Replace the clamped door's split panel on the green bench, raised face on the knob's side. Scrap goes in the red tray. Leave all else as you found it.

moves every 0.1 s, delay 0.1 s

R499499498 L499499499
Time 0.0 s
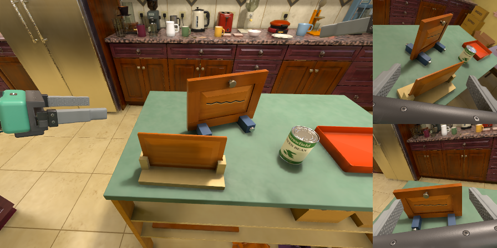C541 R584516346464530588593501537110e651578282 L454548321573535559567478429110e366607278

R499498498 L499498499
R500494499e500495501 L500494498e501496500
R500488499e500490500 L500489498e501490499
R499483498e500485500 L500484498e500485499
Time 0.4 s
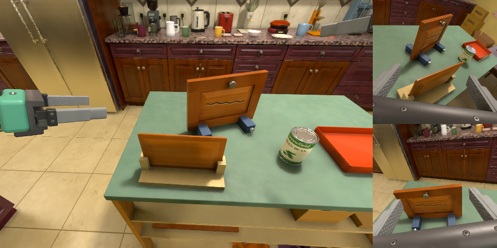C541 R584516346464531588593501537110e651578282 L454548320573535559567478429110e366608278

R499479498e499481501 L499480498e500481500
R499475498e499477503 L499475499e500477502
R499473498e499475503 L499473499e500475504
R500476499e500478502 L500476499e500478502
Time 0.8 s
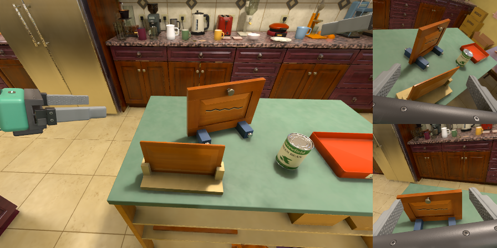C541 R584514346464531588593501537110e650576283 L454547321573535559567478429110e366606279

R500477499e500479501 L500477499e500479501
R500479498e500481500 L500480498e501481499
R500478498e499480501 L499478498e501480500
R499477498e499479501 L499477498e500479500
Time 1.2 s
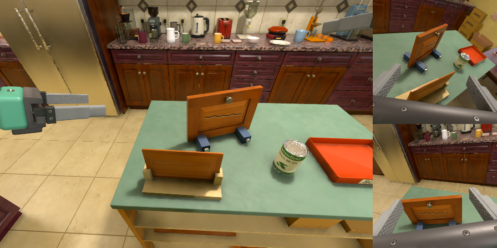C541 R584514346464531588593501537110e650576283 L454547320573535559567478429110e366605279

R499477499e500479501 L499477499e500479500
R499479499e500481500 L500480499e501481499
R500478498e500479501 L500478498e501480500
R500478498e499479501 L500478498e500480500
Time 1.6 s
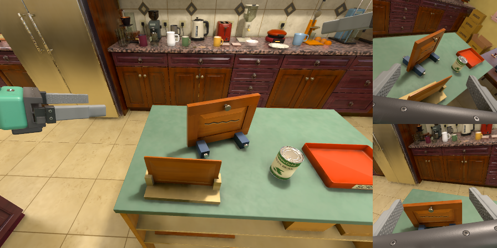C541 R584514346464531588593501537110e650576283 L454547320573535559567478429110e366605279

R499478498e499480501 L499478498e500480500
R499479498e499481501 L499480499e501481499
R499478498e500480500 L499479499e501481499
R499478499e500479500 L500478498e501479500
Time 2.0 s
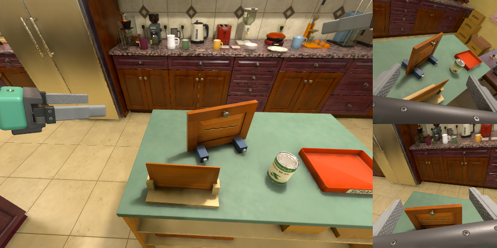C541 R584514346464531588593501537110e650577283 L454547321573535559567478429110e366607279

R500477498e500479501 L500477498e500478501
R500478498e499480501 L499478498e500480500
R499481498e499482500 L499481499e501483498
R499484499e500485498 L499484499e501486495
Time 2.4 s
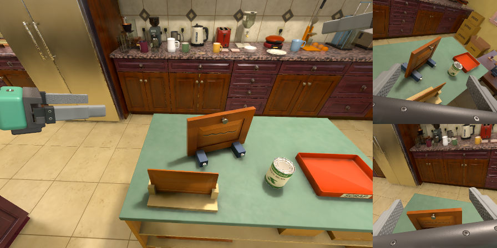C541 R584514346464531588593501537110e650577283 L454547320573535559567478429110e365607279

R499489499e500490499 L500489498e501491497
hold
R500498498
hold
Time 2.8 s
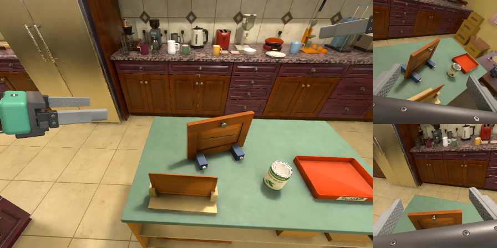C541 R584516346464531588593501537110e651578282 L454548320573535559567478429110e366607278

hold
hold
hold
B499496501
R499499498 B498486502
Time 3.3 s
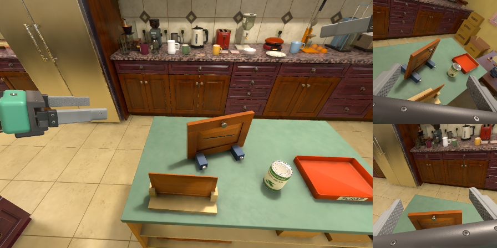C541 R584516346464531588593501537110e651577282 L454548320573535559567478429110e366607278

B496474503
B495464505
B493455506
B492447507
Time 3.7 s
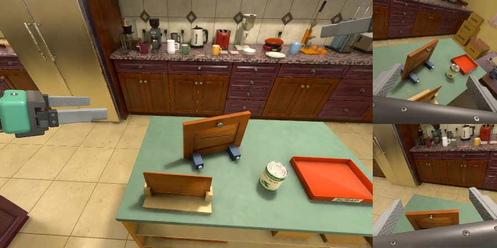C541 R585516346465531588593501537110e655578282 L455548320573535559567478429110e370607278

B491441508
B491438508
B491436508
B491437508
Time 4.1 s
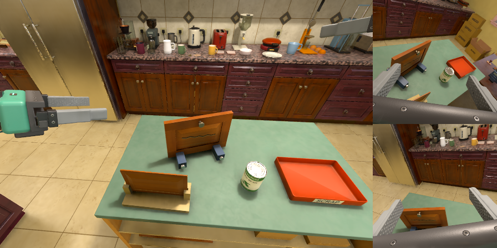C541 R584516346464531588593501537110e651577282 L454548320573535559567478429110e366607278

L500499499 B491441508
B492446507
B493452506
B494461505
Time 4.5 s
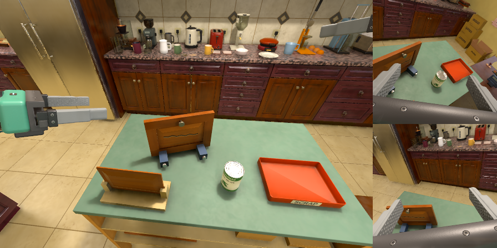C541 R584516346464530588593501537110e652577283 L454548320573536559568479429110e367607278

B495472504
B497483503
hold
hold
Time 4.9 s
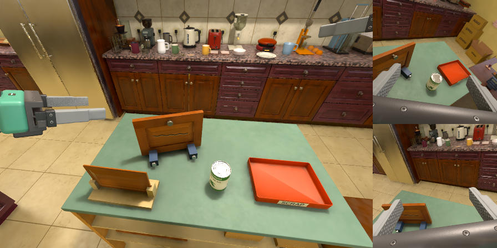C541 R583516346464530588593501537110e649577283 L453548320573536559568479429110e364607277

hold
hold
hold
hold
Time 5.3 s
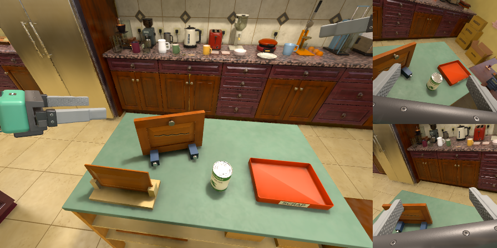C541 R584516346464531588593501537110e652577282 L454548320573535559567478429110e367607278

hold
hold
hold
R494503502499498500496 L498502502500501500496
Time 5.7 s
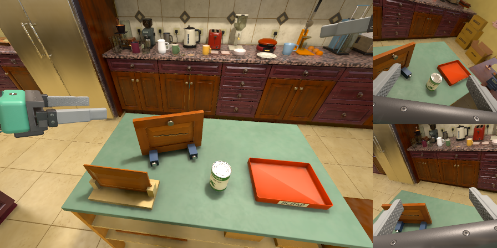C541 R584516346464531588593501537110e650577282 L454548320573535559567479429110e365607278

R491508506498495499491 L500504506500502501492
R486517514497491498500 L502508513499503503500
R480525520496488498497 L502512520498505504496
R476530524495485497500 L502516527498506505500
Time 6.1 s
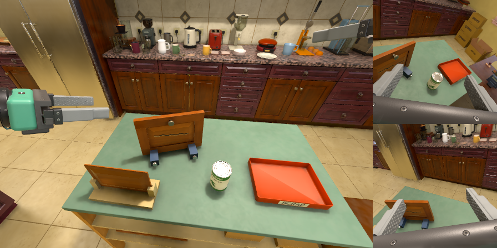C541 R580520350458534584590501544101e649580285 L454550324574537556566479428102e367608279

R473531526495483496496 L502519531498507506497
R473531526495483496500 L502521532499508507500
R473532525495484496500 L502521531499508507497
R473532524495484495500e477516523 L503520531499507507500
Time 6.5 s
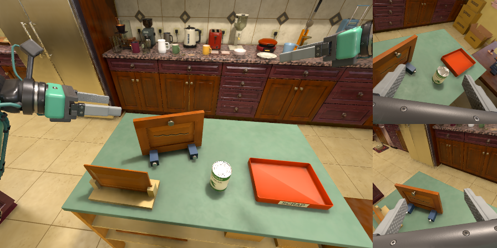C541 R568536363440544567574501567094e640589294 L456560339576547546558484420092e371610282

R474532524496484495495 L502520532499507506497
R474533525496483495500 L502521532499508506500e514500515
R475533525497484494497 L502521532499507507497e515499517
R475532524497484494500 L503520532500507507500
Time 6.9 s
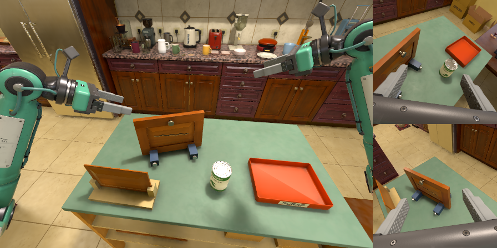C541 R558549373430552549558501582089e632594301 L457568352576554537551487415089e375609287

R475532524497484494500 L502521531500507507497
R475532524498484494500 L502520531500507507500
R475534525498484494495 L502521532500507507497
R476534525498484493500 L502521532500507506500
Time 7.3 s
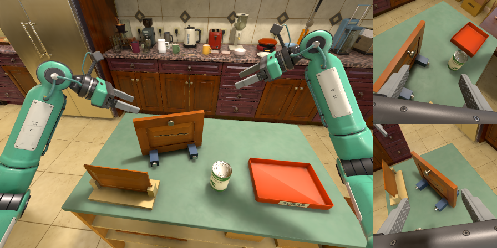C541 R547564385425560528536500593086e621596310 L459578367573562528542492410083e381607294

R476534525499484493496 L503522532500507506497
R476533525500484494500 L503522531501507507500
R476534525500484494497 L503522530501507507496
R476535524500484493500 L503522530501507506500
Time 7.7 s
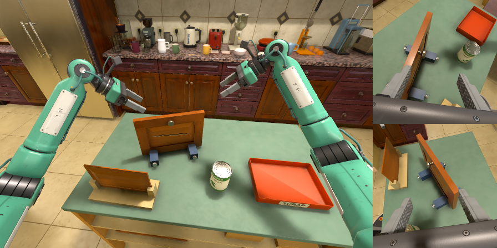C541 R536580397427568508511500599077e608594320 L461588381569569520532495405077e388603301

R477534523501485493495 L503522529501506506495
R478533521502487494500 L504521524501505505500
R481530518502489495497 L504518518501504504500e520495512
R487522511501493496500 L503513510501502503500
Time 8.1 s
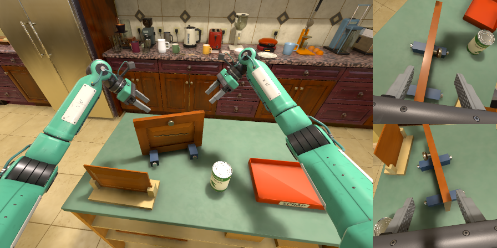C541 R526596407434574491487500599069e591588329 L462598394565575513522498402068e396598308

R492513504501496498500 L503507504501501501500
R497506499 L502502500
L501500498501500500497
L501499498500500500497
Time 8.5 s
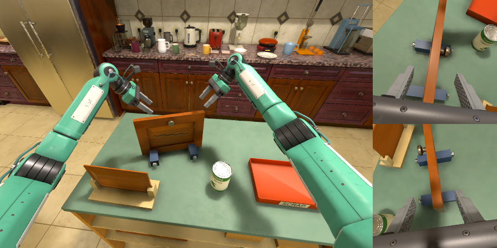C541 R522603411437577487479500598066e584586331 L464603398563576513520500402068e399598310

L500499499500500500500
hold
R500499499
hold
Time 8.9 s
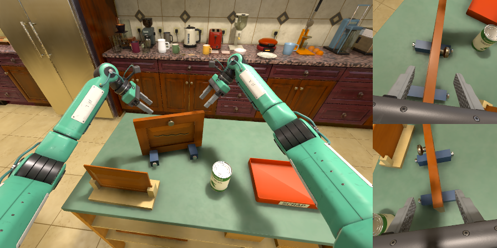C541 R522603411437577487480500598066e584586331 L464603398563576513519500402065e399598310

hold
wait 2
R500499497 L500498498
R500498496 L501498497
hold
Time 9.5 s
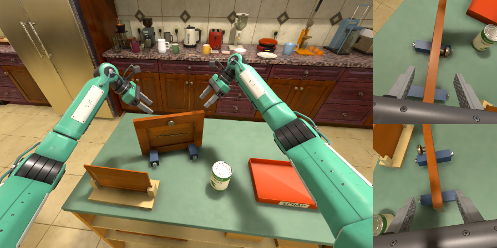C541 R522603411437577487480500598066e584586331 L464603398563576513520500402065e399598310

L500499498
hold
hold
R498504498500500500495 L502504499500500500496
R496511497500500500481 L505510500500500500482
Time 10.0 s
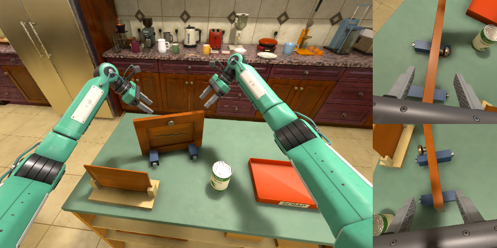C541 R522603411437577487480500598066e584586331 L464603398563576513520500402065e399598310

R494521497 L508519501
R491527497500500500493e489513498 L511525501500500500493
R490528496e488514498 L512527501
R489527496 L511525502
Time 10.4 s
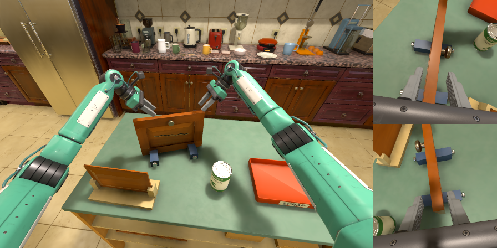C541 R519611410437577487480500598040e583590330 L467611399563576512519500402040e401601309

R490522496 L509521501
R491518496500501500500 L509517500
R493513496 L507513499
R495510497500500500497 L505510499500500500497
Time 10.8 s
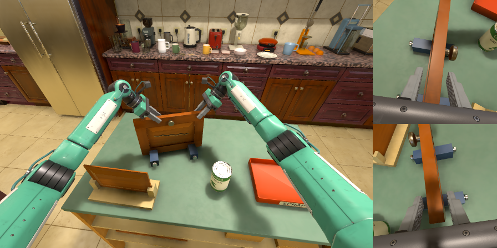C541 R514623409437577487480500598040e580596328 L472621400563576512519500402040e405606308

R497504498 L503505499
hold
hold
R500499498500500500463 L500498498500500500463
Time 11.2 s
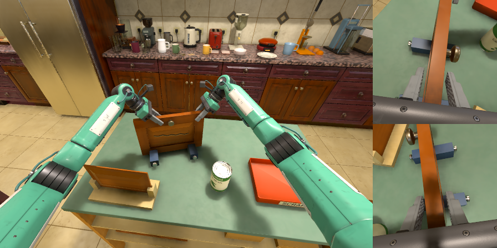C541 R513625409437577487480500598037e580597328 L473624400563576512519500402037e405606308

hold
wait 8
R500499498500500501500 L500496498500500501500
R500498498 L500494498500500502500
R500496498500500502500 L500491498
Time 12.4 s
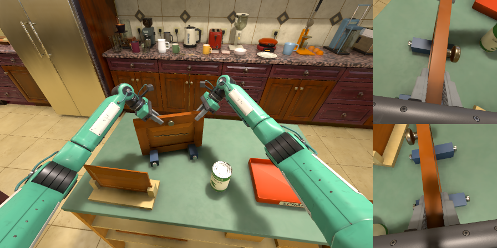C541 R513625409437577487480500598021e580597328 L473624400563576512520500402021e405606308

R500493498 L500488498500500502500
R500491497 L500486498
R499491496 L499486497
R498494496
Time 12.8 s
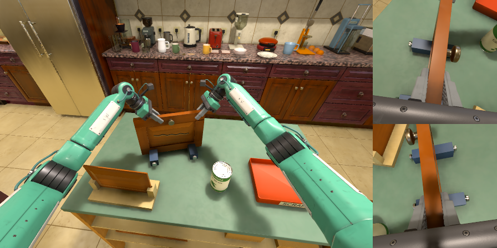C541 R514623409437577487480500598021e580596328 L473622399563577513520500402021e405605308

hold
hold
hold
hold
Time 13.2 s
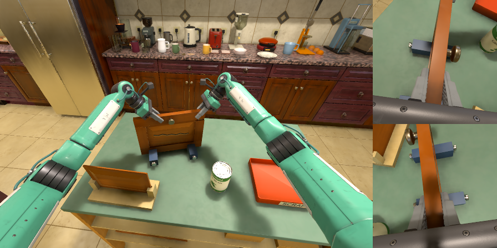C541 R514622409437577487480500598021e580596328 L473621399563577513520500402021e405605308

R498501496 L498495497
R498504496 L498498497
R498506497 L498501497
R499507497 L499502497
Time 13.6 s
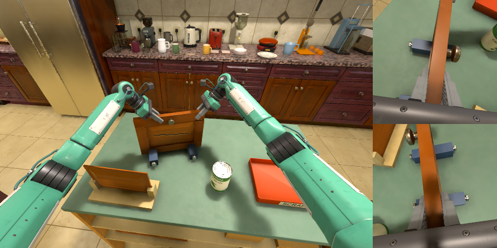C541 R514624409437576487481500598021e581597328 L473622400562577512520500402021e405605308

R500506497 L500500497500500502500
R501505497499500503500
R502503498 L502498498499500501500
R502503498 L502500498499500500500
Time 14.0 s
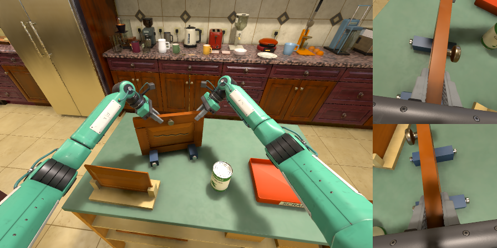C541 R513625409435575487480499598021e580598328 L473622400560579513520501402021e405604310

R502501498 L502498498
R503499498 L502496498
R503498498 L502496498500500499500
hold
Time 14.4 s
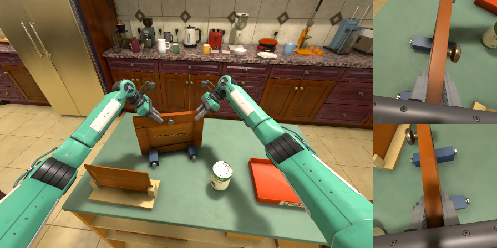C541 R513624409434574487480500598021e580597328 L473621400559580512520500402021e406603310

hold
L501498498500500500500
hold
hold
hold
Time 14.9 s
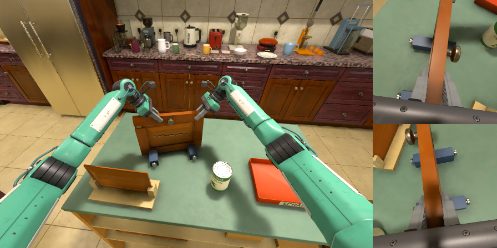C541 R513624409433573487480500598021e580598328 L473621400558580512520500402021e406603310

L502499498500500498519
R503498498 L503497498
R503498498500500499500 L501493497
L499486497501499499500
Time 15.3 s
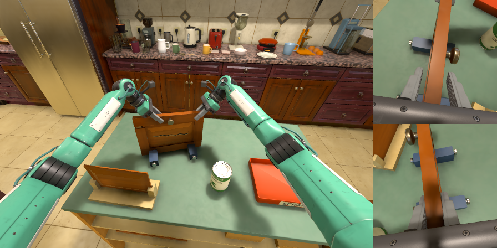C541 R513625409434574487480500598021e580598328 L473619400560579512520500402040e405603310

L499472496501497499500
L501460495500495499500
L506457494500490498500
L511463492501485497500
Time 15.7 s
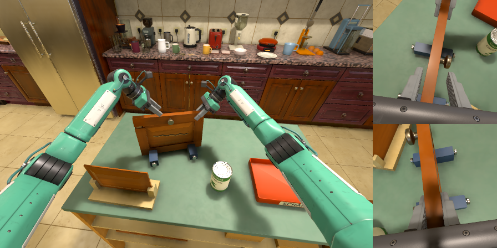C541 R513625409434574487480500598021e580598328 L474605398560578518528500404040e403599311

L516475492502483497500e502505499
L518487493501482497500
L520497494501482497500
L521503494502482497497
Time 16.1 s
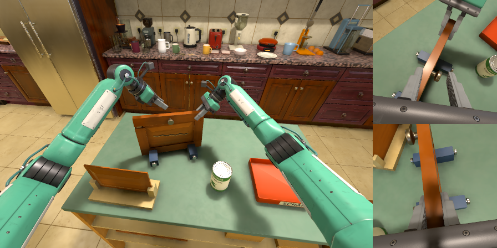C541 R513624409434574487480500598021e580597328 L481598396557575535553500415040e403602309

L521508494503482498500
L521513494503482498493
L521516494502482497500
L520520495502482498492e518521494
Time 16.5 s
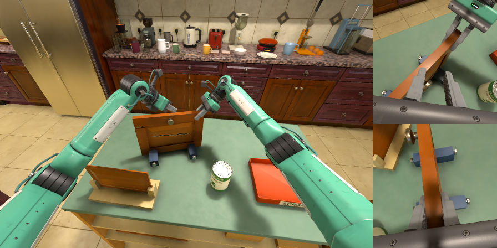C541 R513624409434574487480500598021e580597328 L490604394547571552574500433030e406609307

L520524495503482499500
L521527496503482498491
L521531496504482498500
L520535497504482499493e521518493
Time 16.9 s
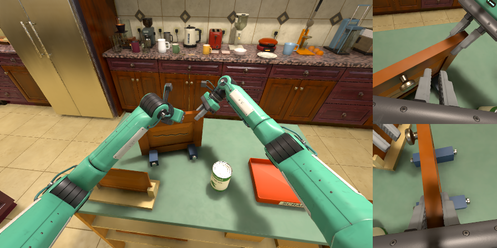C541 R513625409434574486480500598021e580597328 L497614393535568565588499453013e413617304

L519537497503483499500e513506499
L518537499503485499495e501487510
L516539500503486500500e492462525
L514544502503487500500e496447533
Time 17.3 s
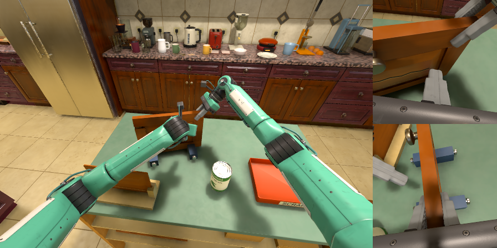C541 R513625409434574487480500598021e580597328 L507633392517564575598500478000e417614307

L511548504502488499500e509451530
L509550505501491499500e522466522
L506549506501494500500e526480514
L504545507500496500500e527491508
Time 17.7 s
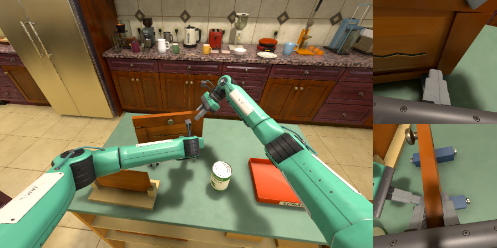C541 R513624409434574487480500598021e580597328 L511656395506561579600500492000e423599317

L502537506e523498504
L501525504e517501502
R503496498 L501517502500500500500e512502500
R503493498500500500500 L500512500e509502500
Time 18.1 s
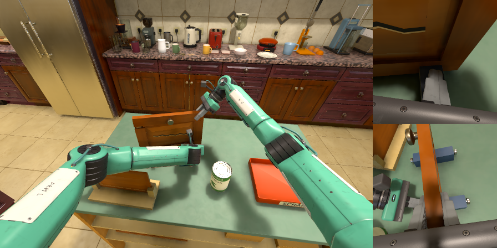C541 R513625409434574487480500598021e580597328 L512669398505561579600500494000e431598318

R503490498 L500507498e506501500
R503486498500500501500 L500507497
R503483498
R503480498
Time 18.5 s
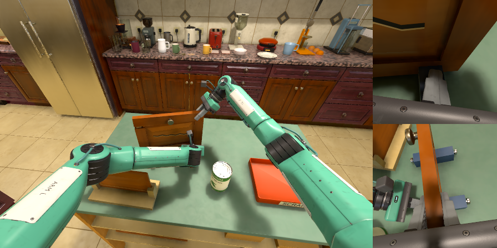C541 R513624409434574486480501598021e580598328 L512669399505560580600500494000e431597318

R502479499
hold
R502481499
hold
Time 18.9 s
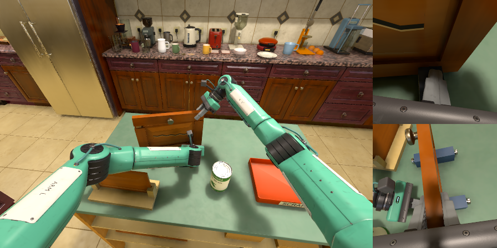C541 R513624408434574486481501598021e580597328 L512669398505560580600500494000e431597318

hold
R502480500
R502477500
R502475500
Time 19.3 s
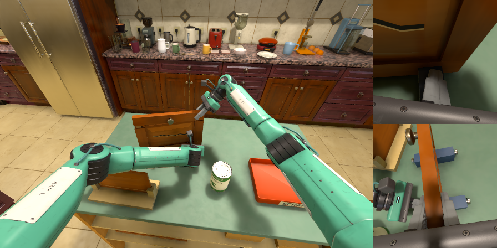C541 R513623408434574486481502598021e580597327 L512669398505560580600500494000e431597318

R501473500502499500500
R501472500502500499500
R504464500502500499500
R504470500
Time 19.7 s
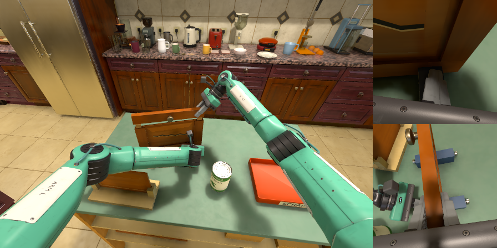C541 R513614409435575487480500598021e581593330 L512669399505560580600500494000e431598318

R502494499500500499500
R496511500
R496509501
hold
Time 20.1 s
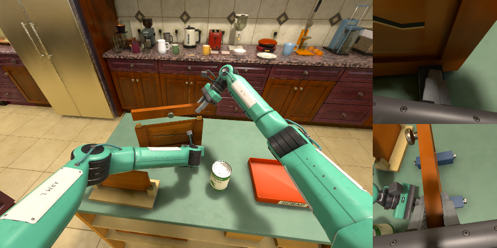C541 R513614410436576487480500598021e580592331 L512669400505560580600500494000e431598319

L499503497e502497501
L499497497e503488505
L499484496e498480507
L499466493e491475507
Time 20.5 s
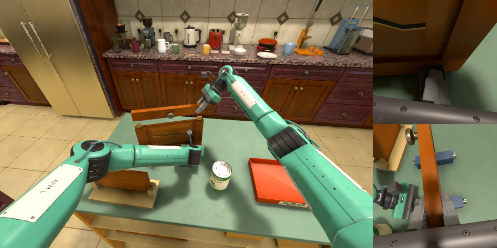C541 R513614409436576487480500598021e580592330 L511668399505561579600500494000e431595320

L497455489500501500500e483472506
L496449487500502500510e482469506
L495448488499503500507
L494448490499504500506
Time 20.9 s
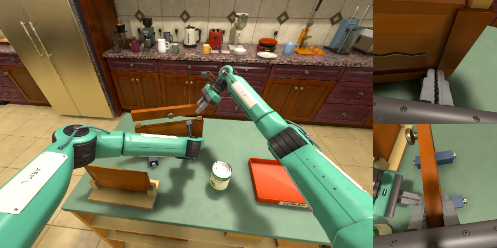C541 R513614409436576487480500598021e581593330 L510649394507561579600500491009e425583322

L492449491499506500500e476469500
L490449492499507500508e476464499
L488450493498509500500
L487450494498510500507
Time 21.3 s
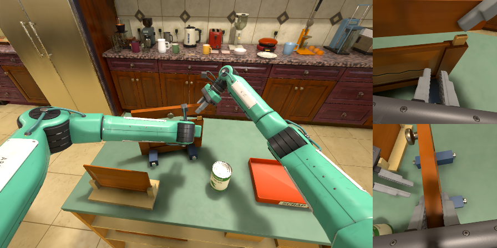C541 R513614409436576487480500598021e580592330 L506624391515563576598500480015e411564322

L484450495498512500500e470467490
L482452495498514501508e469466487
L480455497498516501500e468468484
L479459499497517501507e472469483
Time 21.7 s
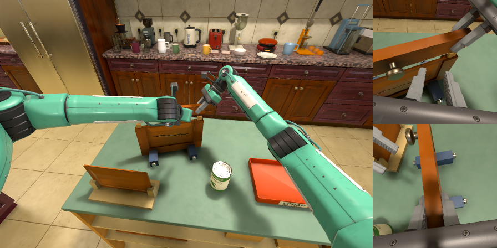C541 R513614409436576487480500598021e581592330 L500606389528565571593501463030e400553318

L478463500497517502500e475474483
L478469500497518502506e478482484
L479474501497518502500
L479477502498518502506
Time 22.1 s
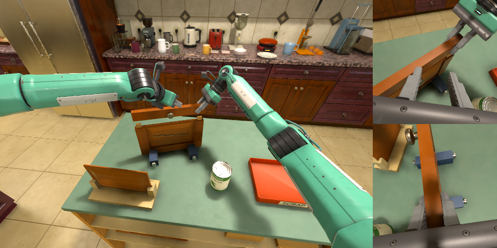C541 R513614409436576487480500598021e581592330 L490591390543569558580501440043e388541310

L480482502498518502500
L479486503497518502500
L480490503498518502500
L481494503499518503500
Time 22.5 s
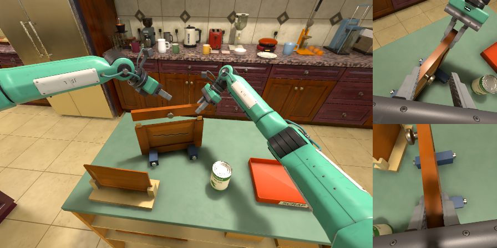C541 R513614409436576487480500598021e581592330 L480583393556572541559500419049e380544306

L481499504499518503500
L482504504499518503500
L484512505499518503500
L486521506499517502500
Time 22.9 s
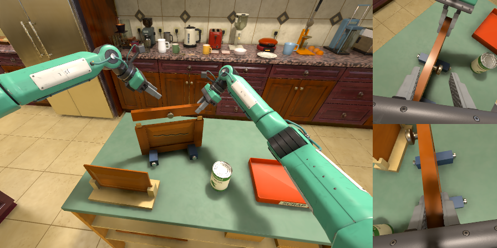C541 R513614409436576487480500598021e581592330 L472584395561575526538501408049e380549307

L491531506499514502500
L497538504500510502493
L504538503
L509533501500502501489
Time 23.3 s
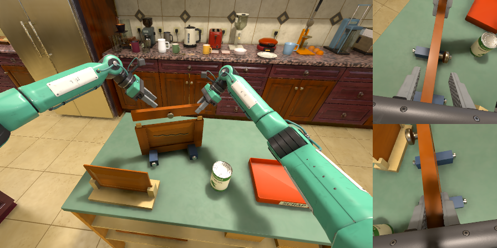C541 R513614409436576487480500598021e581592330 L469599398562577513520501402042e385558310

R501498497500500501500 L510524501e512511506
L509516500e510506505
L506509499
hold
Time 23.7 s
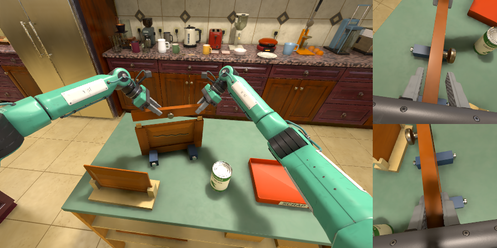C541 R513614409436575487480500598021e581593330 L473609399562577512519501402037e388563312

R499498499
L499498498501500500463
L500499498
L500499498500500500500
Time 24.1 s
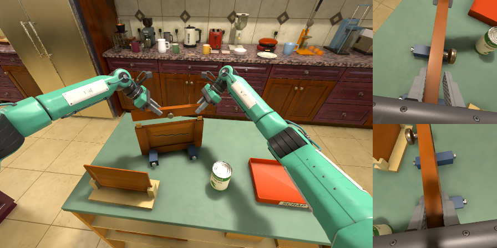C541 R513614409436575486479500598021e581593330 L473609399562577513519501402021e388564312

L501499498
hold
hold
R500499499500501500528
hold
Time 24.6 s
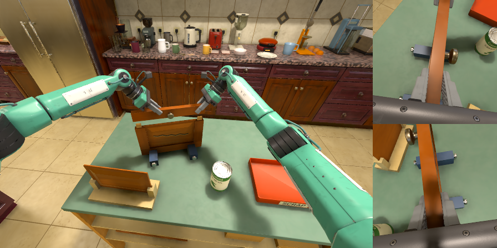C541 R513614409436575486479500598021e580592330 L473609399562577513519501402021e388564312

R500499498
hold
hold
L496498497
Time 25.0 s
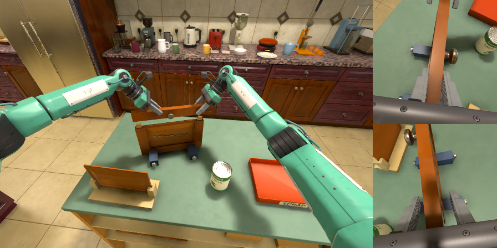C541 R513614409436575487480500598049e581593330 L473610399562577513519501402021e388564312

L490498496
L479498495
L467498492500500499500
R496498497500500499500 L457497490
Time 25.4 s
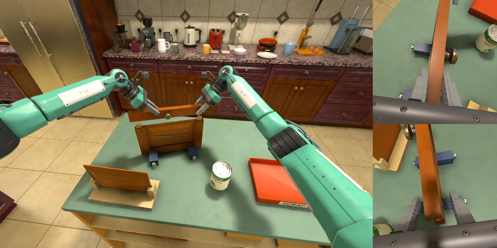C541 R513614409436575487480500598049e581593330 L468609398562577513519501402021e385564310

R491498496501500498500 L451497489500501499500
R486499496501500497500 L450498489500500499500
R483500496501500497500 L450498491499499499500
R482499495501500496500 L450497496499496499500e484500485
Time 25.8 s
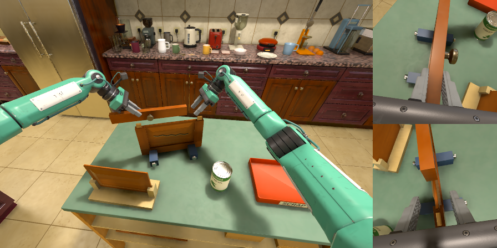C541 R510614409438577487480500598049e579592330 L448609395563576513519501402021e373565302

R482499495501500496500 L450495502500492499500e486497487
R484499496501500497500 L450493509500488500500
R487499496500500497500 L451493515500485500500
R493499497500500498500 L453492518500483500500
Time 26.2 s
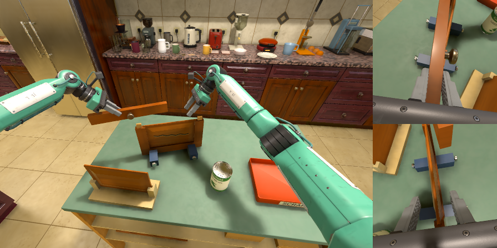C541 R501614407443581488480500598049e574591332 L423607397562576521533499405021e365564294

R498499498 L454493518500482500500
L456493517501483501500
L459492515501484501500
L467493512500487500500
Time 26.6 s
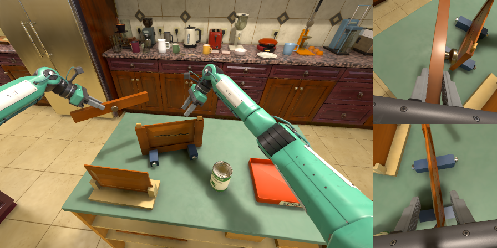C541 R500614407444582488480500598049e573590332 L402605406554576536556500417021e363563291

L479495507500492500500
L491497503501496500500
hold
hold
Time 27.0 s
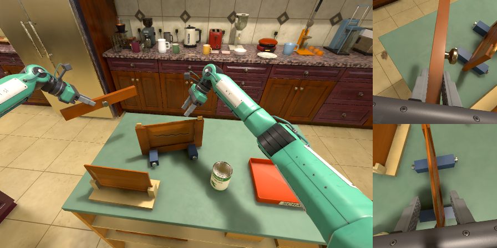C541 R500614407444582488480500598049e573590332 L393603409550576542565500424021e363562291

hold
hold
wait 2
L503499499
hold
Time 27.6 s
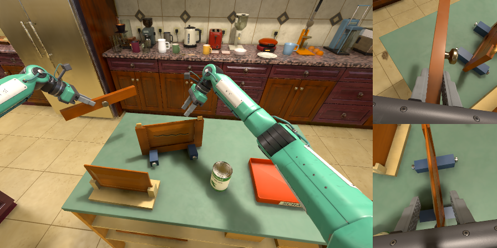C541 R500614407444582488480500598049e573590332 L394604409550576542565500424021e363562291

hold
R501500498500500500497
R498502497500500500497
R493506495
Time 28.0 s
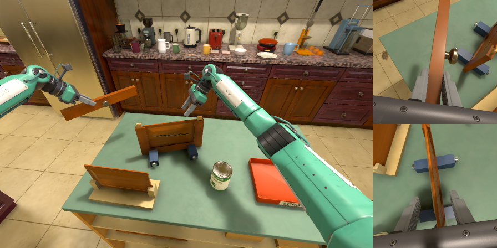C541 R499615407444582488480501598046e573590332 L394604409550576542565500424021e363562291

R486513493500500500496
R481519492501501500490
R479521491
R479521490500500500497
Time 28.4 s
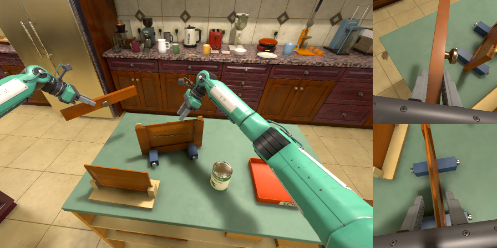C541 R492622405444582489481500598036e570594331 L394604409550576542565500424021e363562291

R482520492500500500500
R485520493
R488518494
R492515496e486507497
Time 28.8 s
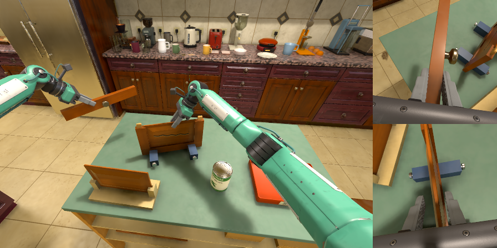C541 R484631402444582489481500598033e566598330 L394604409550576542565500424021e363562291

R495513497
R496510497
R499503498
R501500498
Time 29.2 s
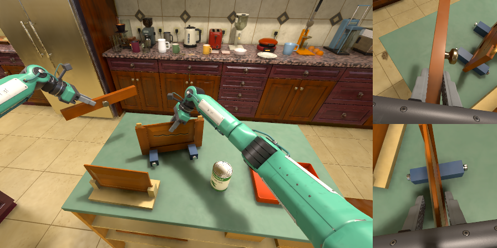C541 R481636401444582489481500598033e562601328 L394603409550576542565500424021e363562291

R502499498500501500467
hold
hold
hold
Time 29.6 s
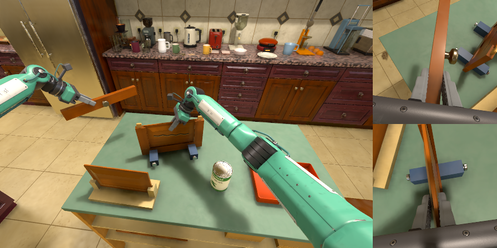C541 R481637401444582489482501598013e562601328 L394603409550576542565500424021e363562291

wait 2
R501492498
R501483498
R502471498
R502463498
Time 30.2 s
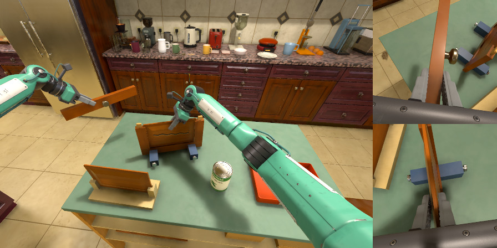C541 R481634401444582489482501598013e563600328 L394604409550576542565500424021e363562291

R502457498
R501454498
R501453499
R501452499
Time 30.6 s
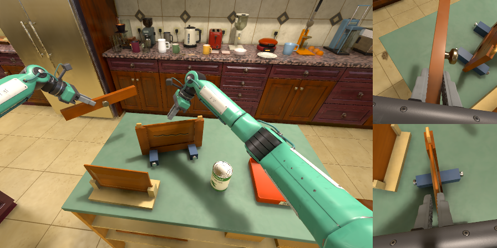C541 R481616401444582489482500598000e564593332 L394603409550576542565500424021e363562291

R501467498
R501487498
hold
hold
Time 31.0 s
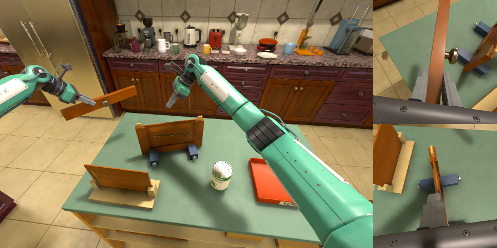C541 R481602401444582489482500598000e564585334 L394603409550576542565500424021e363562291

R504505498500500500510
R507512499500500500524
R511523500
R514532500501500501509
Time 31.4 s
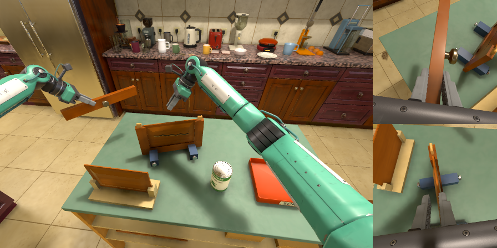C541 R482605402444582489482501598024e565587333 L394603409550576542565500424021e363562291

R512537500
R506536499
R498533498
R493530497
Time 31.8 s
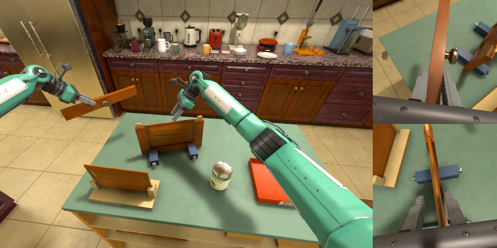C541 R486621402443582490482500598033e568595331 L394603409550576542565500424021e363562291

R491525496
R493521496
R495514497500500500500
R497510498
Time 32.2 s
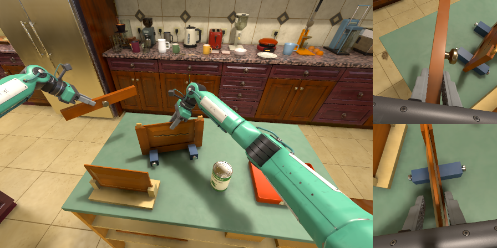C541 R482634401444582490481500598033e565600329 L394604409550576542565500424021e363562291

R499505498
hold
R501499498
R501499498500500500467
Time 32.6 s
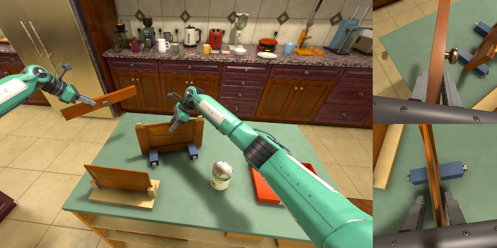C541 R481636401444582489481500598033e564600329 L394603409550576542565500424021e363562291

hold
hold
hold
hold
hold
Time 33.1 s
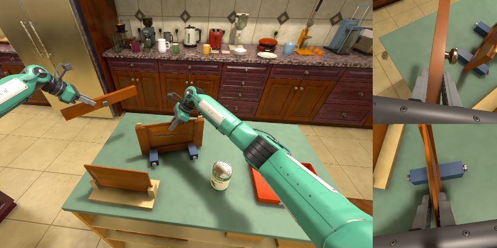C541 R481636401444582489481500598013e564600329 L394603409550576542565500424021e363562291

R502495498
R502492498
R502489498
R501488497
R501488497
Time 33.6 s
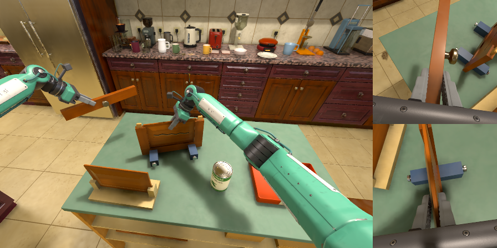C541 R481633401444582489481500598013e564599329 L394603409550576542565500424021e363562291

R501490498
R502493498
hold
hold
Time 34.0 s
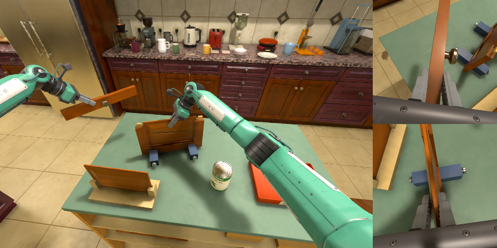C541 R481631401444582489481500598013e564598329 L394603409550576542565500424021e363562291

R502492498
R502483498e494494502
R502471498
R501461498
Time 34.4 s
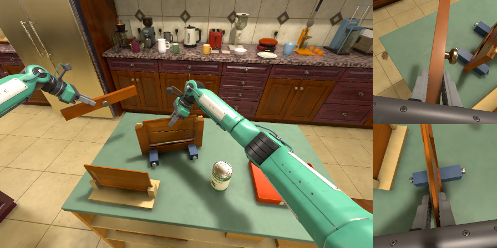C541 R481628401444582489481500598013e564597330 L394603409550576542565500424021e363562291

R502455498
R502453498
R502453499
R502453499
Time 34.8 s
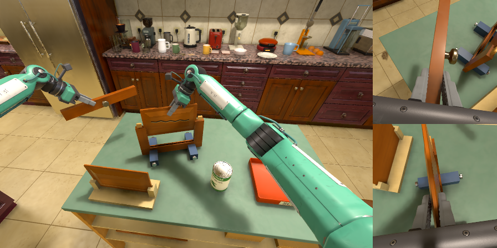C541 R481610401444582489481500598013e565589333 L394603409550576542565500424021e363562291

R502456498
R504462497
R512470495501500500500e501489502
R522476492502501501500
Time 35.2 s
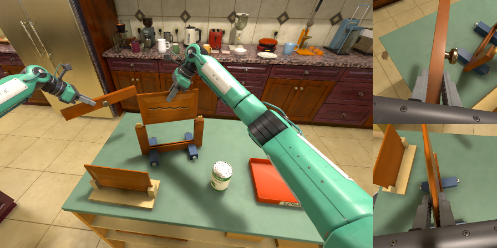C541 R482590401444582489481500598013e565579335 L394604409550576542565500424021e363562291

R535486488502502501500
R546493484503503501500
R551498483503503501500 L503498498
R551503482503503501500
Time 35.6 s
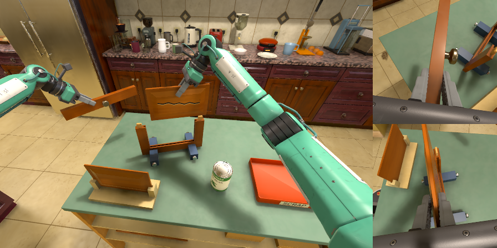C541 R498584396443582495485495599013e583585332 L394603409550576542565500424021e363562291

R550507482503503501500
R549509483503503500500
R549510483503503500500e539518478
R550511483503503501500
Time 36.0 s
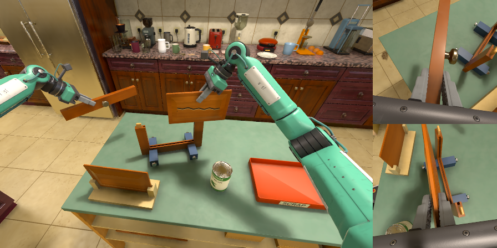C541 R519588389442582502490490599013e603593323 L394603409550576542565500424021e363562291

R549513484503503501500
R549513484503503500500
R549514483503503500500
R548514484504503500500
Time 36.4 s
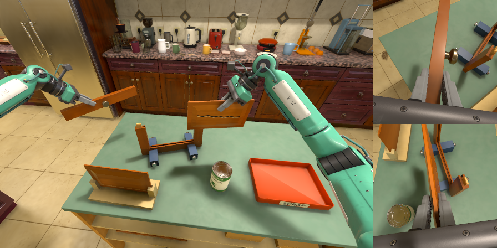C541 R537593383442581509495486599013e616597313 L394604409550576542565500424021e363563291

R548515484504503500500
R547515483503503500500
R547516484503503500500e529505463
R546517484503503500500e527502463
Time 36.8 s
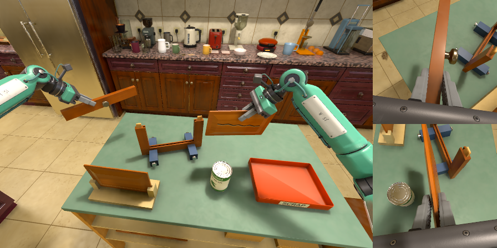C541 R561601375442580517500480598013e636600292 L394604409550576542565500424021e363563292

R546518484503503500500
R547518484503503499500
R545518484503503499500
R545518484503503500500
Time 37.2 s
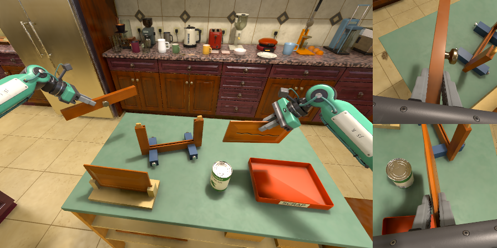C541 R581609369444579523505475597013e649596273 L394603410550576542565500424021e363562292

R545520484503503500500
R545521484503503499500
R543522485503503499500e514480467
R541523485503503499500e512476471
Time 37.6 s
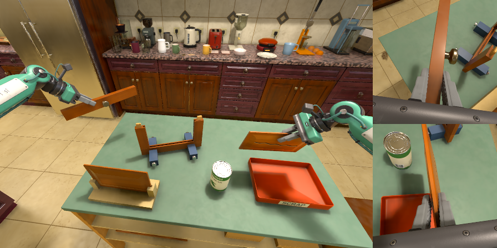C541 R598618364445578529508471595013e656588259 L394603410550576542565500424021e363562292

R537524485502502499500e509477477
R533524487502502499500
R522521490
R511515493500501500500
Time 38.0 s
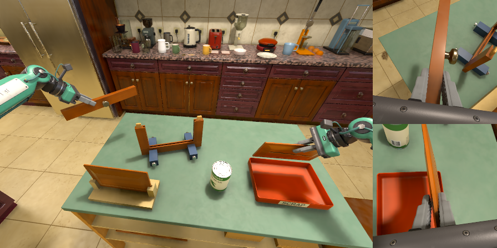C541 R617630358447577535512466593013e660581246 L394603410550576542565500424021e363563292

R504506496
hold
R499498497501500500500
hold
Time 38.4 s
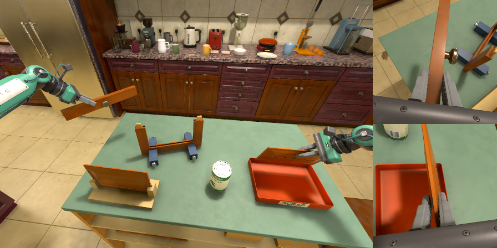C541 R618633357447577535512466593013e660582245 L394604410550576542565500424021e363563292

hold
hold
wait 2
R499498498
hold
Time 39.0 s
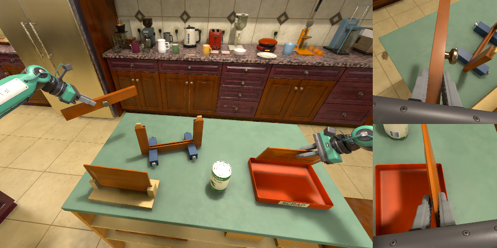C541 R618633357447577535512466593013e660583245 L394603410550576542565500424021e363563292

R499497498
hold
hold
R500505499
R501512502
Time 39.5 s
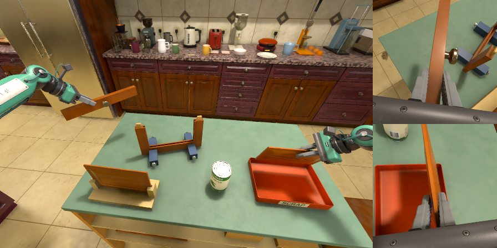C541 R618633358447577535512466593013e660583246 L394603410550576542565500424021e363563292

R503519506500501500500
R504525508
R503526506
R501522503
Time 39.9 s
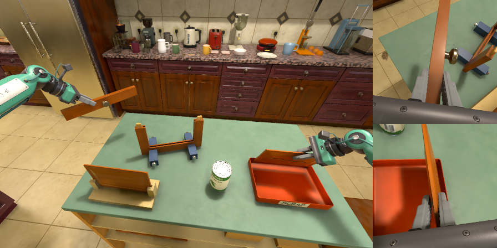C541 R619642361447577535513466593013e658588248 L394603410550576542565500424021e363563292

R500516500501501499500
R500511499501501499520
R500505497500500500500
hold
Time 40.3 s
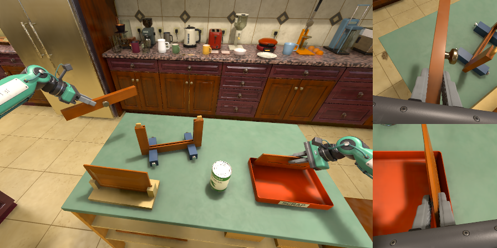C541 R620650362448577536514466593021e656594249 L394603410550576542565500424021e363563292

hold
R499500498500500500505
R499502495
R498505490500500500512
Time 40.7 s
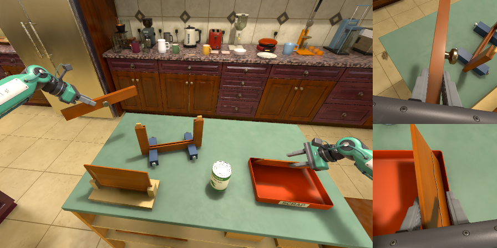C541 R620651362448577536513466593038e656594249 L394603410550576542565500424021e363563292

R498509483
R497514478500500500511
R497516479
R497516481500500500511
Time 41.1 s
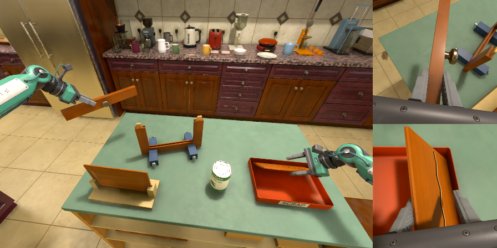C541 R619656355448577536513466593061e657592243 L394603410550576542565500424021e363563292

R498516484
R498517487500500500511
R498516489
R499515490500500500510
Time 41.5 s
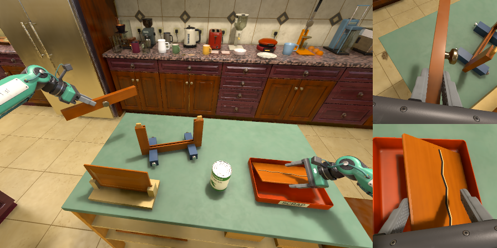C541 R618664349448577536513466593084e657594240 L394603410550576542565500424021e363563293

R499514491
R499511492500500500505
R499500493
R499488493
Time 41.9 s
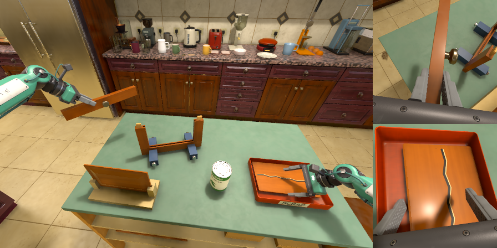C541 R618670346448578536513466593099e656596238 L394603410550576542565500424021e363563293

R499482492
R498481491
R498481492
R499482493
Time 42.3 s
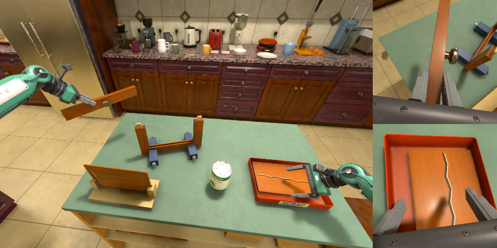C541 R617664343448578536513466593099e658590236 L394603410550576542565500424021e363563293

R499482492
R499483492
R499489495
hold
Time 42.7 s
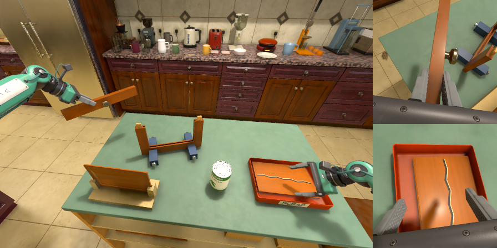C541 R617656340448578536513466593099e659587232 L394603410550576542565500424021e363563293

hold
hold
hold
R494497498
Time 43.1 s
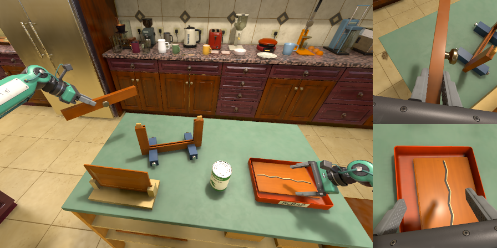C541 R617656340448578536513466593099e659587232 L394604410550576542565500424021e363563293

R486494497
R474492497499500500500
R463489498498500501500
R455487498497500501500
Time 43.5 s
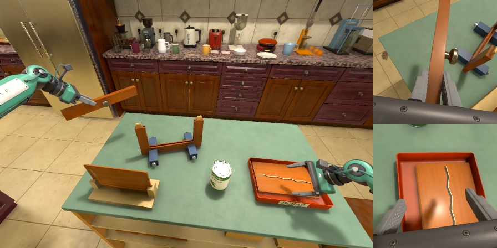C541 R609653340448578535513467594099e660584235 L394603410550576542565500424021e363563293

R452486498497500500496
R458487497498500500500
R467489497e499496518
R471490496499500501497e495524506
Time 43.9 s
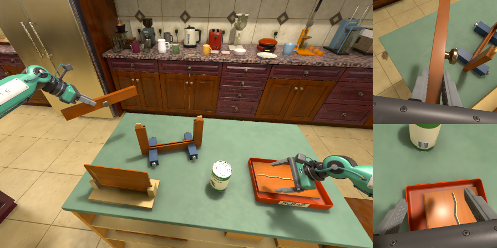C541 R590649340448579532513471595095e662574246 L394604410550576542565500424021e363563292

R465489496498500501500e492541505
R457487497498500501500
R452486499498500500500
R450487499497500500495
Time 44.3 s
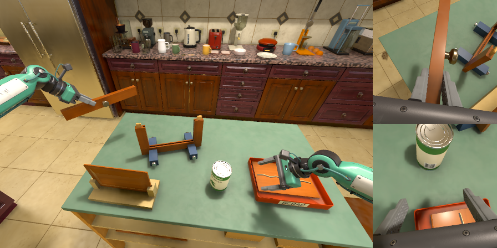C541 R575644340447579530514473595092e658587248 L394603410550576542565500424021e363563293

R449486499497500501500
R450486499498500501500
R451486498498500501500
R451487497498500501496
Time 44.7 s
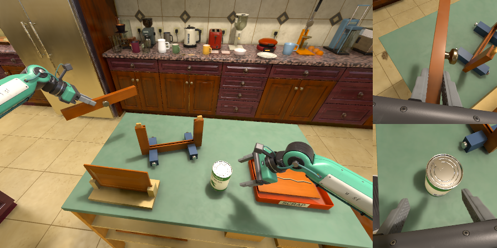C541 R553639340446580526514478596087e649607260 L394603410550576542565500424021e363563292

R451487497498500500500
R450487498497500500497
R450487499497500501500
R450488499498500501500
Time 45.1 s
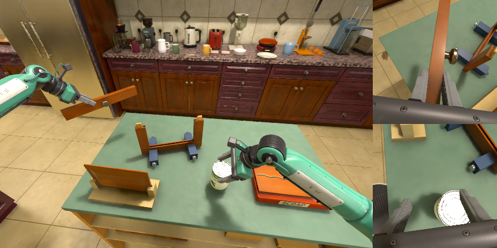C541 R528633339446581523515482597080e628623281 L394603410550576542565500424021e363562292

R451488498498500501500
R452488497497500501496
R452488498497500501500e450510531
R451488498498500500497e448508529
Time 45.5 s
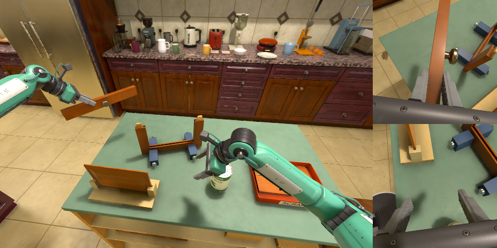C541 R509629339445581520515486598076e613628292 L394603410550576542565500424021e363562292

R450489498498500500500
R451489498498500501497
R451489499498500501500
R452489499497500501497
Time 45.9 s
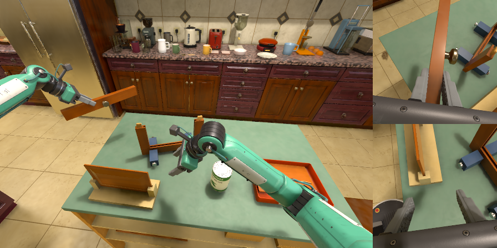C541 R484624339445582516515490598070e586629307 L394604410550576542565500424021e363562292

R452490498497500501500e451496515
R451491498498500501496e451495512
R451491498498500501500e453492510
R452493498498500501500e454490508
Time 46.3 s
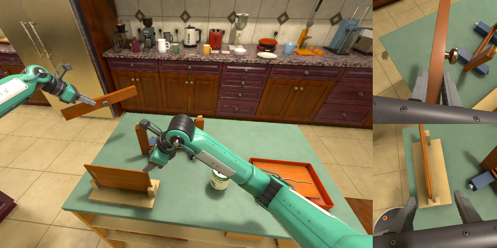C541 R464620339444582513515494599063e569627311 L394603410550576542565500424021e363562292

R454496499498500501500e458491505
R458499499498500501500e462491503
R469501499e473494500
R482504499500500501497
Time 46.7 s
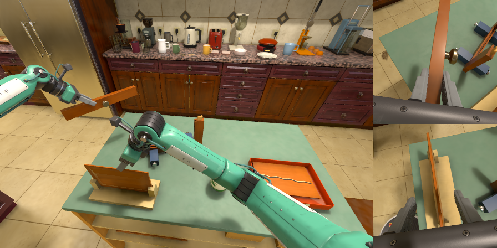C541 R443619339444582510515498599063e551623314 L394604410550576542565500424021e364562292

R493503499
R500501499
hold
hold
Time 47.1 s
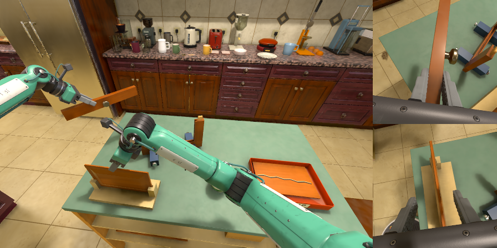C541 R438621339443582510515498599060e547623314 L394604410550576542565500424021e364562292

hold
hold
hold
hold
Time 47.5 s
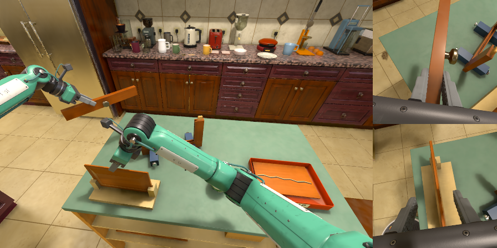C541 R438621339443582510515498599060e547623313 L394604410550576542565500424021e364562292

hold
hold
R503499500
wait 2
R502499499
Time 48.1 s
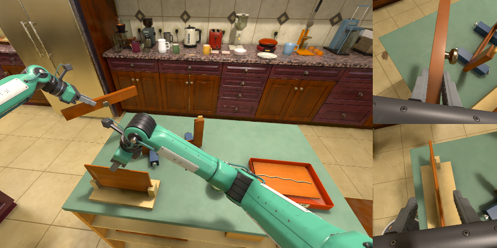C541 R438621339443582510515498599060e547623314 L394604410550576542565500424021e364562292

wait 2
R500505499500500500496
R498512499500500500483
R495521500
R493528501500500500492
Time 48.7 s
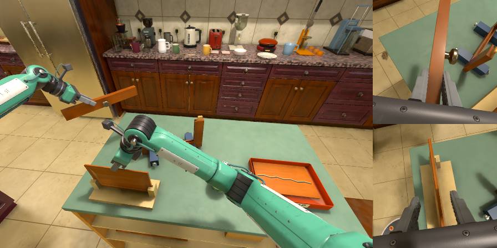C541 R437623340443582510515498599042e547624313 L394604410550576542565500424021e364562292

R492530501
R492527500
R492524500e493507492
R493519500e492506493
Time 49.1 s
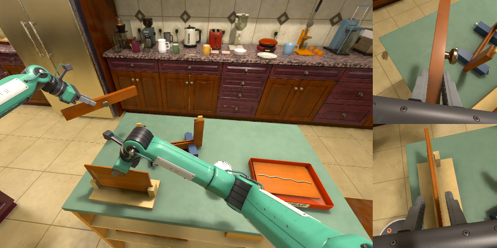C541 R433638341444582509515499599034e546628309 L394604410550576542565500424021e364562292

R494514500
R497511500
R499505499
hold
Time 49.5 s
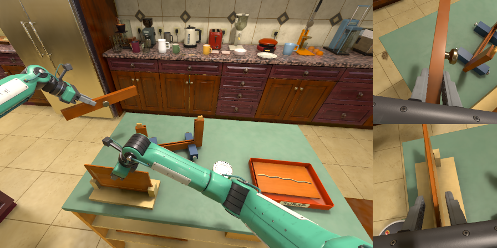C541 R430644341444582509515499599034e545630307 L394604410550576542565500424021e364562292

hold
R502499499500500500465
hold
hold
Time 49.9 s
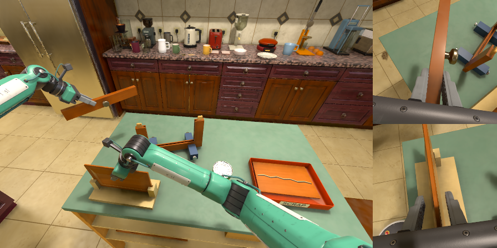C541 R430644341444582509515499599024e545630307 L394603410550576542565500424021e364562292

hold
hold
hold
R501492499
R501484499
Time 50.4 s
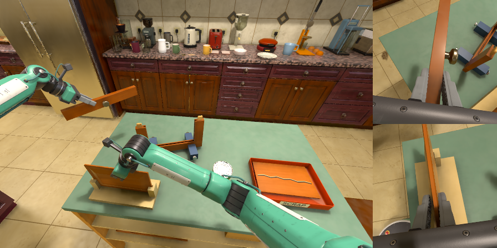C541 R430644341444582509515499599013e545630307 L394604410550576542565500424021e364562292

R501474499
R502466499
R503462500
R505461503e492484511
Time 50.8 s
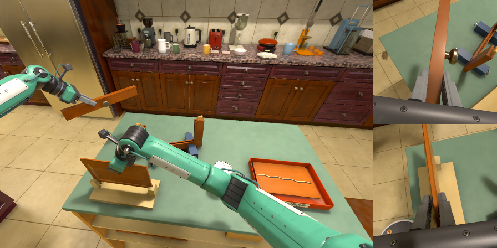C541 R431630341444582509514499599013e543624312 L394604410550576542565500424021e364562292

R511460511500498500500e496483513
R518460519500497500500
R524463526500496500500
R527466530500495500500
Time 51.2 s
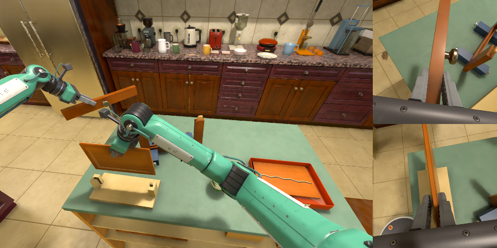C541 R437613349444582507510499599013e545615319 L394603410550576542565500424021e364562292

R529469532500495501500
R529471532500495501500
R530472533501495500500e510479513
R530473533501494500500
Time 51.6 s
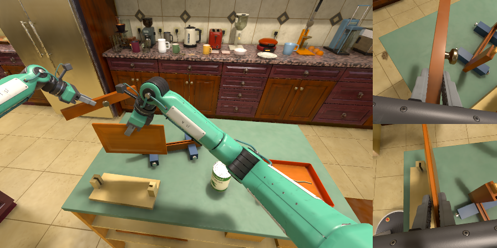C541 R448602362443582502503500600013e549608324 L394603409550576542565500424021e363562292

R531475534500494500500
R532477535500495500500
R532478536500495501500
R533479536500495500500
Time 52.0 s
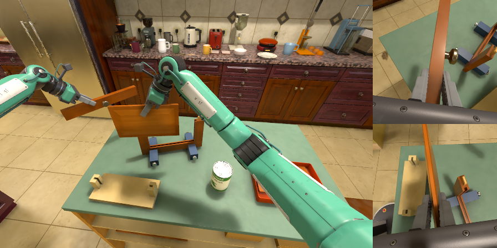C541 R461592378443582497494499600013e555598329 L394603409550576542565500424021e364562291

R533481535500495500500
R533484536500494500500
R530490533500494500500e497474506
R526495528500496500500
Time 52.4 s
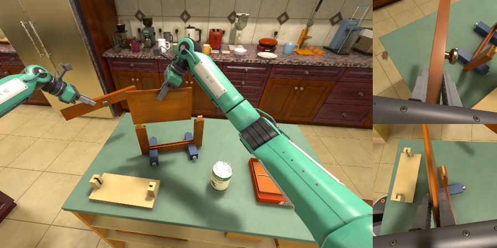C541 R475585394443582491485500599013e558586333 L394603409550576542565500424021e363562291

R517503517501498500500
R510506508501499500500
R505505501
hold
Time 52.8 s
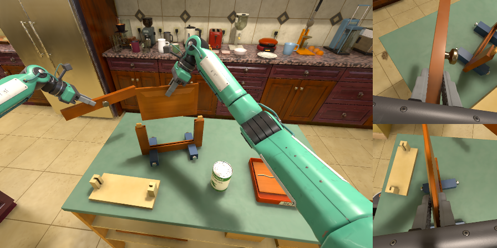C541 R481587401443582489481500598013e558581334 L394604409550576542565500424021e363562291

hold
hold
hold
hold
R501503499
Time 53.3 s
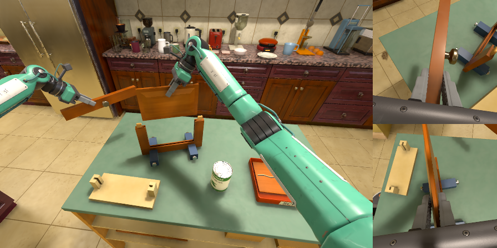C541 R481587401444582489482500598013e558581334 L394603409550576542565500424021e363562291

R501507498
R501510498499499500500
R501512498
R501511498
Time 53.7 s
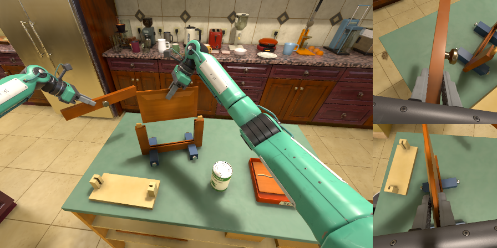C541 R481591401444582488481501598013e558583334 L394603409550576542565500424021e363562291

R502509498
R502507498
R502506498
R502505498
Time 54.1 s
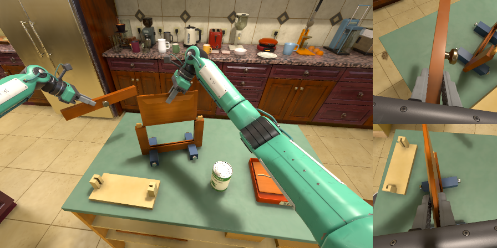C541 R481596401444582488481501598013e559586333 L394603409550576542565500424021e363562291

R502504498
hold
hold
hold
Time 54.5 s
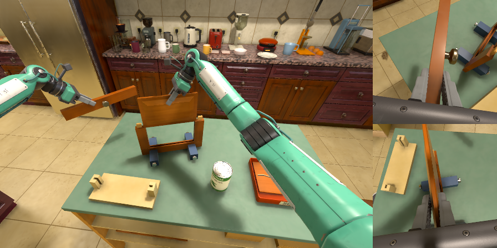C541 R481598401444582488481501598013e559587333 L394603409550576542565500424021e363562291

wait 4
R502504497
R502511497
R502521498
R502527498
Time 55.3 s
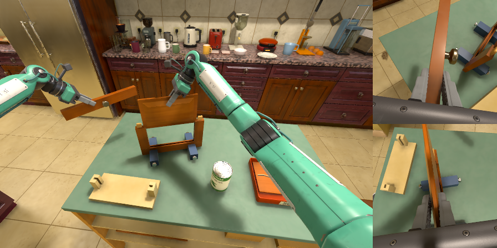C541 R481602401444582488481501598013e560590332 L394603409550576542565500424021e363562291

R502530498
R501531498
R501532498e494514494
R502531498
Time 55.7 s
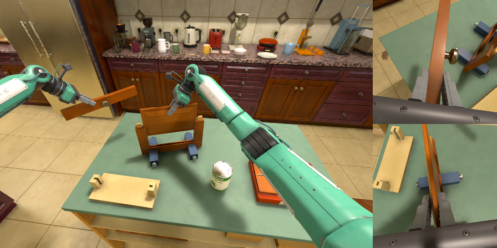C541 R481616401444582488481501598013e560597330 L394603409550576542565500424021e363562291

R502530498
R502527498
R502524498
R502520498
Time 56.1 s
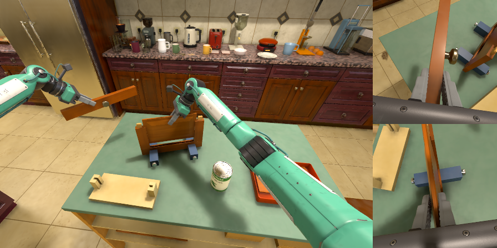C541 R481628401444582488481501598013e560601328 L394604409550576542565500424021e363562291

R502515498
R501510498
R501504498
R502500498
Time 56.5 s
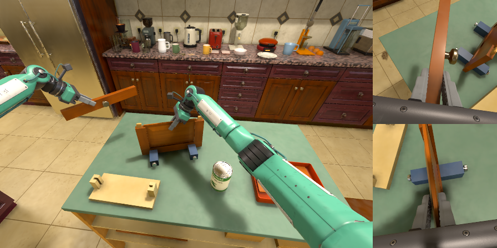C541 R481636401444582488481501598013e559604327 L394604409550576542565500424021e363562291

hold
hold
R502499498500500500520
hold
hold
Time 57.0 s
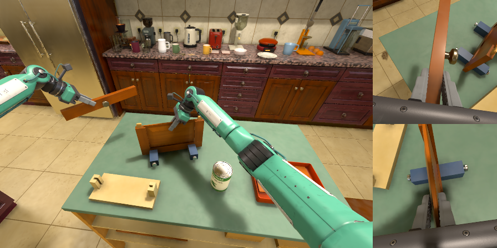C541 R481636401444582488481501598021e559604327 L394604409550576542565500424021e363562291

hold
R502496499 L504499498
R504490499 L510499497500502500500
R509480500 L520499496500504500500
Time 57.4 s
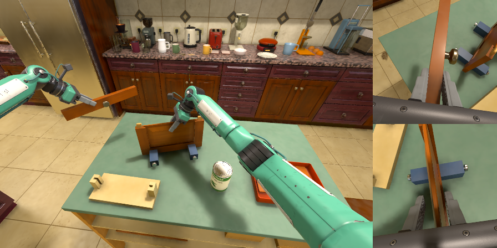C541 R481635401444582488481501598033e559604327 L395604409550576542564500423021e363562291

R514469501 L533500495500506500500
R518461501 L543501494500508500500
R520455502e505482507 L548501493500509500500
R522452503 L551502493501510500500
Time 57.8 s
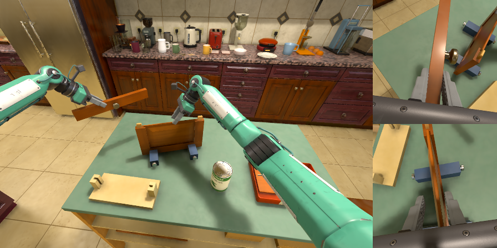C541 R487621402444582488481501598033e564599329 L410605407554576536556500417021e365563293

R523454503 L551503493501510500500
R525457504500500501486 L551502493500510500500
R526463505 L551502493500510499500
R524475504501500501477 L551503493500509499500e520503518
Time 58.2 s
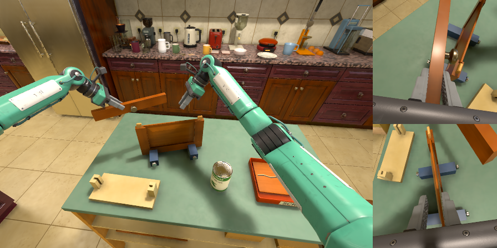C541 R497602405443581488481501598019e568591332 L432606405559576528543500410021e370564298

R519488503 L551503492500509500500e521501518
R512496501 L551503492500510500500e524503519
L550504493500510500500e527506520
L547504493501509500500e526503519
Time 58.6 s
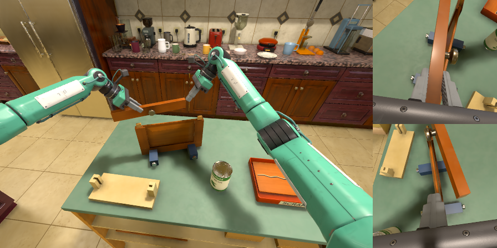C541 R504597406442581489481500598000e572587333 L456609401563576518527500404021e380566307

L542505493500508500500e525504516
L534503494500507500500
R501499498 L522503496500504500500
L512502497501502499500
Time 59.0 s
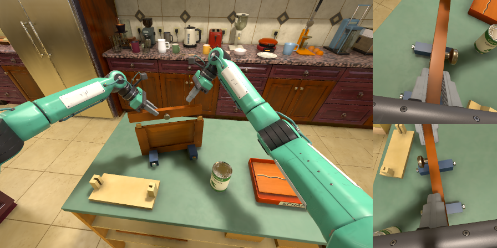C541 R503598406443581489481500598000e572588333 L471612399564576511518500402021e387567312

hold
L500499498500500500500
hold
hold
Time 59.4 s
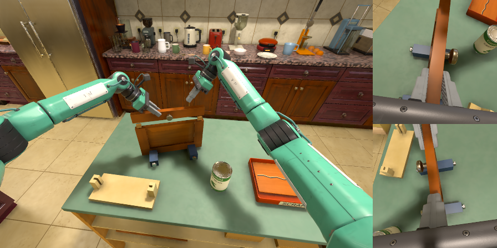C541 R504598406443581489481500598000e572588333 L472612399564576511517500401021e388567312

hold
hold
R500499498 L500498498
R499499498 L499498498
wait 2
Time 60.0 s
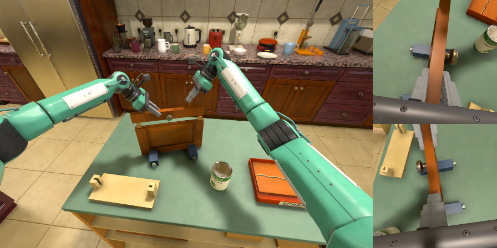C541 R503598406443581489481500598000e572588333 L472612399564576511517500401021e388567312

hold
R501504499 L502502499
R501509499 L503504499
R500515498 L503505499
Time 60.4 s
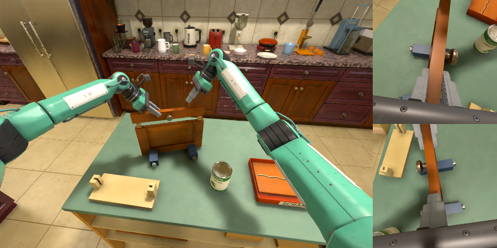C541 R503600406443581489481500598000e572588333 L472613399564576511517500401021e388568312

R500518498 L502506499501499500500
R500517498 L501506498
R500513498 L501504498
R500509498e494505499 L500502498
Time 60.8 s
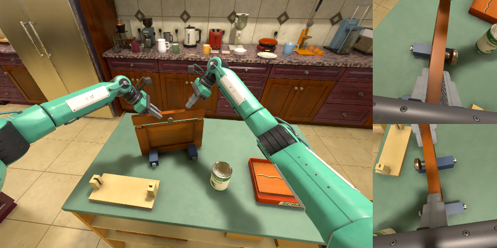C541 R503608406443581489481500598000e573592331 L473616399564576512518501402021e388569312

R501507498 L500502498
hold
R500500499
hold
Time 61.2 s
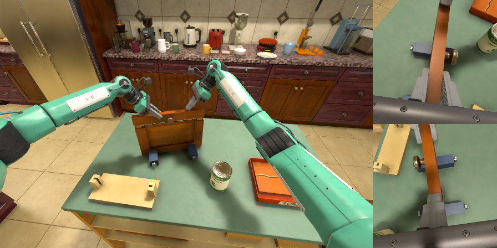C541 R503610407443581489481500598000e572594331 L472616400564576513518501402021e388569312

hold
hold
hold
R501500498 L500501498
R500502498 L500502498
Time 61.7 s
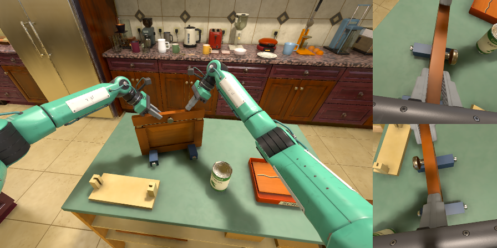C541 R503610407443581489481500598000e572593331 L473616400564576513518501402021e388570312

R500504499 L500504498499501499500
R500505499 L501505498
R500506499 L500506498
R500507499 L500506498
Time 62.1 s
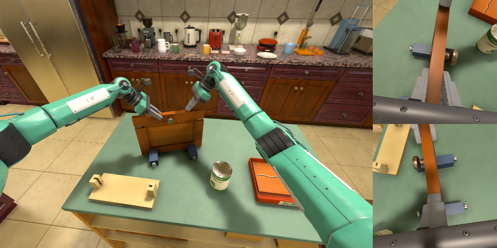C541 R503611407442581489481500598000e572594331 L473617400565575512518500402021e388571312

R501508499 L500507498
R501509498 L500507499
R500509498 L500507499
R500509499 L500506498500501501500
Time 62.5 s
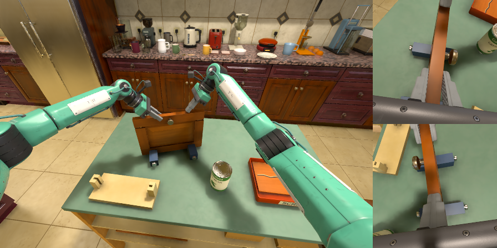C541 R503613407442581489481499598000e572595331 L473619400565575512518500402021e389572312

R500508499 L500505498
R500509499 L500505498
R500509499 L500505498
R501510499 L501506498
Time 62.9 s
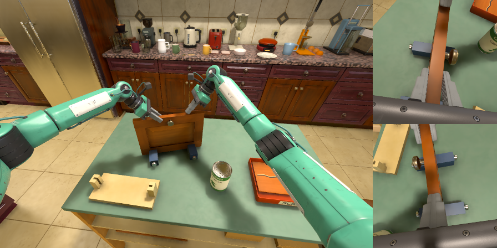C541 R503615407442581489481499598000e572596331 L472621400565575513518501402021e389573312

hold
R500510499499501499500
hold
hold
R501506498 L500504498
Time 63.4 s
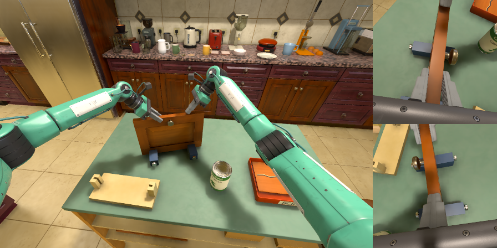C541 R503615408441580490481499598000e572596331 L472621401565575513518501402021e389573313

R501501498 L500501497499501501518
R501498498 L500500497
R501495498500500500510 L501498498500501500512
R502491498500500500507 L500493498
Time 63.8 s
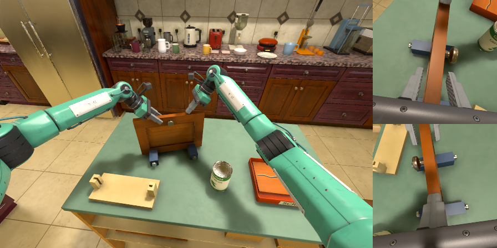C541 R503614407442581489482500598000e573596330 L473621399565575512517500402041e389573312

R504487498500500500518 L498489497500500500509
R506480498 L494481496
R510473499500500500529 L489475496500500500512
R513468501 L486469495
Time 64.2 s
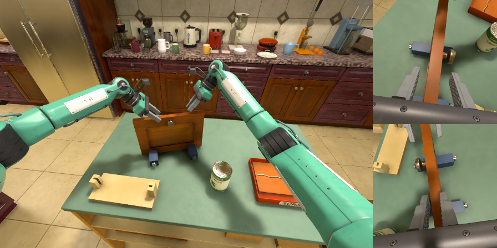C541 R506606407442581489482500598039e574592331 L470614399565575512518500402062e386569311

R515465502500500500530 L484465495500500500511
R516464501e499479506 L482466495
R516467501500500500513 L483469495500500500504
R513475501 L487476496e497487499
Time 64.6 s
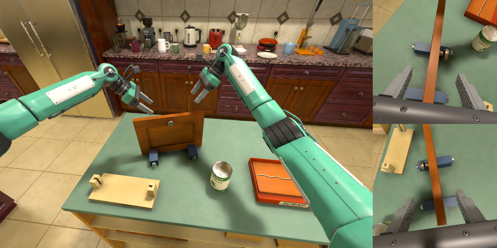C541 R512592408442581489482500598077e576584333 L462600397565575512518500402077e381563308

R509483500 L493484497
R505492499 L497492498
hold
hold
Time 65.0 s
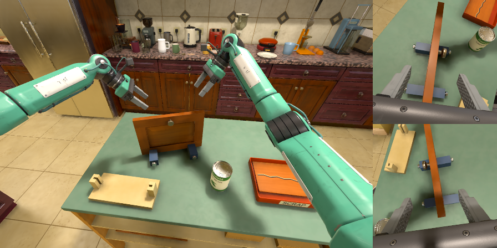C541 R515586409442581489482500598077e576580334 L460595397565575512518500402077e380560307

hold
hold
hold
hold
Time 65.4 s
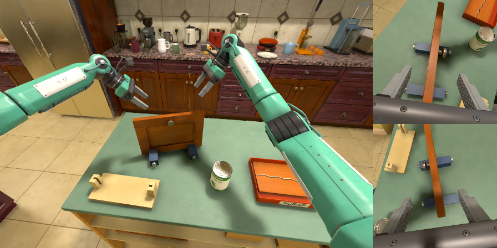C541 R515587409442581489482500598077e576580334 L460595397565575512518500402077e380560307

hold
hold
hold
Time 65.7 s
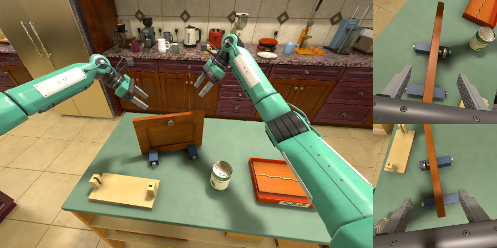C541 R515587409442581489482500598077e576580334 L460595397565575512518500402077e380560307

R500499498
done
